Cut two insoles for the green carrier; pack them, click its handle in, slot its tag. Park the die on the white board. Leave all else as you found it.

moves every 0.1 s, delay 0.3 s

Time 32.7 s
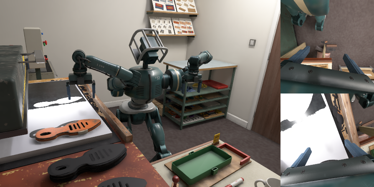C520 R426600495500600501596500528110e491576515 L589613572500600499596500529110e628562637

hold
R500498500 L500498500
R500494500e500494500 L500494500e500494500
R500488500e500488500 L500488500e500487500
R500483500e500482500 L500483500e500482500
R500478500e500479500 L500478500e500480500
R500473500e499476501 L500473500e499477501
R500475500e499477500 L500475500e499477500
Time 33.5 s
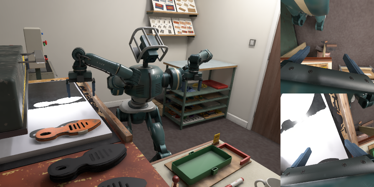C520 R426595495500600501596500528110e491571515 L589608572500600499596500529110e628558637

R500479500e500479500 L500479500e500479500
R500480500e500480500 L500480500e500480500
R500479500e500479500 L500479500e500479500
R500479500e500478500 L500479500e500479500
R500480500e500479500 L500480500e500479500
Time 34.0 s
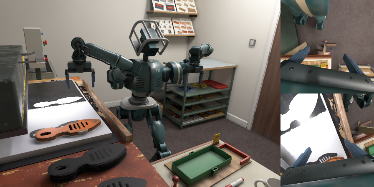C520 R426583495500600501596500528110e491559515 L589596572500600499596500529110e627546637

R500480500e500480500 L500480500e500479500
R500479500e500479500 L500479500e500479500
R500479500e500479500 L500479500e500479500
R500479500e500479500 L500479500e500479500
R500480500e500480500 L500480500e500479500
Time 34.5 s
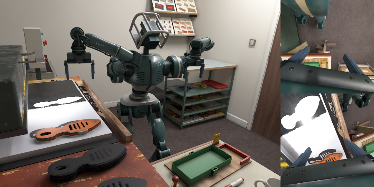C520 R426573495500600501596500528110e491550515 L589586572500600499596500529110e627537637

R500479500e500479500 L500479500e500479500
R500480500e500479500 L500480500e500479500
R500480500e500479500 L500480500e501480499
R500483500e501481499 L500483500e501480499
R500487500e501485499 L500487500e501483499
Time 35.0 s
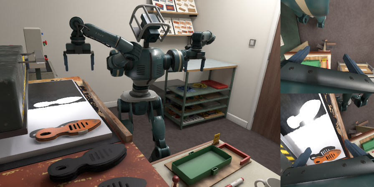C520 R426560495500600501596500528110e491537515 L589573572500600499596500529110e627524637

R500494500e501492500 L500494500
hold
hold
hold
hold
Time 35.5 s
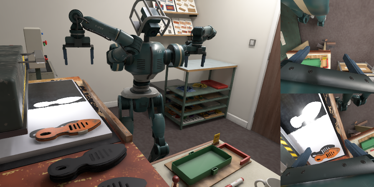C520 R426555495500600501596500528110e492531515 L589568572500600499596500529110e628517637

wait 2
L502500499499499500500
L505501497498498500500
L509502496497497501500e503508505
L512503495496497501500e504511508
L514504493495496501500e507515509
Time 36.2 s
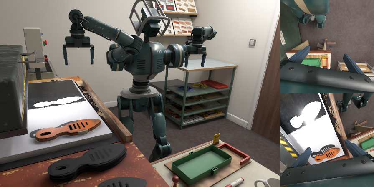C520 R426555495500600501596500528110e491531515 L590568572500600498596500530110e628518637

L517505491494495502500e507518509
L519507490493495502500e507521509
L519509489493495502500e509524508
L519511488493496502500e509525504
L519513486492496501500e510528503
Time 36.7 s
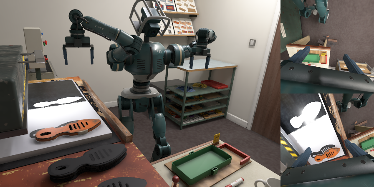C520 R426555495500600501596500528110e491531515 L598571568497599488593507537110e632527641

L518515484492497501500e510530500
L516516483493498501500e510530497
L514517481494498500500e510528492
L511518479494500499500e510528487
L508519477494501498500e510527485
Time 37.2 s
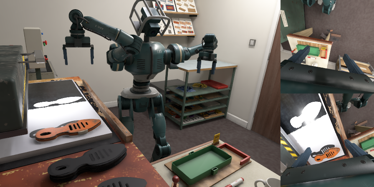C520 R426555495500600501596500528110e492530515 L607577561495597475590515541110e636539643

L505518475495502498500e509522480
L502516475496503497500e509518478
L500515475496504495500
L498513475496505494500
Re500501500 L497512476496505494500e505509478
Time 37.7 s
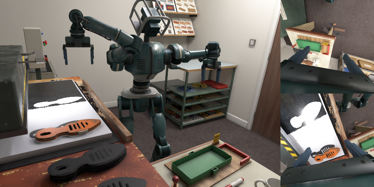C520 R426555495500600501596500528110e491531515 L612587547497594465591517537110e642555633

L496510478496505494500e504504480
L496508478496505493500e504502480
L496508481497505493500e503501480
Re500499501 L497505485498504494500e501499484
L497503487498504495500e502498485
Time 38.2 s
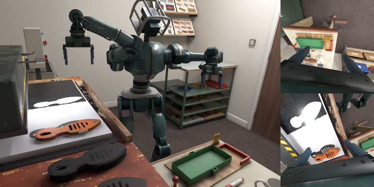C520 R426555495500600501596500528110e491531515 L611593535504591459596509528110e645560621

L498502490498503496500e501498489
L498502493499502497500e501499493
L499501496499501498500e500500495
Le500500498
hold
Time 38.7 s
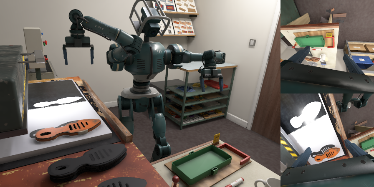C520 R426555495500600501596500528110e492530515 L610595529509589456598501522110e645559614

hold
hold
B500500497
B500501491
B499502483
B498504476
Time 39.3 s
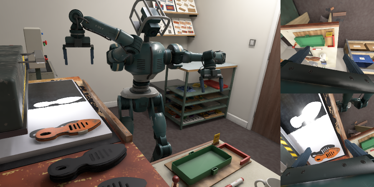C520 R426555495500600501596500528110e492530515 L609595528510589456598500522110e645559614

B498505468
B498505461
B498506455
B498507448
B498508442
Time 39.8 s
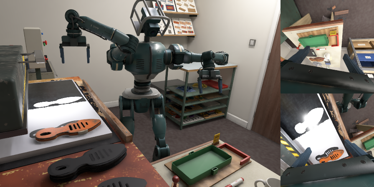C520 R417555505500600501598500519110e484530519 L603595520505589455599500512110e647559601

L500500500 B497509436
B497509432
B497510428
B497510424
B496511420
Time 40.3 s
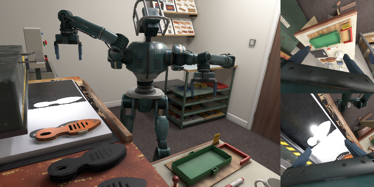C520 R401555530500600501600500497110e469530529 L585595504495589455599500490110e646559574

B496511418
B496512416
B497512415
B497512415
B497511415
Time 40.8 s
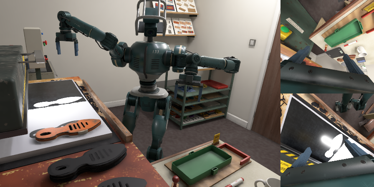C520 R389555564500600501596500471110e456530543 L560595490484589458593500464110e638559545

B496511415
B496511418
B496511420
B497511423
B497510427
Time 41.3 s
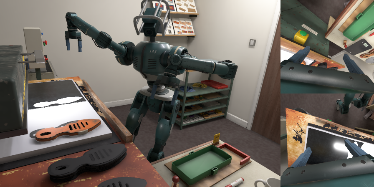C520 R387555607501600500582500442110e444530566 L526595483471589465577500437110e618559511

B497509431
B497508436
B497508442
B498508447
B498507453
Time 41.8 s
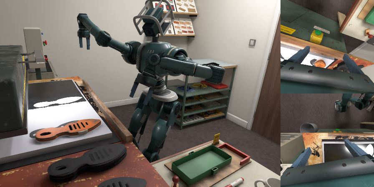C520 R397555646501600500561500421110e440530592 L494595487462589475556500417110e587559484

B498505460
B498504467
B499503474
B499502482
B499501490
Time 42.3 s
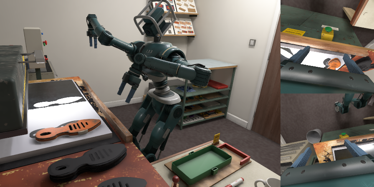C520 R408555666501600500547500412110e441530606 L478595493459589481541500409110e569559475

hold
hold
hold
hold
hold
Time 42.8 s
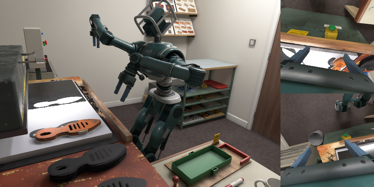C520 R411555670501600500544500410110e442530609 L474595495458589483538500407110e565559474

hold
R500500501
R501500504501500499500
R504500508503500498500
R506500513505500496500
R508500518507500495500
R510499523509500493500e490511507
R514498527511500491500e488514509
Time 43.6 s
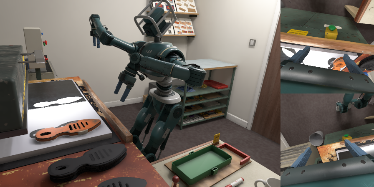C520 R411555671502600502544501410110e442531609 L474595495458589483538500407110e565559474

R517496530513500489500e488515510
R521492533514500487500e487516512
R525487534515501484500e486518514
R528482535516501481500e486519516
R531477534516501477500e486524517
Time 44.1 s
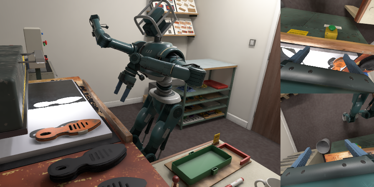C520 R419553686518596522545512412110e435538614 L474595495458589483538500407110e565559474

R533470530517502474500e485526521
R534461525517503472500e486527523
R534450518517504470500e488526524
R532438508518505470500e490521524
R527428496518505472500e493513520
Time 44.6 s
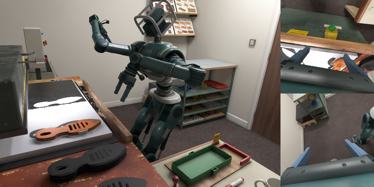C520 R433543702549575545549518415110e429547622 L474595495458589483538500407110e565559474

R524423485518506475500e496505514
R522420474517507476500e497500513
R520419463516510476500e497499514
R519421452514515474500e496501520
R520434447507524473500e495505529
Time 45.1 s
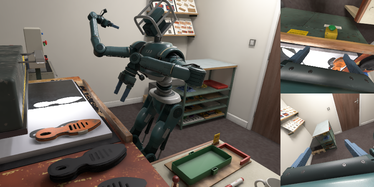C520 R448509704580525555552520417110e424555633 L474595495458589483538500407110e565559474

R519454452498534476500e495508541
R516470460492540482500e497509549
R510479462489542488500e500507551
R501484459487544492500e503508553
R491488457487546495500e507507554
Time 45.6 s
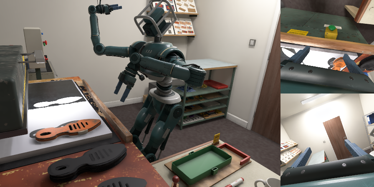C520 R459473681594477524528513405110e422556646 L474595494458589483538500407110e565559474

R480493458489548499500e511506554
R470497461490549504500e516503554
R461502466492550508500e521502554
R454509475494551512500e525503552
R454515491497549517500e530501552
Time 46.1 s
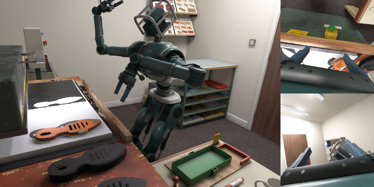C520 R456464657577461449442490419110e426559679 L474595495458589483538500407110e565559474

R481524519502537525500e535500548
R531533546508518532500e534500543 Le500500500
R570541559513502535500e533499536 Le500498500
R582547552516497538500e534497532 Le500498499
R571543527515497538500e537495531 Le500500499
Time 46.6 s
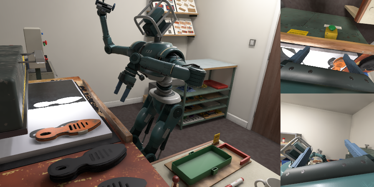C520 R438470651531470410409464481110e438560700 L474595495458589483538500407110e565560474

R553532499512496535500e538491528
R536523483510494527500e534488523
R519518483510492515500e526488515
R505514488509491505500e518489509
R498510492509491499500e512489505
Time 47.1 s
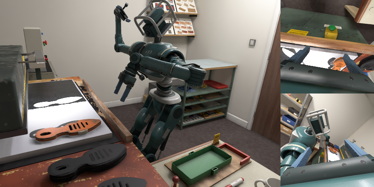C520 R474492668534517408453418467110e460557719 L474594495458589483538500407110e565559474

R497509492509491497500e513488504 Le499503499
R497508492508491496500e510487502
R497507491507490496500e504488499
R496505491507489496500e498488497
R496505491506489495500
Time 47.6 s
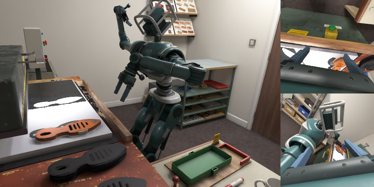C520 R476498662547534418465423447110e467551723 L474595495458589483538500407110e565560474

R495505491506488495500
R496504491505488495500e498485496
R496503491504489494500e494487494
R495503491503489494500e494488494
R494502491503489494500e493488493
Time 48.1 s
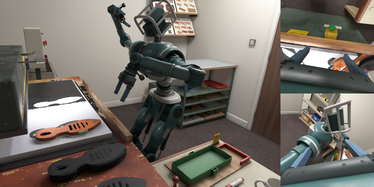C520 R474501658565539434472432432110e467543721 L474595495458589483538500407110e564560474

R494502492502488493500e492490493
R494502492502489493500e491490492
R494502492501489493500e491491492
R494502492500490493500e491492492
R493502493500490493500e490494492
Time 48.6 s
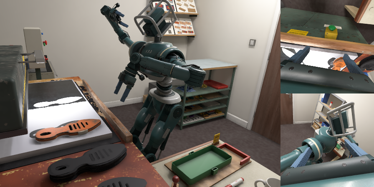C520 R472503653580535450479438424110e464538718 L474595495458589483538500407110e564560474

R493501493500491493500e489495491
R493502494499491493500e489496491
R493502494499492493500e490497492
R494501494499493493500e491497492
R494502495499493493500e491498492
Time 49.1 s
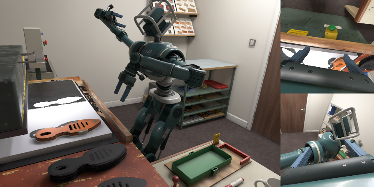C520 R468504649592523468487442420110e457534713 L474595495458589483538500407110e564560474

R494502495499493493500e491499493
R494501496498494494500e491500493
R494501496498495495500e492501494
R495502496499496495500
R495502497499496496500
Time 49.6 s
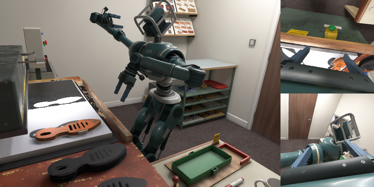C520 R465504646598510481491441419110e452533709 L474594495458589483538500407110e564560474

R496502498499497496500
R497501498499498497500
R498500498499498497500
R498500499
R499501499500499499500
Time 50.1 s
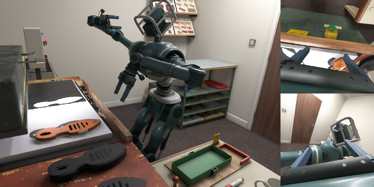C520 R463505644599502488491440420110e450533706 L474595495458589483538500407110e565560474

hold
R500500500
hold
hold
hold
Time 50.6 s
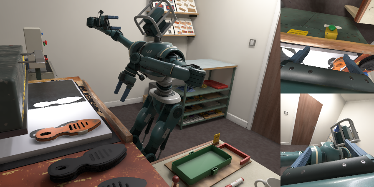C520 R462506644600499490492440421110e449533706 L474595495458589483538500407110e565560474

R500502500500501501500
R500505499501502502500
R500508499502503503500
R501512498503505505500
R500517498504507507500e507504508
R499522499505508508500e509503509
R498526499506509509500e511503510
R497530499506510510500e511506511
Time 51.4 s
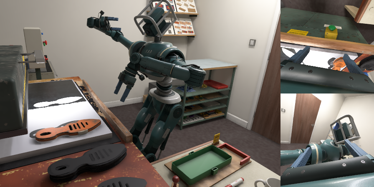C520 R462510643599506484490442419110e451534708 L474595495458589483538500407110e565560474

R495534500506511511500e512508512
R493538501507511512500e512511513
R491541502507511513500e511514512
R489545503507511514500e512515512
R487547503507510515500e511516511
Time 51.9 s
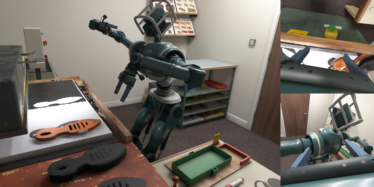C520 R460523643593523470485448416110e456537713 L474595495458589483538500407110e565560474

R486549503507509515500e508519509
R484551503507508516500e507520508
R483552502507506517500e504522506
R482551501507504518500e500523503
R481551498507503518500e497524502
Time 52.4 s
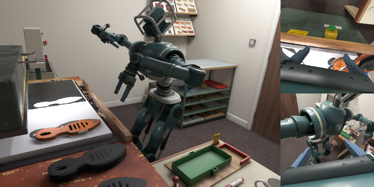C520 R454548644576549458481454413110e461545719 L474595495458589483538500407110e565560474

R480548496506501519500e496523500
R479545494506499519500
R478542491506498520500e486534491
R477538488506496522500e482538490
R473534481505494525500e476534483
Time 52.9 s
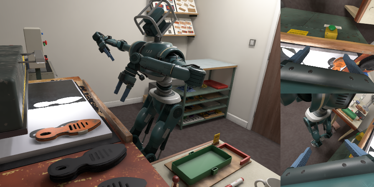C520 R444574644553574460489459410110e461558720 L474595495458589483538500407110e565560474

R471531479506492527500e479516485
R475523480505492524500e482510486
R477516482504492523500e485506488
R478511481503492522500e485503487
R479507480503491521500e485501487
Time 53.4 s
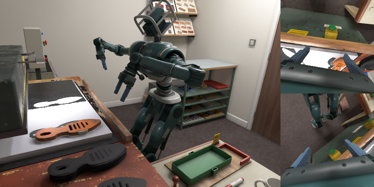C520 R430594636520594471513468406110e452568713 L474595495458589483538500407110e564560474

R480502480502491520500e486499487
R482499481502492519500e487498488
R485497483502493518500e489497490
R487495484502493516500e490496491
R490494486501494513500e492495492
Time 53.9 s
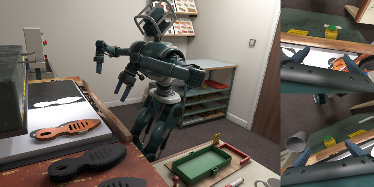C520 R419598625486596477537483409110e444569706 L474595495458589483538500407110e565560474

R492495488501495511500e493496493
R494495491501496509500e494497493
R496496493501497506500e495497495
R497498496500498503500
hold
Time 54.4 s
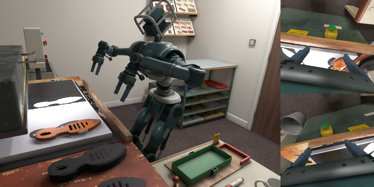C520 R414596618466591477549496413110e440567702 L474595495458589483538500407110e565560474

R500500501500500500500
hold
hold
L493500491507485505500
L485500481514469510500e502499499
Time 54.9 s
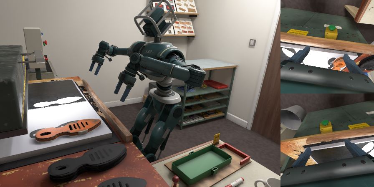C520 R413595616461589476552500414110e439566701 L474595495458589483538500407110e564560474

L482501477518463513500e501498500
L482501477517463513500
L483501477517462513500
L483500477517463513500
L484501477517463513500
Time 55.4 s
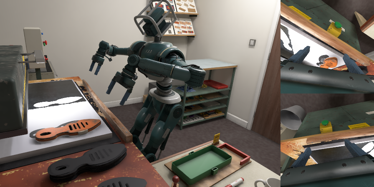C520 R413595616461589476552500414110e439566701 L467595486452586481574528439110e564560474

L484502478518463514500
L483503479519464515500
L484504479521466516500
L484504480522467517500
L485505480522467518500
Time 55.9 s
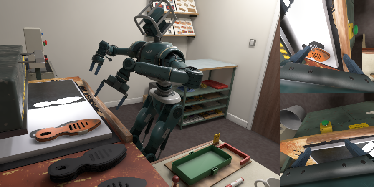C520 R413595616461589476552500414110e439566701 L459595474446580474581558510110e561562473

L485505480522467518500
L485505479522467517500
L485505479522467517500e493503499
L485506480522467518500
L485506479521468518500
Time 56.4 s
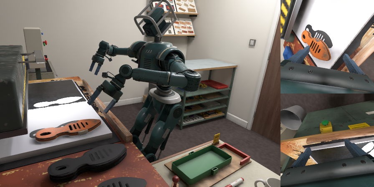C520 R413594616461589476552500414110e439566701 L450598463438573471535559573110e559565473

L485507478521469517500
L484506477518474517500
L482506477515478518500
L483507476514479519500
L483506478512481518500
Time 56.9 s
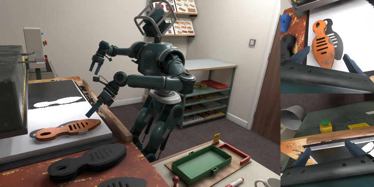C520 R413594616461589476552500414110e439566701 L442601451434565462472526592110e553569473

L484505483508488511500
L486503489503495505500
L492501495
hold
hold
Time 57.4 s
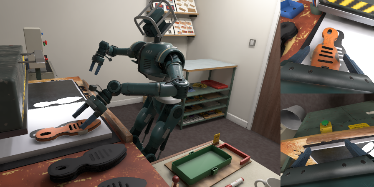C520 R413595616461589476552500414110e439567701 L434604441431556455446500584110e548574473

hold
L501507502
L501514503
L500517502
L499515501
L499510500
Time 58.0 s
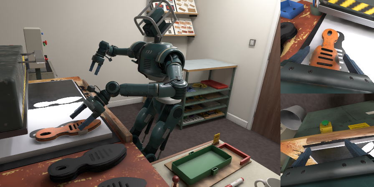C520 R413595616461589476552500414110e439567701 L433606441431556455445500584110e546576474

hold
hold
hold
L500501500
L500500500500500499460
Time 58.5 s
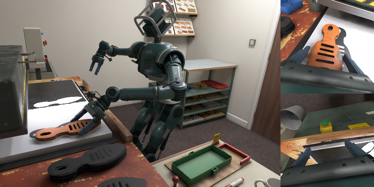C520 R413594616461589476552500414110e439566701 L432610441430555455445500584110e545577474

L500500500500500499460
L500500500500500500460
L500500500500500500460
L500500500500500500490
L500500500500500500490
L500500500499500500490
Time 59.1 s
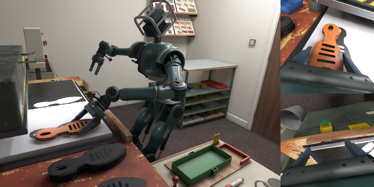C520 R413595616461589476552500414110e439567701 L433610441431556455445500584098e546577474

hold
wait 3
L500496500
L500492500
L499487500500500500500
L499481500
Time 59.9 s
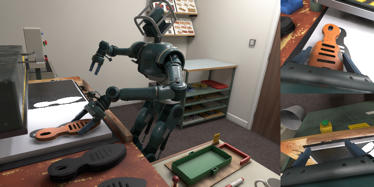C520 R413595616461589476552500414110e439567701 L433610441431556454445500584098e546577474

L500476500
L500472500
L500478500
L500489501
hold
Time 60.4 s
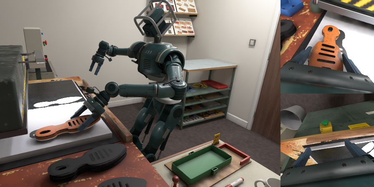C520 R413595616462589477552500414110e439567701 L433603441432558455445500584098e545575474

hold
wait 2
L501495501498500502500
L501494501
L501495501499500502500
hold
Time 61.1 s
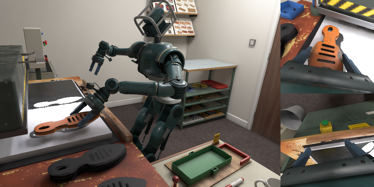C520 R413595616462589477552500414110e439567701 L432601441431557455445500584098e545574474

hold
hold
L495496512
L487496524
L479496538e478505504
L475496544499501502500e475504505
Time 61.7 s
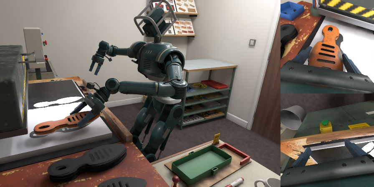C520 R413595616462589477552500414110e439567701 L432601441431556454445500583098e545575474

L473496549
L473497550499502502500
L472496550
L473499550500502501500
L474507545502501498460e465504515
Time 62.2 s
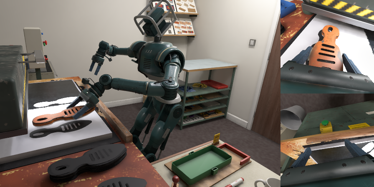C520 R413595616462589477552500414110e439566701 L420601462431556454445500583098e531578477

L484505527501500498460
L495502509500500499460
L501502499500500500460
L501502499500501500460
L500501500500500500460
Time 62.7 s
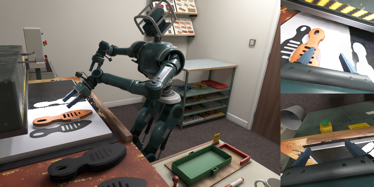C520 R413595616462589476552500414110e439566701 L408600482430556455446500584072e517580482

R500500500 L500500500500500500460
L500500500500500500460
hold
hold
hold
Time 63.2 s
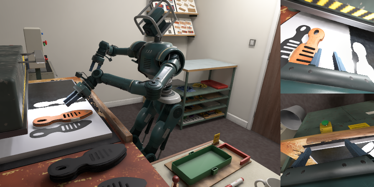C520 R413595616461589476552500414110e439566701 L408600482430556456447500585032e518580482

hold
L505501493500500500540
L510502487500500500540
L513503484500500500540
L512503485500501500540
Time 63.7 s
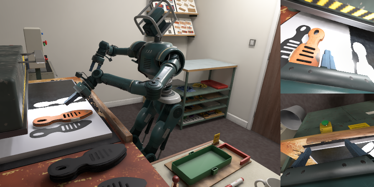C520 R413595616461589476552500414110e439566701 L408600482430556456447500585000e518580482

L512504485500500500540
L512504484500500500540
L512503484500500500540
L511502486500500500540
L507502492500500499540
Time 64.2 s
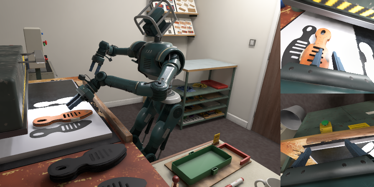C520 R413595616462589476552500414110e439566701 L414602474430556456447500585036e525580479

L502501497500500499540
L500500499500500500538
hold
L500500500
hold
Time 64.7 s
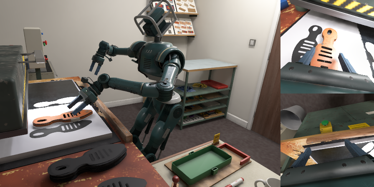C520 R413595616462589476552500414110e439566701 L419603469430556456447501585086e531580477

hold
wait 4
L500501500
hold
hold
L500501500
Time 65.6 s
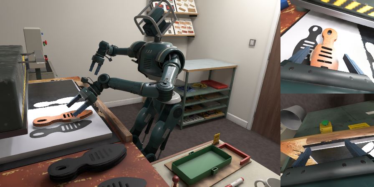C520 R413595616461589476552500414110e439566701 L419603469430556456447500585110e531580477

hold
L499502500
L497508498
L496516497
L497519498
L498516499500501500500
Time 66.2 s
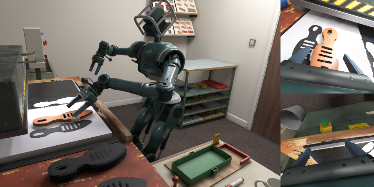C520 R413595616461589476552500414110e439566701 L418604469430556456447500585110e530580478

L500509500
L500503500
hold
L500502500500500500460
L500502500500500499460
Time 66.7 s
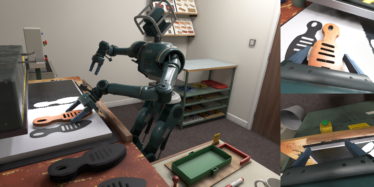C520 R413595616461589476552500414110e439566701 L417611468429556456448500585110e530583479

L500502500500500499460
L500502500500500500460
L500502500500500500490
L500502500500500499490
L500502500500500499490
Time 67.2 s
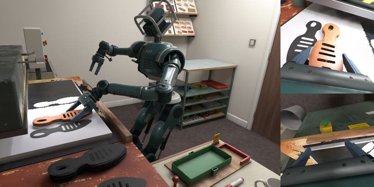C520 R413595616461589476552500414110e439566701 L417611468429556456448500585098e530583479

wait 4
L500498500
L500495500
L500490500
L500485500
L499479500
L500479500e499489497
L499483500499500503500
L501489500
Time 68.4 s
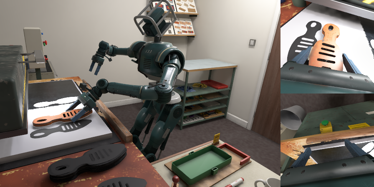C520 R413595616462589477552500414110e439566701 L417608468431557457448501585098e529581478

L501493501
hold
L500496502
L497496507499500502500
L493496514
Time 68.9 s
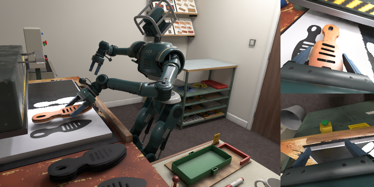C520 R413595616462589477552500414110e439566701 L417604468430557457447500585098e529579477

L488496522499500502500
L485496527
L482497532499501502500
L480497536
L479497539
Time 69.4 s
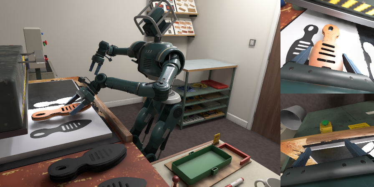C520 R413595616462589477552500414110e439566701 L413604474430557456447500585098e523581480

L479496539499501502500
L479496539e472500518
L480497538
L480496538
L479497539500502502500e473495521
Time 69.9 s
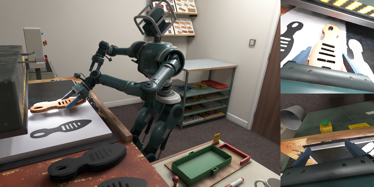C520 R413595616462589477552500414110e439566701 L402604493430556457448500585098e508583489

L479496539e472485520
L480496538e472480521
L480496538e471478525
L479496538e472477528
L479496538499501502500e475479530
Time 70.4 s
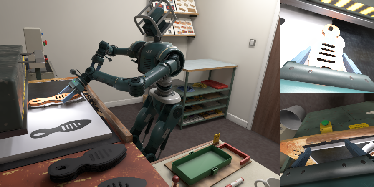C520 R413595616462589477552500414110e439566701 L390604513429556458449500586098e493578500

L480496538e477482533
L480496538e478484537
L480496538499501502500e481488539
L480496537e483493542
L481497535499501502500e487499543
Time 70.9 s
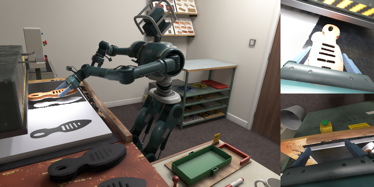C520 R413595616462589477552500414110e439566701 L378604533429556458449500586098e479568518

L487505525499501501500e492506534
L494514514e496508522
L499518504e498510511
L499516501500500500512
L500509500
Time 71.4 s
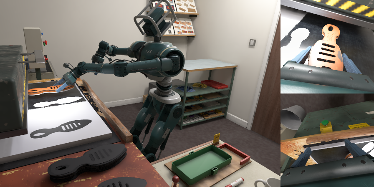C520 R413595616462589477552500414110e439566701 L369606550428556459450500587098e474568537

hold
hold
hold
hold
L503491500
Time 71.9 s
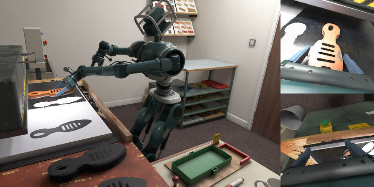C520 R413595616461589476552500414110e439566701 L368611550428556459450500587110e474570539

L507479502
L516474506
L527478507500501499500
L536487495496507496500
L542495481492513492500
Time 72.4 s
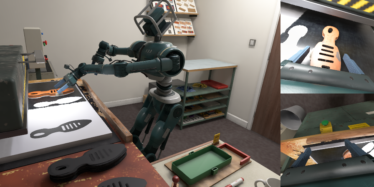C520 R413595616462589476552500414110e439566701 L371604552428556459451500587110e474567534

L546500471490516489500
L547501469490517488500
Re500500501 L547501470490518488500e534483448
L548501470490519488460e537482454
L549501471488521487460e542483456
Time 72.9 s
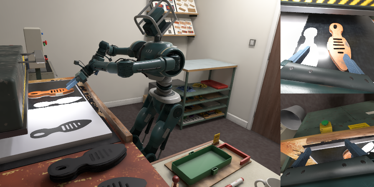C520 R413595616462589476552500414110e439566701 L391600544427560466469515594110e481562513

L550502472487524486460e545483461
L550502474486527485460
L551502475485529484460
L552501476484531483460
L553502475484531483460
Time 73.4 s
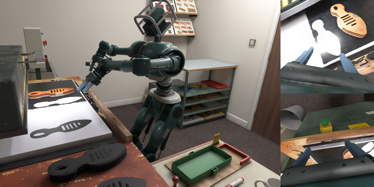C520 R413595616462589476552500414110e439566701 L417600530431570480512539592083e502553488

L553502475485531483460
L553501475485530483460
L554501474484531483460
L553501474484531483466
L553503474484531483500e542501497
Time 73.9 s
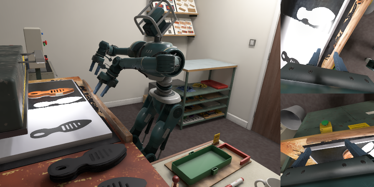C520 R413595616462589476552500414110e439566701 L445601517446584492568549555038e529546476

R500504500500500500460 L550506475484531484500
R503523501500499500460 L541516478484532487500
R505544501500499500460 L531528483484533491500
R507555501500499500460 L520540488484534494500
R507556501500498500460 L513549492485535497500
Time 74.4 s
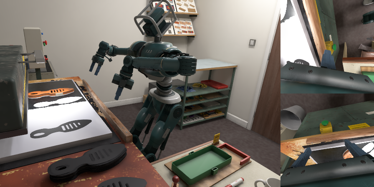C520 R413596616462589476552500415106e439566701 L472603504467594489594533495000e553547473

R507556501500498500460 L509554494485535499500
R507555501500499500460 L508554495485536499500
R506555501500499500460 L507554495485536499500
R504554501499498501460e502510499 L504552494486534500500e501518500
R497551498497494504460e505515499 L497549493489528504500e500520501
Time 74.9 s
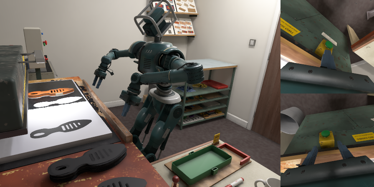C520 R417628616462589476554500416056e444576705 L480630499463591483568513427000e563557473

R489543494495491507462 L490543491492521508500e498520501
R484535492494490507500 L484533490495515509500e494515500
R480524490494491506500 L481523490497510508500e490512500
R480513490497495504500 L479511490499504505500
R482504491 L482504490500501502500
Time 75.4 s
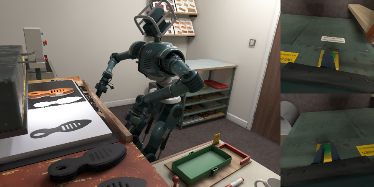C520 R413653614459585466564500423011e446583704 L477654494449585485527500404000e562567473

R488499494 L488499493
hold
hold
hold
R503499502 L503499501
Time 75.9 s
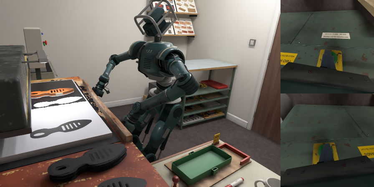C520 R407657611458583462567500426000e445586701 L471657491445582487523500403000e557569473

R507499504 L506499503
R501499501 L499499499
R491499496 L489500494
R491500495 L489500494
L494500497
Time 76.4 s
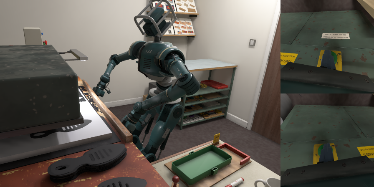C520 R409656612458582462567500426000e446585702 L472657491444582487523500403000e558569473

hold
hold
hold
hold
hold
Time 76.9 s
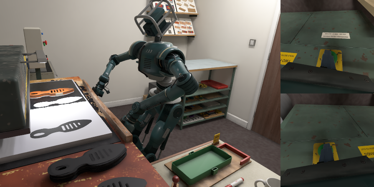C520 R407656611458582462567500426000e445586701 L470656490445583487523500403000e557569473

hold
hold
hold
hold
hold
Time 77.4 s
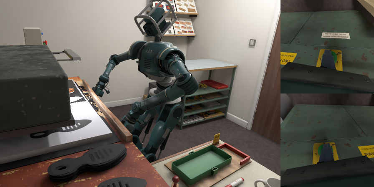C520 R407656611458582462567500426000e445586701 L470656490445583487523500403000e556569473

hold
hold
hold
hold
hold
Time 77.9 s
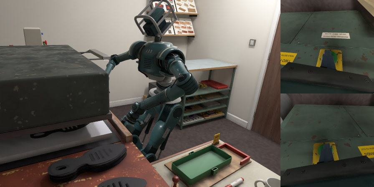C520 R407656611458582462567500426000e445586701 L470656490445583487523500403000e556569473

hold
hold
hold
hold
hold
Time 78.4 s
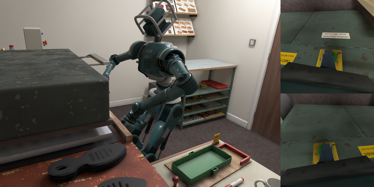C520 R407656611458582462567500426000e445586701 L470656490445583487523500403000e556569473

hold
hold
hold
hold
hold
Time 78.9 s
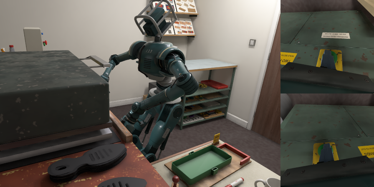C520 R407656611458582462567500426000e445586701 L470656490445583487523500403000e556569473

hold
hold
hold
R514489507503506496540 L505500503
R529478514505513492540 L514500507
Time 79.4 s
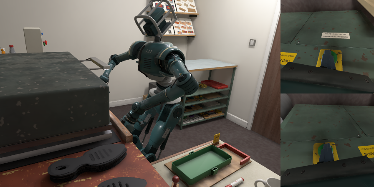C520 R407656611458582462567500426000e445586701 L470656490445583487523500403000e556569473

R529465512503520490540 L513500507
R520458506499525489540 L506500504
R510453499495528489540
R504450495493530489540
R502447493493532489540
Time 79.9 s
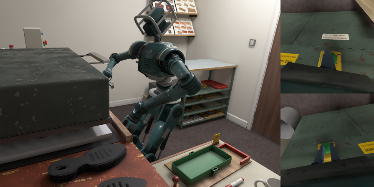C520 R417646615461588474549496413023e445583703 L474656492444582486523500403000e560569473

R501447493493531489540
R501448492493531489540
R500450492492531489540
R496458487490532490538
R490468482487533491500e487496482
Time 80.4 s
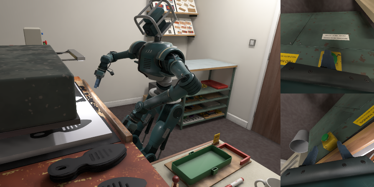C520 R419616612469593482488477403072e438578696 L474657493444582486523500403000e560569473

R484481475482534493500e491500485
R478490470477535496500
R475497467475535497500
R473499466475536497500
R472500466475536497500
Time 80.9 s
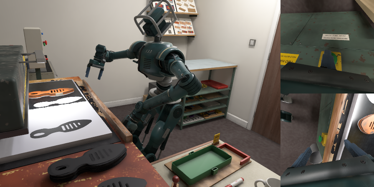C520 R414601603472592474437462432110e432577688 L474657493444582487523500403000e560569473

R471500466474536497500
R471500467474536497500
R471500467475536497500
R471500466475535497500
R470501465476533498500
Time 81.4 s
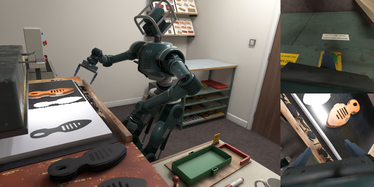C520 R399601585456579457412454506110e431585679 L474656493444582486523500403000e560569473

R469501463476529498500
R469502461477524497500
R469503460478522497500e504509458
R470504462480520498500e500499462
R475503472487513500500e497492474
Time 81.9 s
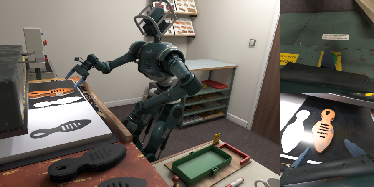C520 R382601564435563457434482573110e432597655 L474657493444582486523500403000e560569473

R481502485494506501500e496490487
R490501495e497493496
L500500500
R500500500
R500500500500500500500
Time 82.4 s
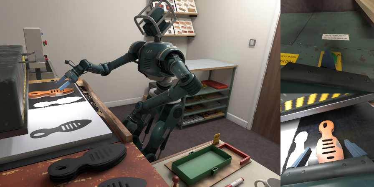C520 R371602552428556459451500587110e431594643 L474656493444582486523500403000e560569473

R499501500
R494507497e498496499
R489512495e496492499
R490514497e496493500
R495514499e498497502
R499514500e499499502
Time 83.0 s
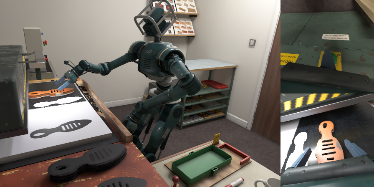C520 R370604551428556459451500587110e431594643 L474656493444582487523500403000e560569473

R499512500e500499502
R499507500e500499501
hold
hold
R500500500500500500460
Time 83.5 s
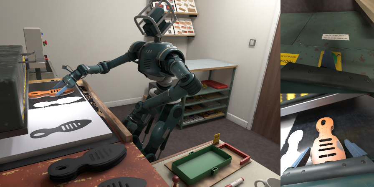C520 R367611550428556459451500587110e430592644 L474656493444582486523500403000e560569473

R500500500500500500460
R500500500500500500460
R500500501500500500460
R499500501500500500490
R499500501500501500490
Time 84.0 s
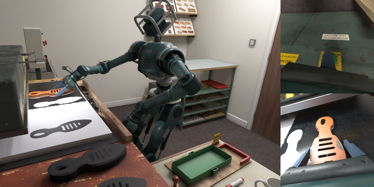C520 R367611550428556459450500587100e430592644 L474657493444582487523500403000e560569473

R500500501500501500490
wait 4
R499495500
R499489500
R500480500
R499472501
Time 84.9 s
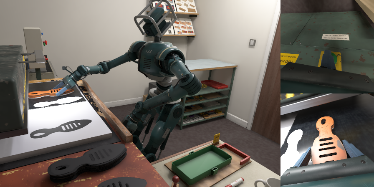C520 R367611550428556459451500587098e430592644 L474657493444582487523500403000e560569473

R492474510
R482482520499499502500
R474491530499499502500
R471495533499499502500
R470496534
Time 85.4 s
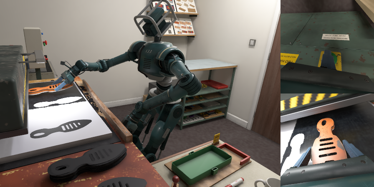C520 R363603555429558459450500587098e427587646 L474657493444582487523500403000e560569473

R471496533499500502500
R471495533499499502500
R471495534
R470496534
R471496534499500501500
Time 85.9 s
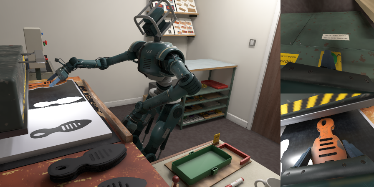C520 R347603572430557457448500586098e426585657 L474657493444582487523500403000e560569473

R471496533
R472497532499500502500
R481507523
R490516513500500502500
R498520504
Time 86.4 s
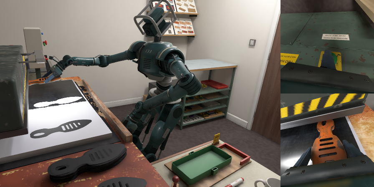C520 R331603589431557456447501585098e426581662 L474657493445582487523500403000e560569473

R500517500499500501512
R501510500
hold
hold
hold
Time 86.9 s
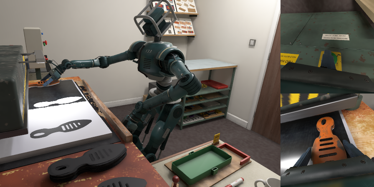C520 R327610592429555456447501585108e426584662 L474656493444582487523500403000e560569473

R501502500
hold
hold
hold
R508485503502499500500
R519472505504496501500
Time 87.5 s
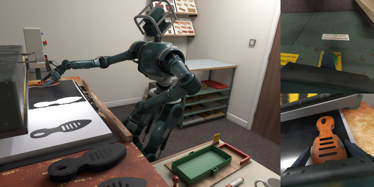C520 R328612593430556456447501585110e427584662 L474657493444582487523500403000e560569473

R535474508509491502500
R549487509514486502500
R557494509517483503500e510489542
R557496509518481503460
R555496509520478504460
R553497508521474505460
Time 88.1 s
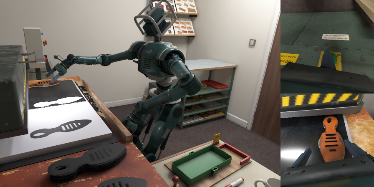C520 R341602596433559455438488577110e428582675 L474657493444582487523500403000e560569473

R551499507522468506460
R548500507524463506460
R547501507525460507460
R546501507526460507460
R546501508526460507460
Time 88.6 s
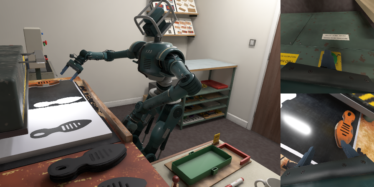C520 R370600600446570453416459535082e434575691 L474656493444582487523500403000e560569473

R545501509525460507460
R545501509525460507460
R544501509525460508464
R543501510525460508500
R541503511525461507500e494491492
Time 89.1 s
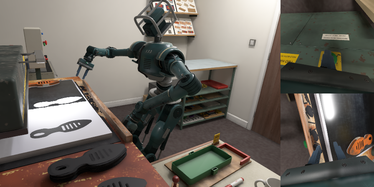C520 R396601605468586460433450445032e436568697 L474657493444582487523500403000e560569473

R533512510522464508500e496495495
R524523510518467508500
R514537510512473508500
R506548510507477508500
R502554509504478509500
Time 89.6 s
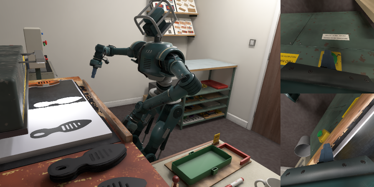C520 R416605610473594480494478403000e434566695 L474656493444582487523500403000e560569473

R501554508503478509500
R500555508503478509500
R498554507503479509500
R492550503500481509500
R486544498497483510500 L499500499
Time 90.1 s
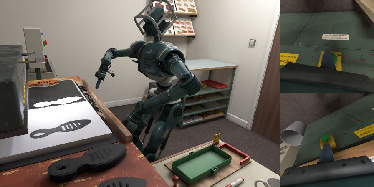C520 R419631614465591478538493408000e441574701 L474657493444582487523500403000e560569473

R482535494495487509500 L495500497
R480526491494491507500 L490500495
R479514490496495504500e494504492 L488500494
R481505490 L488500493
R487499493 L492500495
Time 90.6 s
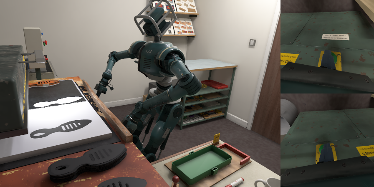C520 R413654614459584465565500424000e444580702 L473656492444582487523500403000e559569473

hold
R496499498
hold
hold
hold
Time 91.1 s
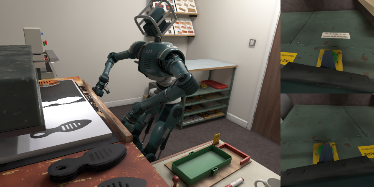C520 R407657611459583462567499426000e441581700 L470656491445582487523500403000e557569473

hold
L495500497
hold
hold
hold
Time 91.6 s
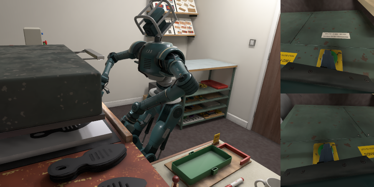C520 R407657611459583462567499426000e441581700 L470656490445583487523500403000e557569473

hold
hold
hold
hold
hold
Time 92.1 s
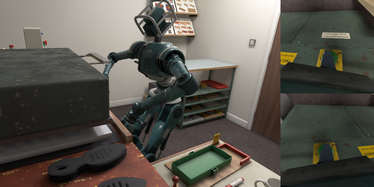C520 R407657611459583462567499426000e441581700 L470656490445583487523500403000e557569473

hold
hold
hold
hold
hold
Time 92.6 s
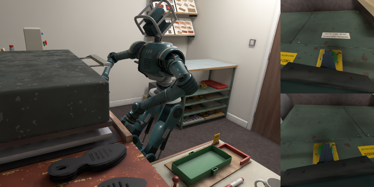C520 R407657611459583462567499426000e441581700 L470656490445583487523500403000e557569473

hold
hold
hold
hold
hold
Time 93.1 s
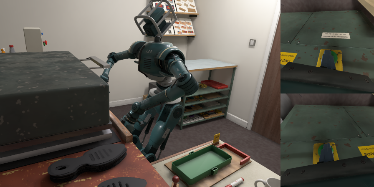C520 R407657611459583462567499426000e441581700 L470656490445583487523500403000e557569473

hold
hold
hold
hold
hold
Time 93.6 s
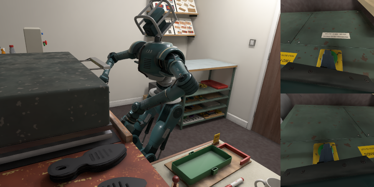C520 R407657611459583462567499426000e441581700 L470656490445583487523500403000e557569473

hold
hold
hold
hold
hold
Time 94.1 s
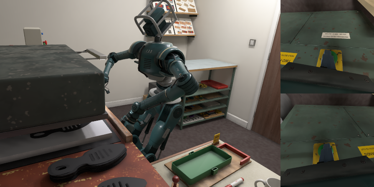C520 R407657611459583462567499426000e441581700 L470656490445583487523500403000e557569473

R499497499500501501540 L497500498
R514488507503507497540 L505500503
R527477515506514493540 L514500507
R528464513503520490540 L513500507
R519457505498526489540
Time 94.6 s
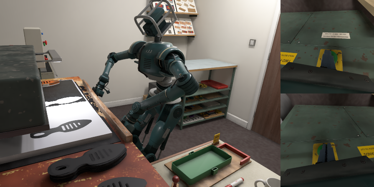C520 R408656611459583463566500425008e441581699 L470656491445582487523500403000e557569473

R509451498495530489540
R503448495493531489540
R502446493492532489540
R501446493493532489540
R500447492493532489540
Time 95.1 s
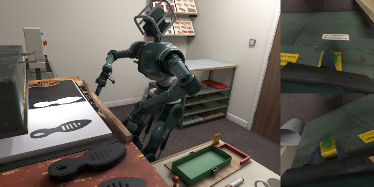C520 R418635614463590478528488405054e441576701 L474657493444582486523500403000e560569474

R497450492492532489534e487486486
R489459491488533490500e491486489
R479470490485533491500
R467483489480534493500
R456493489476536495500
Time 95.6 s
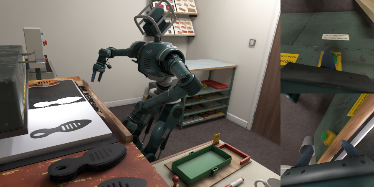C520 R417606610472594482461471412103e434568694 L474657493444582487523500403000e560569474

R450499489474537496500
R447500490474537496500
R446500490474536496500
R446500490474536497500
R446500491474537497500
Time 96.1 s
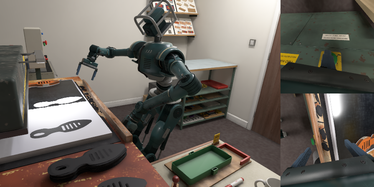C520 R397601605467587464419454464110e435569695 L474657493444582487523500403000e560569474

R446500492474536497500
R445501492476533497500
R445502492478529497500
R444503492479524497500
R445504493481521497500
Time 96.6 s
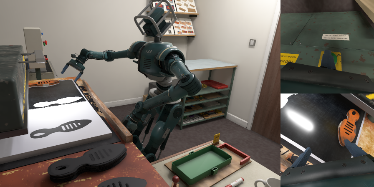C520 R366600599444569454419466548110e433577688 L474657493444582487523500403000e560569474

R445505494482519497500
R447504493483518498500
R460504493489512499500
R475503494495505501500
R488501497
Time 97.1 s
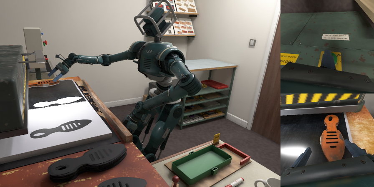C520 R337602596432558455443497582110e428583671 L474657493444582486523500403000e560569474

hold
R500500500
hold
R499502500
R494509499500501500500
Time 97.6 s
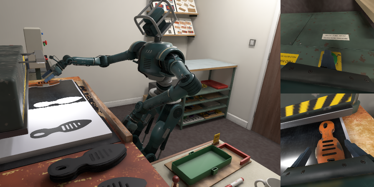C520 R330603594430556456447500585110e426583665 L474657493444582487523500403000e560569474

R490516497
R492519497
R496516499
R499510500
R500504500
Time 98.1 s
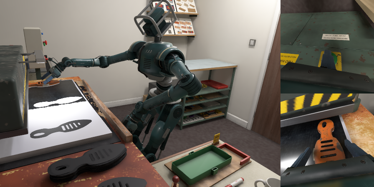C520 R327608593430556456447500585110e426584662 L474657493444582487523500403000e560569474

hold
R500500500500500500460
R500500500500500500460
R500500500500500500460
R499499501500500500460
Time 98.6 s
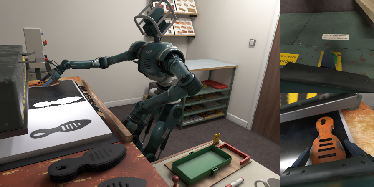C520 R327611593430556456448500585108e427585661 L474657493444582487523500403000e560569474

R499499501500500500490
R499499501500501500490
R499499501500501500490
hold
hold
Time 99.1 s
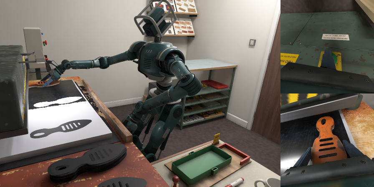C520 R327611593430556456447500585098e427585661 L474657493444582487523500403000e560569474

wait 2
R499494501
R499489501
R499479501
R501472499 L501499500
R510475490500500502500
R520482478499498502500
R529490469499497502500e501503502
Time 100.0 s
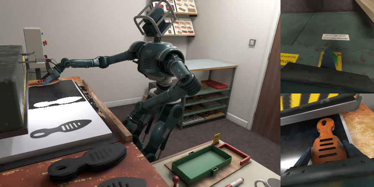C520 R327606593430558457448501585098e426583661 L474657493445582487523500403000e560569474

R531494467499497502500e501504499
R533496466e502506497
R532496466499497501500
R532496466499497501500
R532496466499497501500
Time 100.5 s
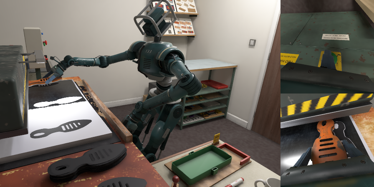C520 R339603580431557456446500584098e426583661 L474657493445582487523500403000e560569474

R532497466
R532496467499497502500
R532496467499497502500
R530498469499497501500
R522508477
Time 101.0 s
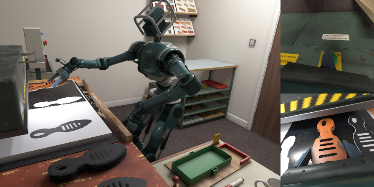C520 R357602561433557452442500581098e427587653 L474657493445582487523500403000e560569474

R512518488499499502500
R504520497
R502517499499500501512
R501509501
hold
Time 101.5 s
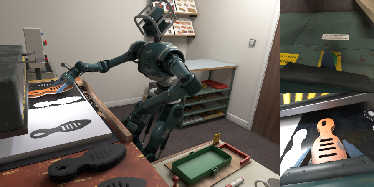C520 R367609551434556450440500580098e429592647 L474657493445582487523500403000e560569474

R500504502
hold
hold
hold
R500501500
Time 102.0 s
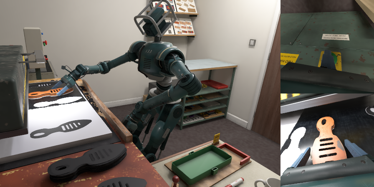C520 R367611551434556450440500580110e430593648 L474657493444582487523500403000e560569474

R501498501
R506485505501499500500
R513473512503497501500
R522476525509490503500
R529487537516484504500
R532494543519481505500
R533495544520479505460e501479548
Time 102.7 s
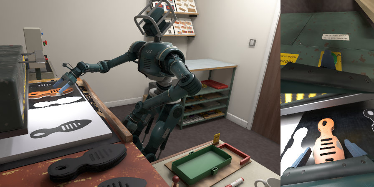C520 R371604554435557450437497578110e428590654 L474657493444582487523500403000e560569474

R532497543521476505460e503475545
R532498541523471506460
R531500540525467506460
R530501539526464506460
R529501538526463506460
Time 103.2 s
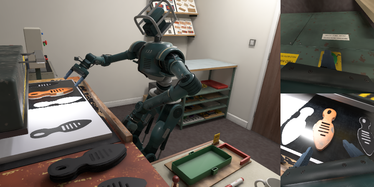C520 R387600576447568449416466542091e429579679 L474657493444582487523500403000e561569474

R529501539526462505460
R529501539526463505460
R529501540526463506460
R527503539526463506460
R525507536526463506500
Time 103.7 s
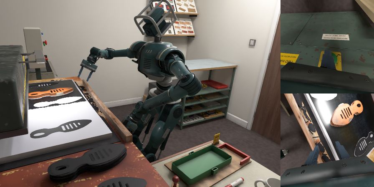C520 R401601595466583456417452473050e433570691 L474656493444582487523500403000e561569474

R520517528522464508500
R515528520517465509500
R509541512512467510500
R505550505510467511500
R504553502509468512500
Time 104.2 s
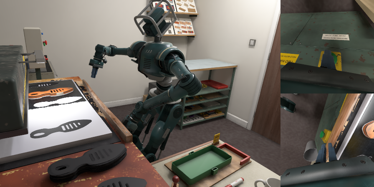C520 R415606615474594479469472409000e438566700 L474657493444582487523500403000e561569474

R504554500508468512500
R503553500507468511500
R501551499507469511500e503511501
R494547497503474512500
R487542493497480512500 L499500499
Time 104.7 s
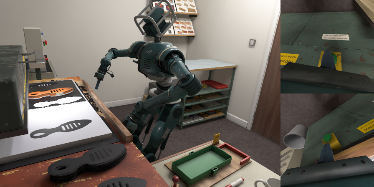C520 R418633617465591478531489406000e442574703 L474656493444582487523500403000e561569474

R483533492495487509500 L495500497
R481522491495492506500 L490500495
R480511490497496504500 L488501494e487499499
R482504491 L489501493
R488500494 L492500495
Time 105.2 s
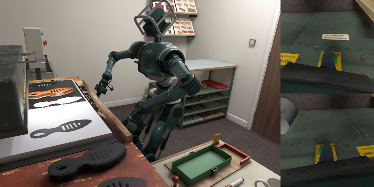C520 R412655614458584464565500424000e443580702 L473656492444582487523500403000e559569473

hold
hold
hold
hold
R496500499499500500500
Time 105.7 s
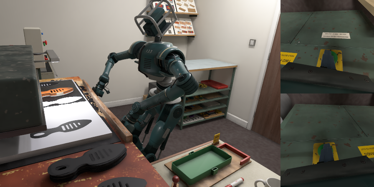C520 R407656611458582462567500426000e442581700 L470657491445582487523500403000e556569473

hold
hold
hold
hold
hold
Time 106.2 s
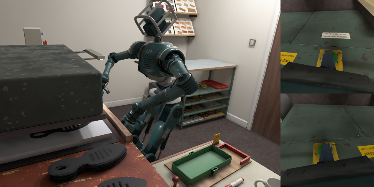C520 R407656611458582461567499426000e442581700 L470657491445583487523500403000e556569473

hold
hold
hold
hold
hold
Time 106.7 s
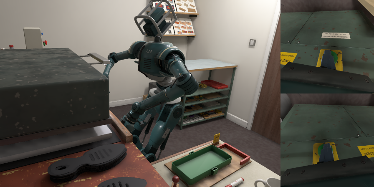C520 R407656611458582461567499426000e442581700 L470657491445583487523500403000e556569473

hold
hold
hold
hold
hold
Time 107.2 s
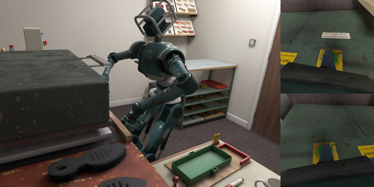C520 R407656611458582461567499426000e442581700 L470657491445583487523500403000e556569473

hold
hold
hold
hold
hold
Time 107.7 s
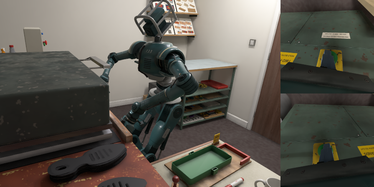C520 R407656611458582461567499426000e442581700 L470657491445583487523500403000e556569473

hold
hold
hold
hold
hold
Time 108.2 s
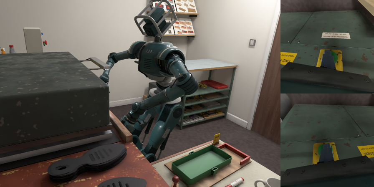C520 R407656611458582461567499426000e442581700 L470657491445583487523500403000e556569473

hold
hold
R513489508504507496540 L513491506501494497540
R529477516506514492540 L528481514502489493540
R527463517503519490540 L530470515502490492540
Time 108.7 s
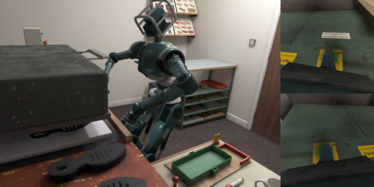C520 R407656611458582461567499426000e442581700 L470657491445583487523500403000e556569473

R516456514499522488540 L521464511501492494540
R503451510496524487540 L508458504501495496540
R497447508495525488540 L499452499500497498532
R495446508494525488540 L495449496
R494446507494525488540 L494449496500499499500
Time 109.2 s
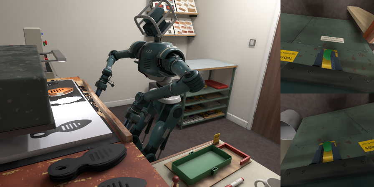C520 R417641617464590475543492410035e444574705 L481643496456588483537500407032e566563474

R494447506494525488540 L493449496501498499500
R493450503493525488540e497483500 L493450496
R490460495490527488535e494489495 L494450496500499500500
R486470485486530489500e492495493 L494449496500498500500
R482484473482534491500 L493449496e491488499
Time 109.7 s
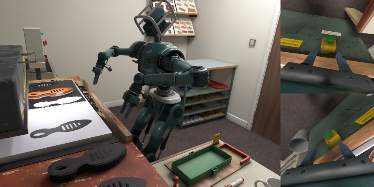C520 R414612621474594478496477403080e444565706 L478616495458589482540500408060e570559475

R478493465478537492500 L494453496500499499500e491487498
R476498461476538492500 L496470497
R475500460476537493500
R475500459476537493500
R474500459476538493500
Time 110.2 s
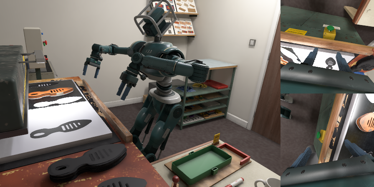C520 R405601609475589463438456435110e438565700 L476590493459589482541500409060e567553474

R474499461476538493500
R474500461476538493500
R473501459476537493500
R473501458477534493500 L500500500
R473502455478528494500
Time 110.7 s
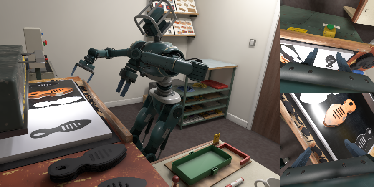C520 R392600588457574449411456511110e431573686 L476590493459589481541500409060e567553474

R473503453479524495500
R473504452480521495500
R474504454481519495500
R478503467487513498500
R484503481494506500500
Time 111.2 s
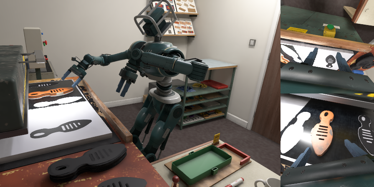C520 R378601564439561449428486568110e427585661 L476589493459589481541500409060e566553474

R490502493
hold
R500500500
R501500500500500500500
R499502500
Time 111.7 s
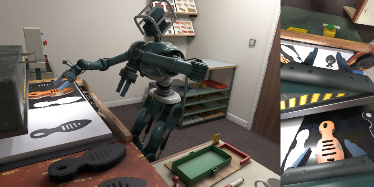C520 R369603552434556450440500580110e427587650 L476590493459589481541500409060e566553474

R495509498500501500500
R492516496
R493519496500501500500
R496517498
R499511499
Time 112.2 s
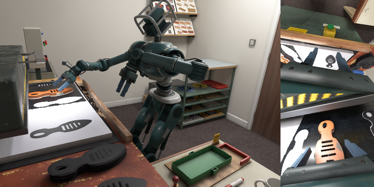C520 R367606551434556450440500580110e428589648 L476590493459589481541500409060e567553474

hold
hold
R500500500500500500460
R500500500500500500460
R500500500500500500460
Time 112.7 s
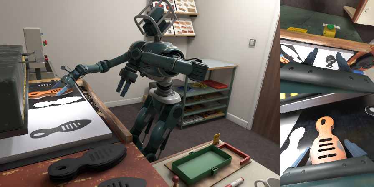C520 R366611551433556451441500581110e429590647 L476590493459589481541500409060e567553474

R500500501500500500460
R499500501500500500490
R499500501500500500490
R500500501500500500490
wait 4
R499494501
R499488501
R499479500
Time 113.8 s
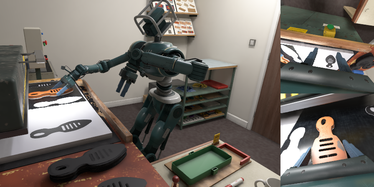C520 R366611550434556451441500580098e429590648 L476590493459589481541500409060e567553474

R502472497
R510476487500499501500
R518482473499496502500
R525490463499494502500
R526494461498494502500
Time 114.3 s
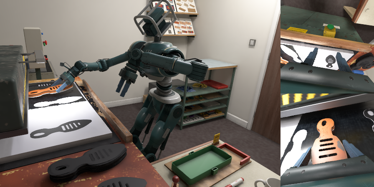C520 R367604549435558451441500580098e427587645 L476590493459589481541500409060e566553474

R527496460498494502500
R527497461499494502500e505497473
R527496461499494501500e506495472
R527496461499494501500e508495472
R527496461498494501500
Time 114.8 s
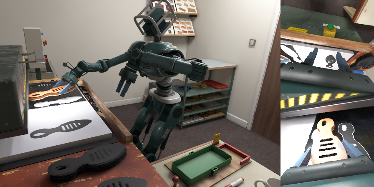C520 R381603528440557445432500574098e430586631 L476590493459589481541500409060e566553474

R527496461498494502500
R527496461499494502500
R527496461499494501500e513489471
R527496461499494501500e514484471
R524498464498494502500e512480473
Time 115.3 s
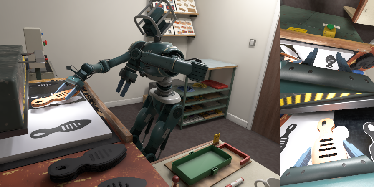C520 R395603507446557438425500566098e436583615 L476590493459589481541500409060e566553474

R518507474498495502500e511491481
R510517487e508500489
R504521496e504503496
R501518499499500501512e502503499
R500509501
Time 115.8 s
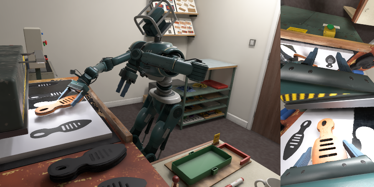C520 R406607491452557434419500559098e443577602 L476590493459589481541500409060e566553474

R500506502
hold
hold
hold
hold
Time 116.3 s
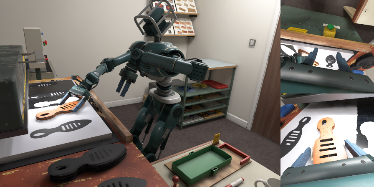C520 R406611491451556433419500559110e444578602 L476590493459589481541500409060e567553474

hold
R503484506500500499460
R506468514500500499460 L498500502500498500500
R507466528500500500460 L487502513503490499500
R506476540501499500500 L475504524506481498500
R500485548504496499500 L469505530507476498500e438481500
R495490550508493498500 L468505531507475498500
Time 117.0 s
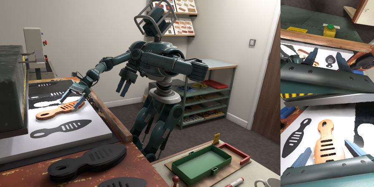C520 R407605493452556433419501559110e440576605 L476590493459589481542500409060e566553474

R490496551513488498460 L470505531507475498500
R486500552517484498466 L470506531508475498500
R483503553519482497500 L469505531507475498500
R482502553519481497500 L469505531507476498500
R481502554519481497500 L470505531508476498500e454494523
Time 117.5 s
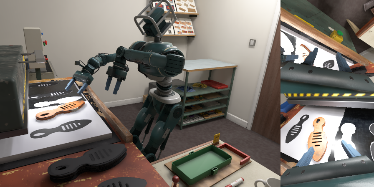C520 R406597517458563435414495550085e427572628 L461592508471593478575508434060e536545475

R481502554519481497500 L470505531508475498500
R482502554519481497500 L470505531507476498500
R482501555519482497500 L469506532507476498500
R481500555518482497500 L469505532507476498500
R481500555518482498500 L469505532507475498500
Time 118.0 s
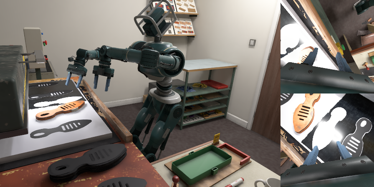C520 R396598545480584450402486516060e422565646 L444595524485597482596510476060e509542486

R480501555519482498500 L469505531507476499500
R480500555519482498500 L469505532508476499500
R480499555519482497500 L469505532508476498500
R481499551517483498500 L471504530507477498500
R488499532511489499500 L482503519504486499500
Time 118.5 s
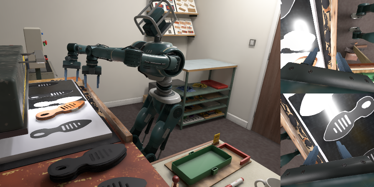C520 R385599577496598480403491476060e422558654 L426598543497600492597505526060e487546506

R495500512 L493501506501495501500
hold
hold
hold
hold
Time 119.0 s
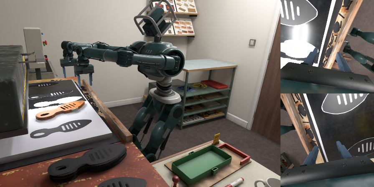C520 R378599594500600500410500456060e422555654 L416599553500600500586500551060e481548516

B502498500
B507493501
B515485502
B523478502
B529472502
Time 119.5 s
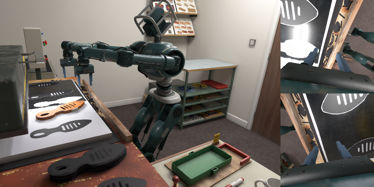C520 R378598594500600500410500456060e420555655 L415599553500600500586500550060e479548516

B533469503
B534467503
B532469503
B528472503
B523478502
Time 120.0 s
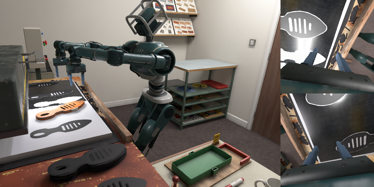C520 R359599599500600500410500456060e400555660 L397599558500600500586500551060e460548522

B516485501
B508493501
hold
hold
hold
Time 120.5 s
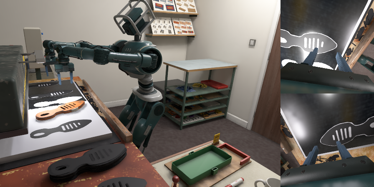C520 R343599603500600500411500455060e386555664 L381599562500600500586500552060e447548526

hold
R494518497 L497517500500499499500
R490533493501501499500 L495533499
R492535494 L495535499501499499500
R497526498 L498525499
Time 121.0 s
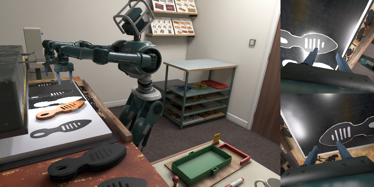C520 R342599602500600500411500455060e385556663 L381599562500600500585500552060e447549526

R501519501 L501517501
R501515501 L501514501
R499509500 L500510500
hold
hold
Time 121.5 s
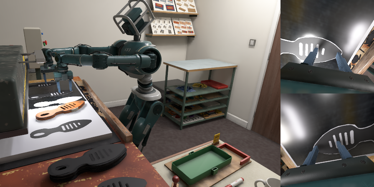C520 R340614601501600501410501456060e385562660 L380613561501600501585499553060e446556527

R499508500501500499490 L500510500500501499490
R499509500501500499490 L500510500500501499490
R500510501501500498490 L500510499500500499490
R501510501501500498490 L500510499500500499490
R501509501502500497490 L500510499500500499490
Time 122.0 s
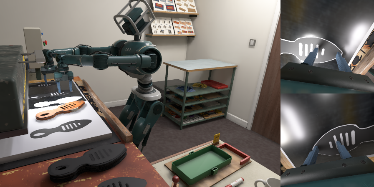C520 R340614600499600500410499456051e385563660 L380613562499600500585500553052e446556526

hold
L500510499500500498497
R502509502501500498490 L500510499500500498490
R501507502501500498490 L500508499500500499490
R501505502502500498490 L501505500500500499490
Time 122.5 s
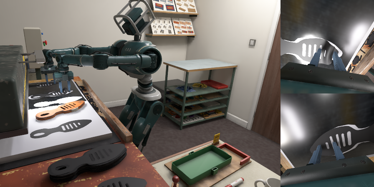C520 R340614600500600499410499456036e385563660 L380613562499600501585500553035e446556526

R501503501502500499490 L501503500499500499490
R501501501501500499490 L501502500499500499492
R501500501501500499494 L501501500
R500498501 L500499500500500500500
R500490500 L500491500
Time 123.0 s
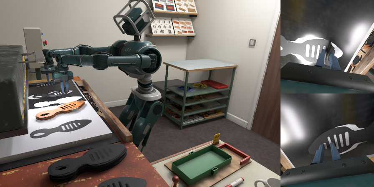C520 R340614600500600500410500456018e385562660 L379613561499600500585500553016e446556526

R500481500 L500481500
R500474499 L500474500
R500473499 L500474500
R500483499 L499483500
L500494500
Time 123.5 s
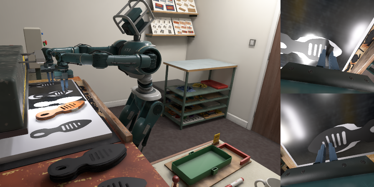C520 R340610601500600501410501456012e385560660 L380609561499600500585501553011e446553526

R500500501
hold
hold
hold
R508512506500500500540
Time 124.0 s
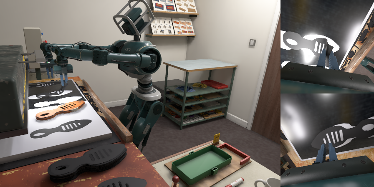C520 R340603601501600501410501456012e385557659 L380602561500600500585501553011e446550527

R515524511500500499540
R511526509500500499540
R504522503500500500539
R501518499
R500514500
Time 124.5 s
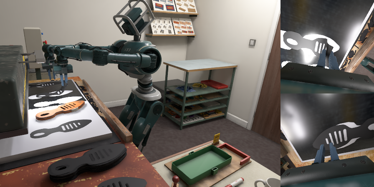C520 R344609604501600501410501456026e385561666 L380602561500600500585501553011e446550527

R500509500
hold
hold
R501511501501500499490
R501513501501500499490
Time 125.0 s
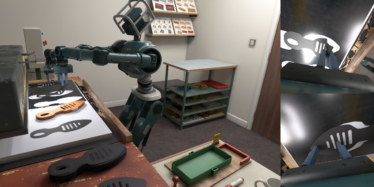C520 R344614603500600500410500456060e385563666 L380602561499600500585501553011e446550527

R501513501501500499490
R500513501501500499490
R500513501501500499490
R500513502501500499495
R501513502
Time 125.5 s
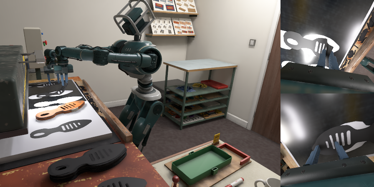C520 R344614603501600500410501456042e385563665 L380602561499600500585501553011e446550527

R502512502502500499490
R501510502502500499490
R502507503501500498490
R502504503501500498490
R501501502501500499490
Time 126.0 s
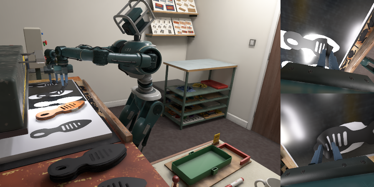C520 R344614603499600499410499456028e385563666 L380602561499600500585501553011e446550527

hold
R500498501501500499497
R500490500
R500481500
R500475500
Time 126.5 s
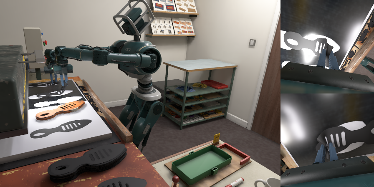C520 R344614604500600500410500457011e385563667 L380602561500600500585501553011e446550527

R500473500
R500483500
hold
hold
hold
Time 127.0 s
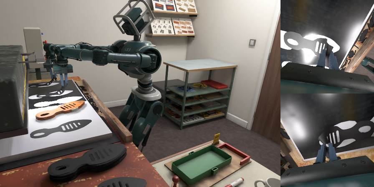C520 R344603604500600500410500457011e385559666 L380602561500600500585501553011e446550527

hold
hold
R501500499
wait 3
R502478502 L502478502
R505455503 L504456503
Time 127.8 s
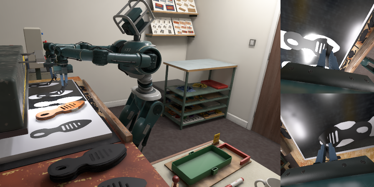C520 R344603604501600500410501457011e385558665 L380602561500600500585501553011e446550527

R507443503 L506445504
R508445503e504467499 L507447504
R506447503500500500500e507458499 L506448503
R507447504e510455499 L506449503500499499500
R509453505500503500500e512461501 L508454502501498499500
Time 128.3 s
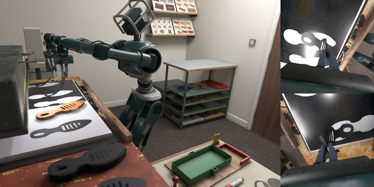C520 R347582605500600500410500456011e386547666 L382581563499600500585501553011e447540528

R510462506499507501500e512467506 L510461500500495500500
R512477508498518501500e510477515 L513475496500485501500e513478494
R515488511497528501500e508487523 L516486493500474502500e517480485
R518497513497533501500 L519495491501468502500
R519500513497534501500 L520500489501467502500
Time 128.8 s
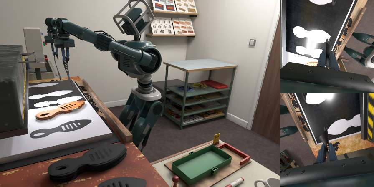C520 R352560608499600499405499468011e392528668 L387560563499600500579501561011e451528530

R518501513497534501500 L520502488501467502500
R518501513497534502500 L521502489500467502500
R519501513497534502500 L521502489500467502500
R519501513497534501500 L521501489501467502500
R518501514497534501500 L521501488501467502500
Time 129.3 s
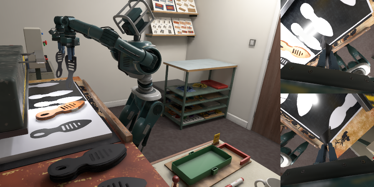C520 R361560615494600494404496529011e395527683 L398559558495600500530502595011e461523518

R518502514497534501500 L521502488500467501500e521491486
R518501514497534501500 L521502489500467501500
R517501513497531501500e511496517 L520501490501469502500
R511501508498520501500e508497511 L512501493501481501500
L504500497500493500500
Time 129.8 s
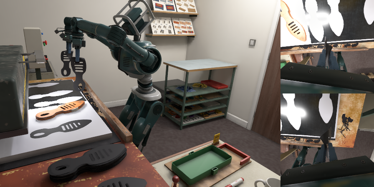C520 R370560621489599492435498576011e399527693 L408560552493600497476501597011e470521511

hold
hold
hold
L501500500
B500501502
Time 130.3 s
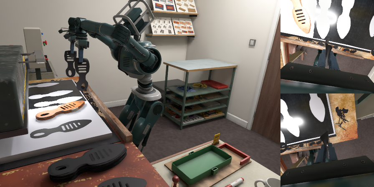C520 R374561624486599493454500589011e402526698 L412560550492600496454500589011e476519508

B502502509
B506505521
B510507534
B513510547
B515513557
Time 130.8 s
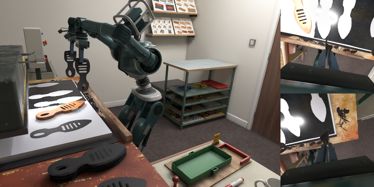C520 R374560622486599492453500588011e401526696 L414560548492600496453500588011e477519507

B517515566
B519516572
B520517576
B520518577
B520518576
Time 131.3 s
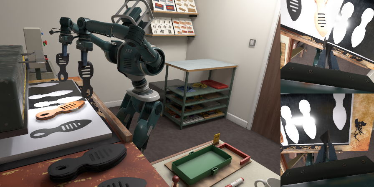C520 R372561582488599490434500575011e381526660 L428560520493600494434500575011e499519494

B519517572
B517515566
B515512557
B512510547
B509508536
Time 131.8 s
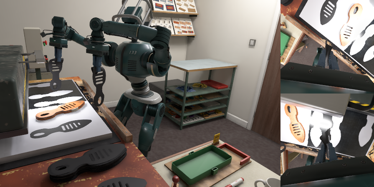C520 R381561539491599487417500556011e371526622 L450561492495600493418500557011e523519486

B506505523
hold
B501500502
hold
B501501503
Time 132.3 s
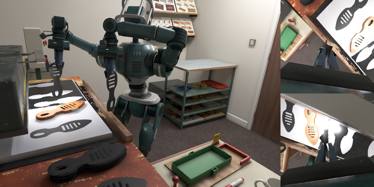C520 R391560517493599486410500544011e369526593 L466561480496600492411500545011e542519484

B501501504
B501501505
B502501506
B502502507
B502502508
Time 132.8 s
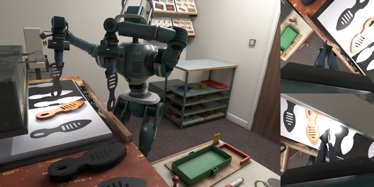C520 R391561516493599486410500544011e369526592 L467561480496600492410500544011e542519484

B502502509
B503502509
B503502510
B503502511
B503502513
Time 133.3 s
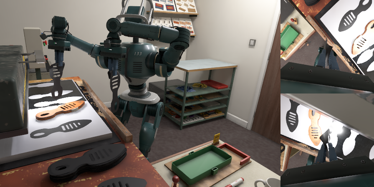C520 R394560512494599486409500541011e370526587 L470560478496600492409500541011e545519484

B504503513
B504503514
B504503514
B504503515
B504504515
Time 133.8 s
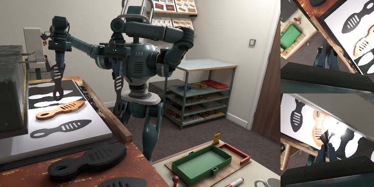C520 R397560505494599485407500537011e370526580 L475560475497600492407500537011e550519484

B504504516
B505503517
B505503517
B505504518
B505504518
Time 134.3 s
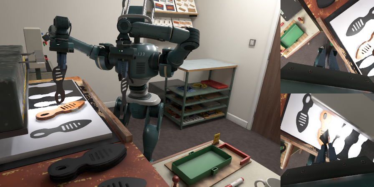C520 R403561497495599485405500532011e371526570 L482561471497600492405500532011e556519485

B505504518
B505504518
B505504518
B505504518
B505504518
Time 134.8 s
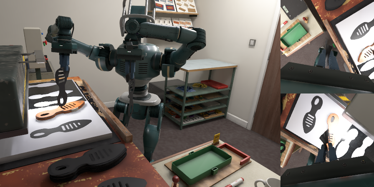C520 R411561487496599485403500525011e374526556 L491560467498600492403500525011e565519486

B505504519
B505504519
B505504518
B505504517
B505503517
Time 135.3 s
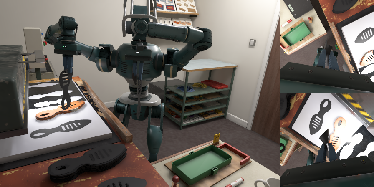C520 R418561478497599485402500518011e377526545 L501560463498600491402500518011e573519487

B504503517
B504504517
B504504517
B505503516
B504503515
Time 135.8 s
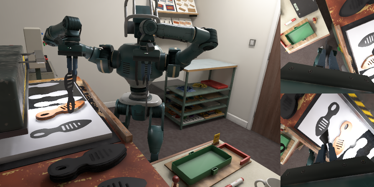C520 R426561470498599484401500512011e381526534 L509560461499600491401500512011e580519489

B504503514
B504503514
B504503513
B503503512
B503502511
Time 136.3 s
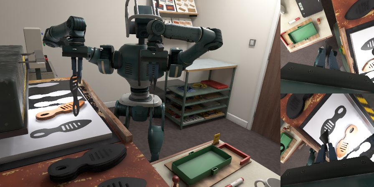C520 R433561464499599484400500507011e384526527 L516560459499600491400500507011e584519491

B503502511
B503502510
B502502509
B502502508
B502501507
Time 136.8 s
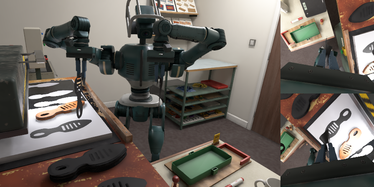C520 R439561459500599484400500502011e387526518 L522561458500600491400500502011e590519493

B502501505
B501501504
B501501504
hold
B500500502
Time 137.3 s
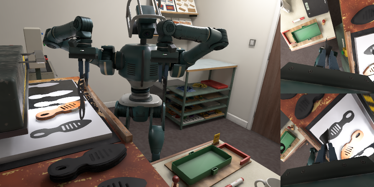C520 R442561457500599484400500500011e389526515 L526561457500600491400500500011e592519494

B500501502
B503502509
B507505522
B510508538
B513511550
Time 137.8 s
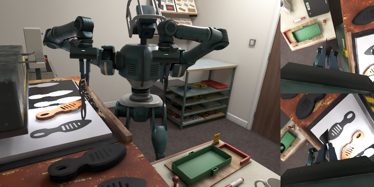C520 R444560456500599484400500498011e391526513 L528560458500600491400500498011e594519495

B516514561
B518516568
B520517574
L501500500 B520517575
B520517575
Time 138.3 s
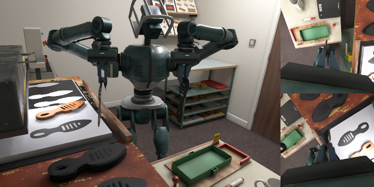C520 R473561439503599485402500479011e409526485 L554560456502600491402500479011e612519506

B518516571
B516514564
B514512555
B512509543
B508506530
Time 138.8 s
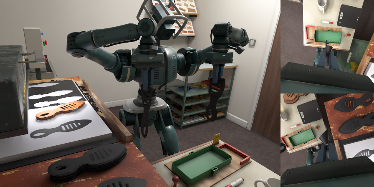C520 R514561426507599486410500456011e437526457 L589561463504600492410500456011e630519523

B504503515
hold
hold
hold
hold
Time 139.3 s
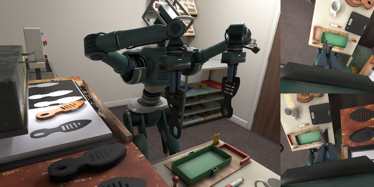C520 R534561423508599487416500446011e458526444 L604561469505600493416500446011e640519536

hold
hold
L499505500
L497528498501500501500
L494553497503500502500
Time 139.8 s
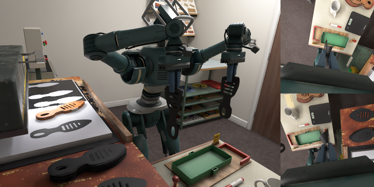C520 R533561423509599487416500446011e458526444 L603560469505600493416500446011e639519536

L493566496504500502500
L493567497503500502500
L492567497503500502500
L493565497503500502500e501528484
L497560500e502524490
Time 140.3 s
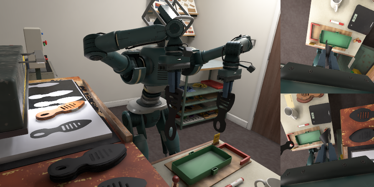C520 R534561423509599487416500446011e458526444 L601586467502600497416500446011e642530530

L503553504e505521497
L510545508
L516538510
L518530512
L517524511
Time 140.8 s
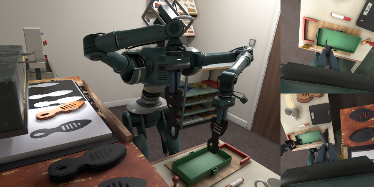C520 R533561423509599487416500446011e458527444 L601617468500600500416500446011e644543525

L509520506
L499520500
L487523492
L479526487
L473528484
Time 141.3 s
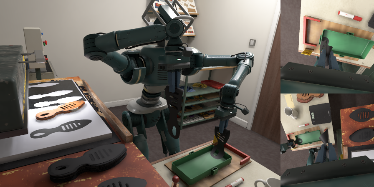C520 R534560423509599487416500446011e458526444 L607630471500600500416500445011e648550528

L471529482
L469529481
L468528480
L467527480
L467527480
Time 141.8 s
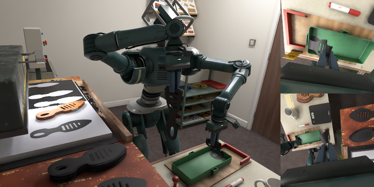C520 R534561423509599487416500446011e458526444 L595644464500600501416501445011e640557517

L469524480499501500500
L472519482499501500513e469514483
L482511489
L492504495499500500525
L497500498
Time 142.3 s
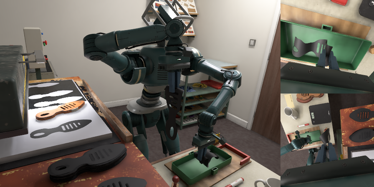C520 R534561423508599487416500446011e458527444 L577658452500600500416501446015e620571503

L496499497500500500521
L495500497
L494500497500500500513
L494500497
L495496496
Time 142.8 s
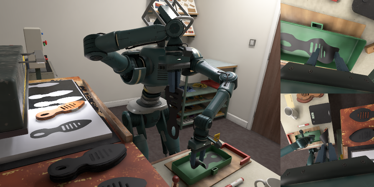C520 R533561423509599487416500446011e458527444 L574659450500600500416500446053e616572501

L498478498
L503460499500501500474
L514459504500506500500
R502502502 L526470509500513501500
R511515508501500501500 L543485513500522500500
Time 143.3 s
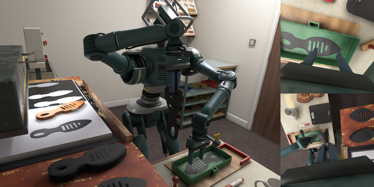C520 R533561423509599487416500446011e458527444 L572653448500600500416500446061e615570500

R520528515502500502500 L554496517501529500500
R525535519503500502500 L560502519501533500500
R526536520503500502500 L560502519501533500500
R525536520503500502500e524501491 L560502519501533500500
R525535520503500501500e526501492 L560502520501533500500
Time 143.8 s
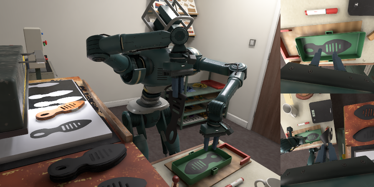C520 R539568428507599489416500446011e461527442 L592643455500600500402500479035e631561509

R525535520503500501500 L560502520500533500500
R525535519503500502500 L559502519500533500500
R525535519503500502500 L559501519501533500500
R525535519503500501500 L560501519501533500500
R525535519503500501500 L560502519500533500500
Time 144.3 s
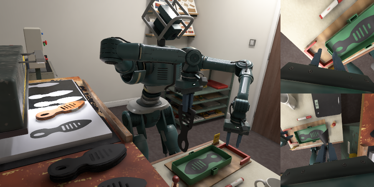C520 R554590440503600495416500446011e478530437 L627643466500600499410500544035e650560531

R523532518502500501500 L555502518500531500500
R515520511501500501500 L535501512501520500500
R505507504 L513500504
hold
hold
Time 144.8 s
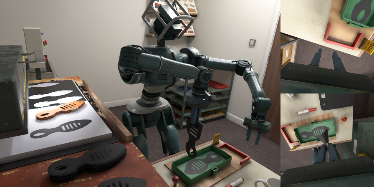C520 R566606449500600500416500445011e492535435 L654644475500600500443500582035e656561544

hold
hold
hold
R500499499
hold
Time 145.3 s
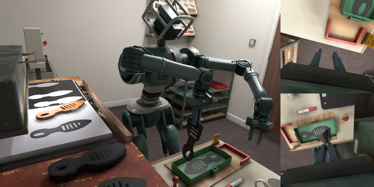C520 R566606449500600500416500446011e494536434 L655644476500600500446500584035e656561545

hold
hold
hold
hold
hold
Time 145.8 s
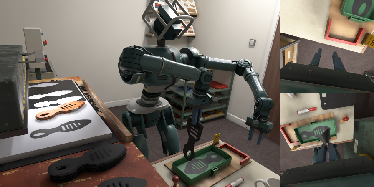C520 R566606449500600500416500446011e494536434 L655644476500600500446500584035e656561545

hold
hold
hold
hold
R503513498
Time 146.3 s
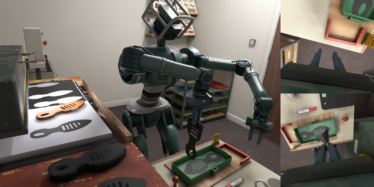C520 R566606449500600500416500446011e494536434 L655644476500600500446500584035e656561545

R505526495500499500500e508510498
R497535491
R488534489
R482530489
R483524490
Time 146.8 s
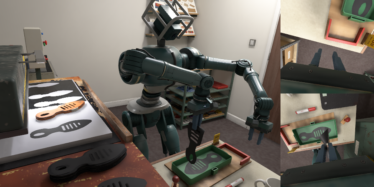C520 R567615447500600500417500445011e496539434 L655644476500600500446500584035e656561545

R490520494
R501520501
R512523508
R520527513
R526528517
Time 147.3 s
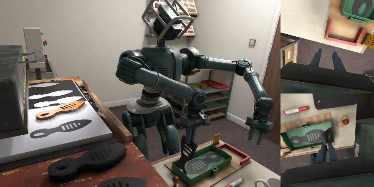C520 R561628443500600500417500445011e492546432 L655644475500600500446500584035e656561545

R529529518e538515506
R531529519
R532528520
R532527521
R532526521
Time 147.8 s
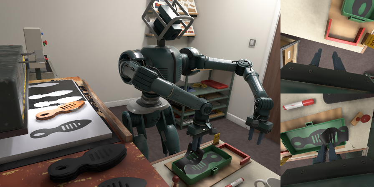C520 R574644452500600500417500445011e510555434 L655644476500600500446500584035e656561545

R531524520
R528519518499500499513
R518511512
R508504505500499500523
R504500501
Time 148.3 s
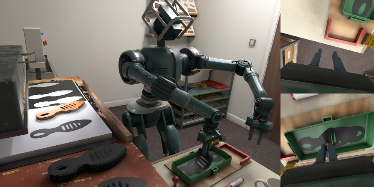C520 R591657463500600500416500445017e528566443 L655644476500600500446500584035e656561545

R504500502500500499521
R505500504
R506500504500500500513
R506499503
R504496503
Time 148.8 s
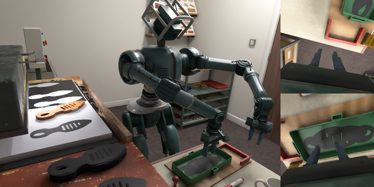C520 R594658465500600500417500445054e530568445 L655644476500600500446500584035e656561545

R502478502
R499458499
R495448495
R489450492 L497501499
R483453487 L487509490e495501488
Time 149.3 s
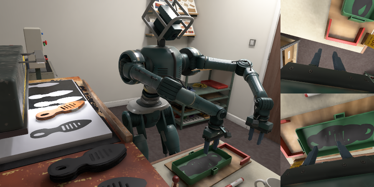C520 R596649466500600500417500445062e531563444 L655644476500600500446500584035e656561545

R478455483 L476517481
R475457481 L472521478500499500500
R475457481 L475521481
R475457481 L485518489
R476459482 L495516496
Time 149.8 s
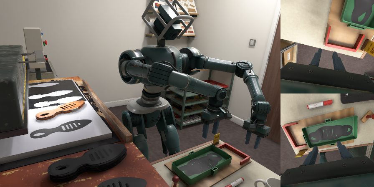C520 R586623459501600500417500445062e517547438 L647650469500600500445500584035e653564537

R485475489 L500510500
R495491496
hold
hold
hold
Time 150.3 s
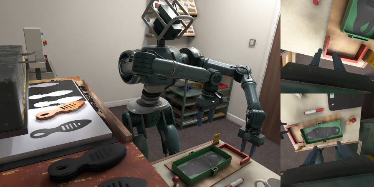C520 R577607452500600500417500444062e504539435 L643657466500600500445500583035e650568532

hold
R500501500
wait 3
L501510500
L501521500500501500500
L500524501
L500520500
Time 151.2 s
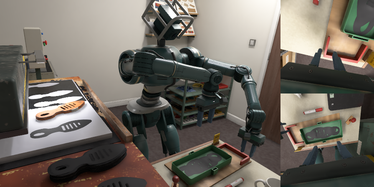C520 R577608452500600500417500444062e505539435 L643657466500600500445500583035e650568532

L500517500
L499516500
L499510500
hold
hold
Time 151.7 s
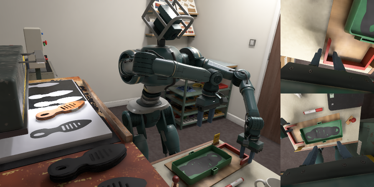C520 R577608452500600500417500444062e505539435 L643668466500600500445500584035e647576530

L500502500500500500464
hold
hold
L500502502
L499502502500500500500
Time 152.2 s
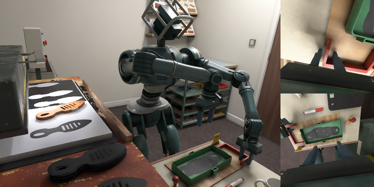C520 R577608452500600500417500445062e505539435 L643669466500600500445500584027e647576530

hold
L499502502
hold
hold
L500479501
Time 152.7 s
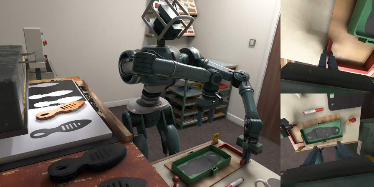C520 R577608452500600500417500444062e505539435 L643669466500600499445501584007e647576530

L500457501501499500500
L498448499500493500500e510468507
Re500497501 L494457501501485500500
L488470503502472500500
L483481504503461499500
L480487505503455499500
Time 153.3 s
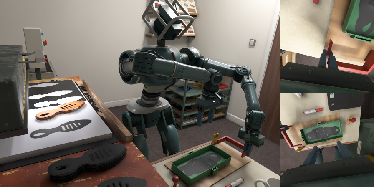C520 R577608452500600500417500445062e505539435 L642653466500600500440500580007e651565533

L479488504503454499500
L479488505503454499500e498490496
Re500499500 L479489505503453499500e498489496
L479489505503454499500e498490497
R500501500 L477490505503454500500e499493499
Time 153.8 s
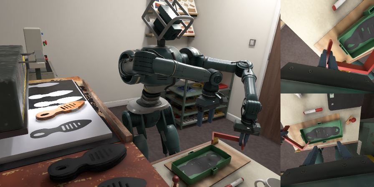C520 R577608452500600500417500444062e505539436 L634644468499600504404498527007e651560533

L474490505504455505500e500497500
L470492506506456510500e502500504
L469492506507457514500
L467492506507457517500
L466492505506457518500
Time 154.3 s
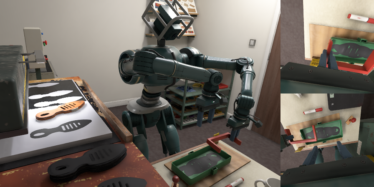C520 R577608452500600500417500444062e505539436 L621639471492599508416498445007e650556532

L466493504506457518500
L466493503506458517500
L466494502506459519500
L465495501502467524500
L465496499495476530500
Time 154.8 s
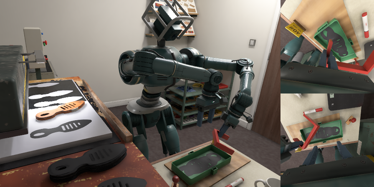C520 R577608452500600500417500444062e505539436 L602635474456590497490492401007e655560541

R500500500 L465497498489483534500
R501500501500500500497 L466497498485487535500e497554534
R507501505 L468498498484489535500e489558530
R514502509 L471498498484489534500e481561527
R519502511 L476499497486491529500e476559522
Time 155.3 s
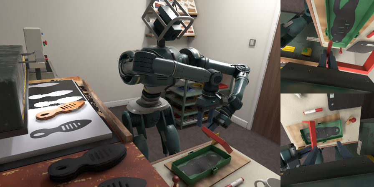C520 R577608452500600500417500445062e505539436 L584632473425556466540498408007e657578556

R519501512 L481498495487494523500e474550515
R513501509 L488498496492497514500e481532508
Le491513504
L499499500499499501500
hold
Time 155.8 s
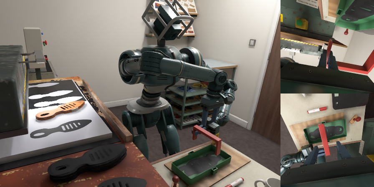C520 R585608457500600500417500444059e514539438 L571631471416502447553500415007e646604565

hold
R497512502
R494524505500501500500
R494528505
R496525503
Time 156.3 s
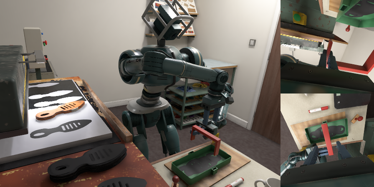C520 R585609457500600500417500445059e514540438 L571631471416500445555500416007e645605566

R498523502
R499520501
R500512500
hold
hold
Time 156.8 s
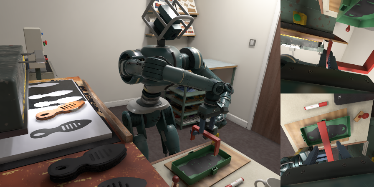C520 R583623459500600500416500445059e515546437 L571631471416500446554500416007e645605566

R500500500500500500460
R500500500500500500460
R500500500500500500460
R500499500500500500460
R500499500500500500463
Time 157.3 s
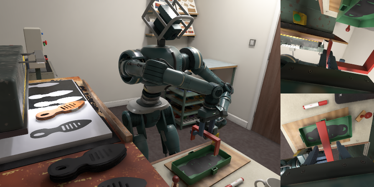C520 R583625459500600500416500445055e515547437 L571631471416500446554500416007e645605566

R500500500
hold
hold
hold
hold
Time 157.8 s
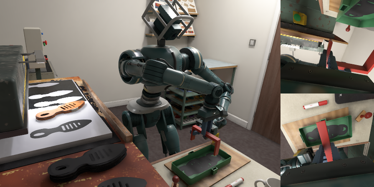C520 R583624459500600500416500445023e515547437 L571631471416500446554500416007e645605566

L500500500500500500521
hold
hold
hold
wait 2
L507499504504500493500
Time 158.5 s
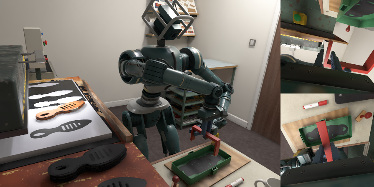C520 R583625459500600500416500445023e515547437 L571631471416500446554500416028e645605566

L520498512510499483500
L528496516514499477500
L526495516515499477500e526438499
L523495514514500479500e518442495
R500503499 L522498515514500479500e513441492
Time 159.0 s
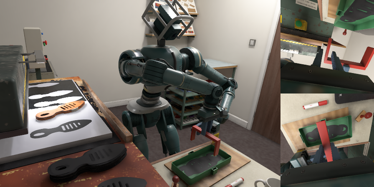C520 R583625459500600500416500445023e515547437 L576630475418518446555500417028e650597567

R501510499 L525501517515500478500e508442491
R502516499500499500500 L528505519516501476500e504449492
R503519498 L532511524518502474500e500462494
R503522498 L536517528520501470500e499477495
R503522498500499500500 L539519531520501468500e499491496
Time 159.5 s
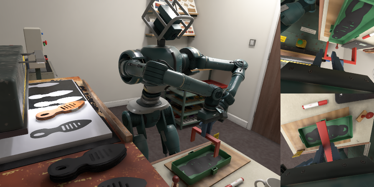C520 R583628459500600500416500445023e515548437 L588629484435562456556500417028e660565565

R503519499 L541518530520501468500e499498491
R501516499 L540517530520501470500e498502485
R499515500 L536516528519501472500e498507482
R500508500 L523516519513501481500e499512486
L510517508e499513491
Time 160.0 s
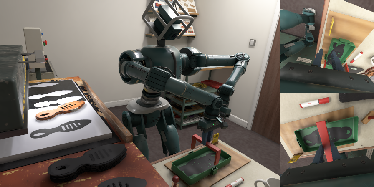C520 R585638458500600500417500444023e518554438 L608638499478596485555499416028e660554563

L502511502e499508495
R500500500 L500504501
hold
hold
hold
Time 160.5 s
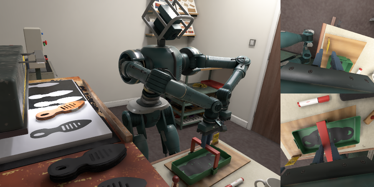C520 R585641458500600500417500444023e519556438 L616644505500600500554500416028e659559558

hold
R500499500
hold
hold
R500499500
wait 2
R499500499
R498501498499500501500
R499504498
R500506500
R500509501
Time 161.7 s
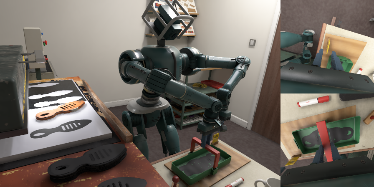C520 R585641457499600500417499444023e519556438 L616645505500600500554500416028e659559558

R500511500
R500508500
R500503500
hold
hold
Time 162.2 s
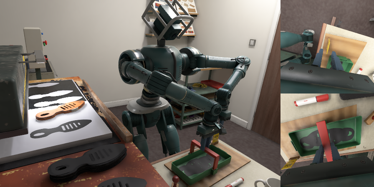C520 R584646457499600499417499444023e520558438 L616645505500600500554500416028e659559558

R500505500
R500509500
R500510500
R500509500
R500511500
R500514499 L500501499
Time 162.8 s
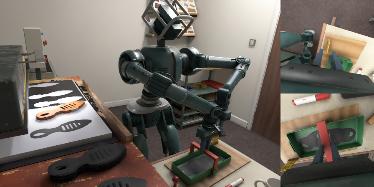C520 R584648457499600499417499444023e520560438 L616644505500600500554500416028e659559558

hold
hold
L501501499500500500500
hold
hold
R500502499
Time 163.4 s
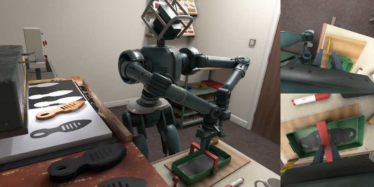C520 R584649458499600499417499444023e520561438 L616644505500600500554500416028e659559558

R500493499
R501490499
hold
R500496501
R500498500
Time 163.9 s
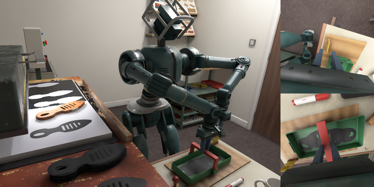C520 R585647457499600499417499444023e520560438 L616645505500600500554500416028e659559558

hold
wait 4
R500498500
hold
hold
hold
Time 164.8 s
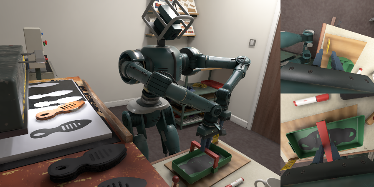C520 R585646457499600499417499444023e520559438 L616645505500600500554500416028e659559558

R500502500 L501510500500498500500e499510501
R500504500 L503520499500497500500e499519500
R500505501 L503523500e499519500
R500504501 L501520500500499500500e499513498
R499503500 L500517500e499508496
L500514500
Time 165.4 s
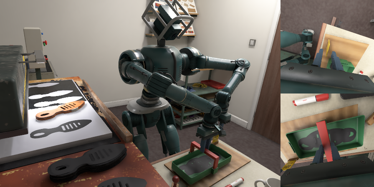C520 R585647457499600499417499444023e520560438 L617651505500600500557500418028e659564558

L499509501
hold
L500500500
R500499500500501500525 L500500500500500500472
hold
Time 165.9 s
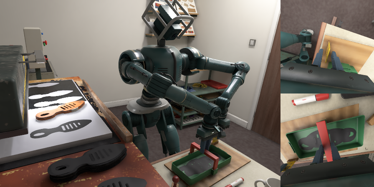C520 R584648457499600499417499444023e520561438 L617657505500600500557500418028e659567556

L500500500
hold
hold
hold
hold
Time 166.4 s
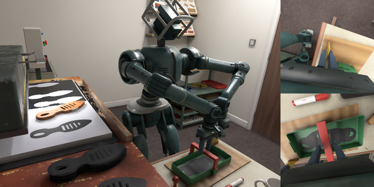C520 R585648457499600499417499445048e520561438 L617657505500600500557500418002e659567556

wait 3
R500501501
hold
R500501500
hold
hold
R499482499 L500486500
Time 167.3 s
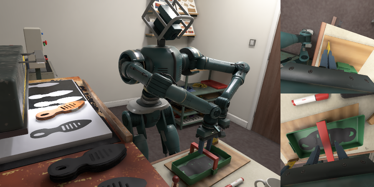C520 R585649457499600499417499445048e520561438 L617657505500600500557500418001e659567556

R496465498e490477496 L500472499
R486464491e481474493 L500462497500502500500
R475475484 L500463494500507500500
R468483479 L500476487500521502500
R464486477 L499491480501534504500
R462488476501500501500 L499499476501540504500
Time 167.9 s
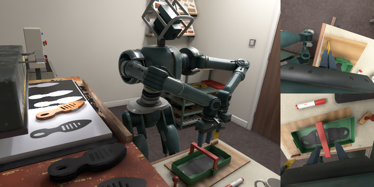C520 R579636454500600499417499445048e512552435 L617643504500600500553500415001e659561559

R462488475 L499501475501542504500e495497475
R462488476 L499501476500542504500e494497476
R465488478 L500501476500542504500
R478492486 L499501476501542504500
L499502476501542504500
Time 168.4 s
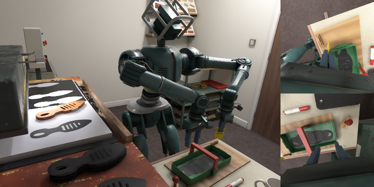C520 R561629442499600499417499444048e494548432 L616641493494600504493503400001e658560551

L500502476500542504500
R501500501500500500500 L500503479500539504500
L500505486500525503500
R500500500 L500508494500510501500
L500506499
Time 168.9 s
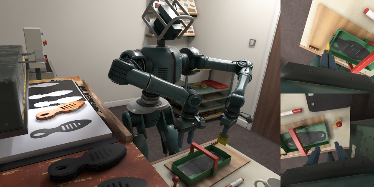C520 R554627437499600499417499444048e484546432 L616642480492599511421501438001e652562536

L500503500
L500500500500500500500
hold
L500501500
L500505499500499500500
L500510498
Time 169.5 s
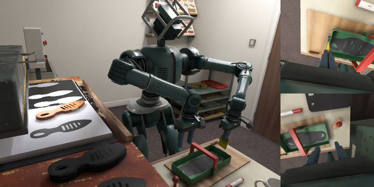C520 R554627437499600499417499444048e483546432 L616644478492599512416500445001e651563534

L500511498500499500500
L500510499
L501506498499500499500
L502503497498500499500
L501502499496500497500
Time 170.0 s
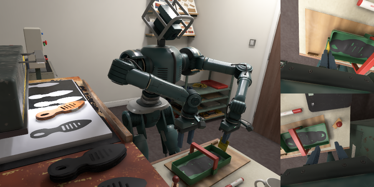C520 R554627437499600499417499444048e483546431 L616648477492599512417500444001e651566533

L499503502494500496500
L498503503493500495500
L498504503493500496500e502495503
L498510502e500500500
L499514501
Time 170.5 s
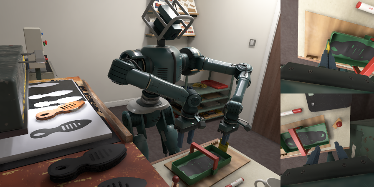C520 R554627437499600499417499444048e484546432 L616650477498600504417500444001e651565535

L500511500
L500504500
hold
hold
L499502500
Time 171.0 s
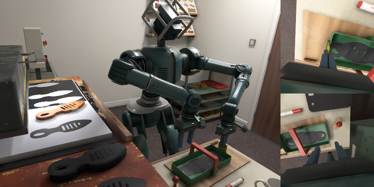C520 R554627437499600499417499444048e484546432 L616655478500600500417500444001e651566534

L499503500
hold
L500503501
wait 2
L500503500500500500524
hold
L500502500
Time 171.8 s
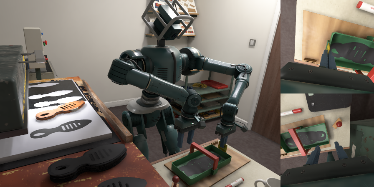C520 R554627437499600499417499444048e483546431 L616655478500600500417500444001e651566534

hold
hold
hold
L500490500
L500472500
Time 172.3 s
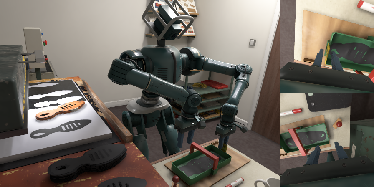C520 R554627437499600499417499444048e483546432 L616655478500600500417500444025e651567534

L504459506
L509457517
L513458526
L515458530
L512468525
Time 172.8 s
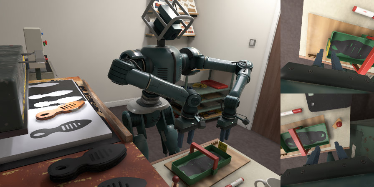C520 R554627437499600499417499444048e483546432 L617641481500600499417500444025e655559541

L506485513
hold
hold
L500500500
hold
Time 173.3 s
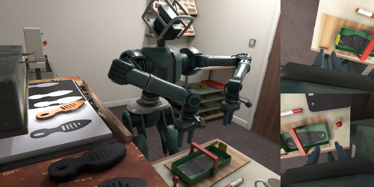C520 R554627437499600499417499444048e483546432 L622628491500600499417500444025e658553554

hold
hold
hold
hold
hold
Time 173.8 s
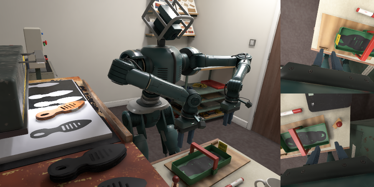C520 R554627437499600499417499444048e483546432 L622628491500600500417500444025e658553554

hold
hold
hold
hold
hold
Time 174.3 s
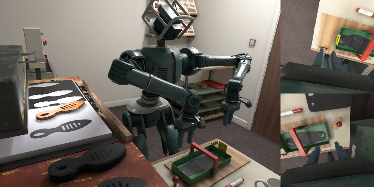C520 R554627437499600499417499444048e483546432 L622628491500600500417500444025e658553553

done
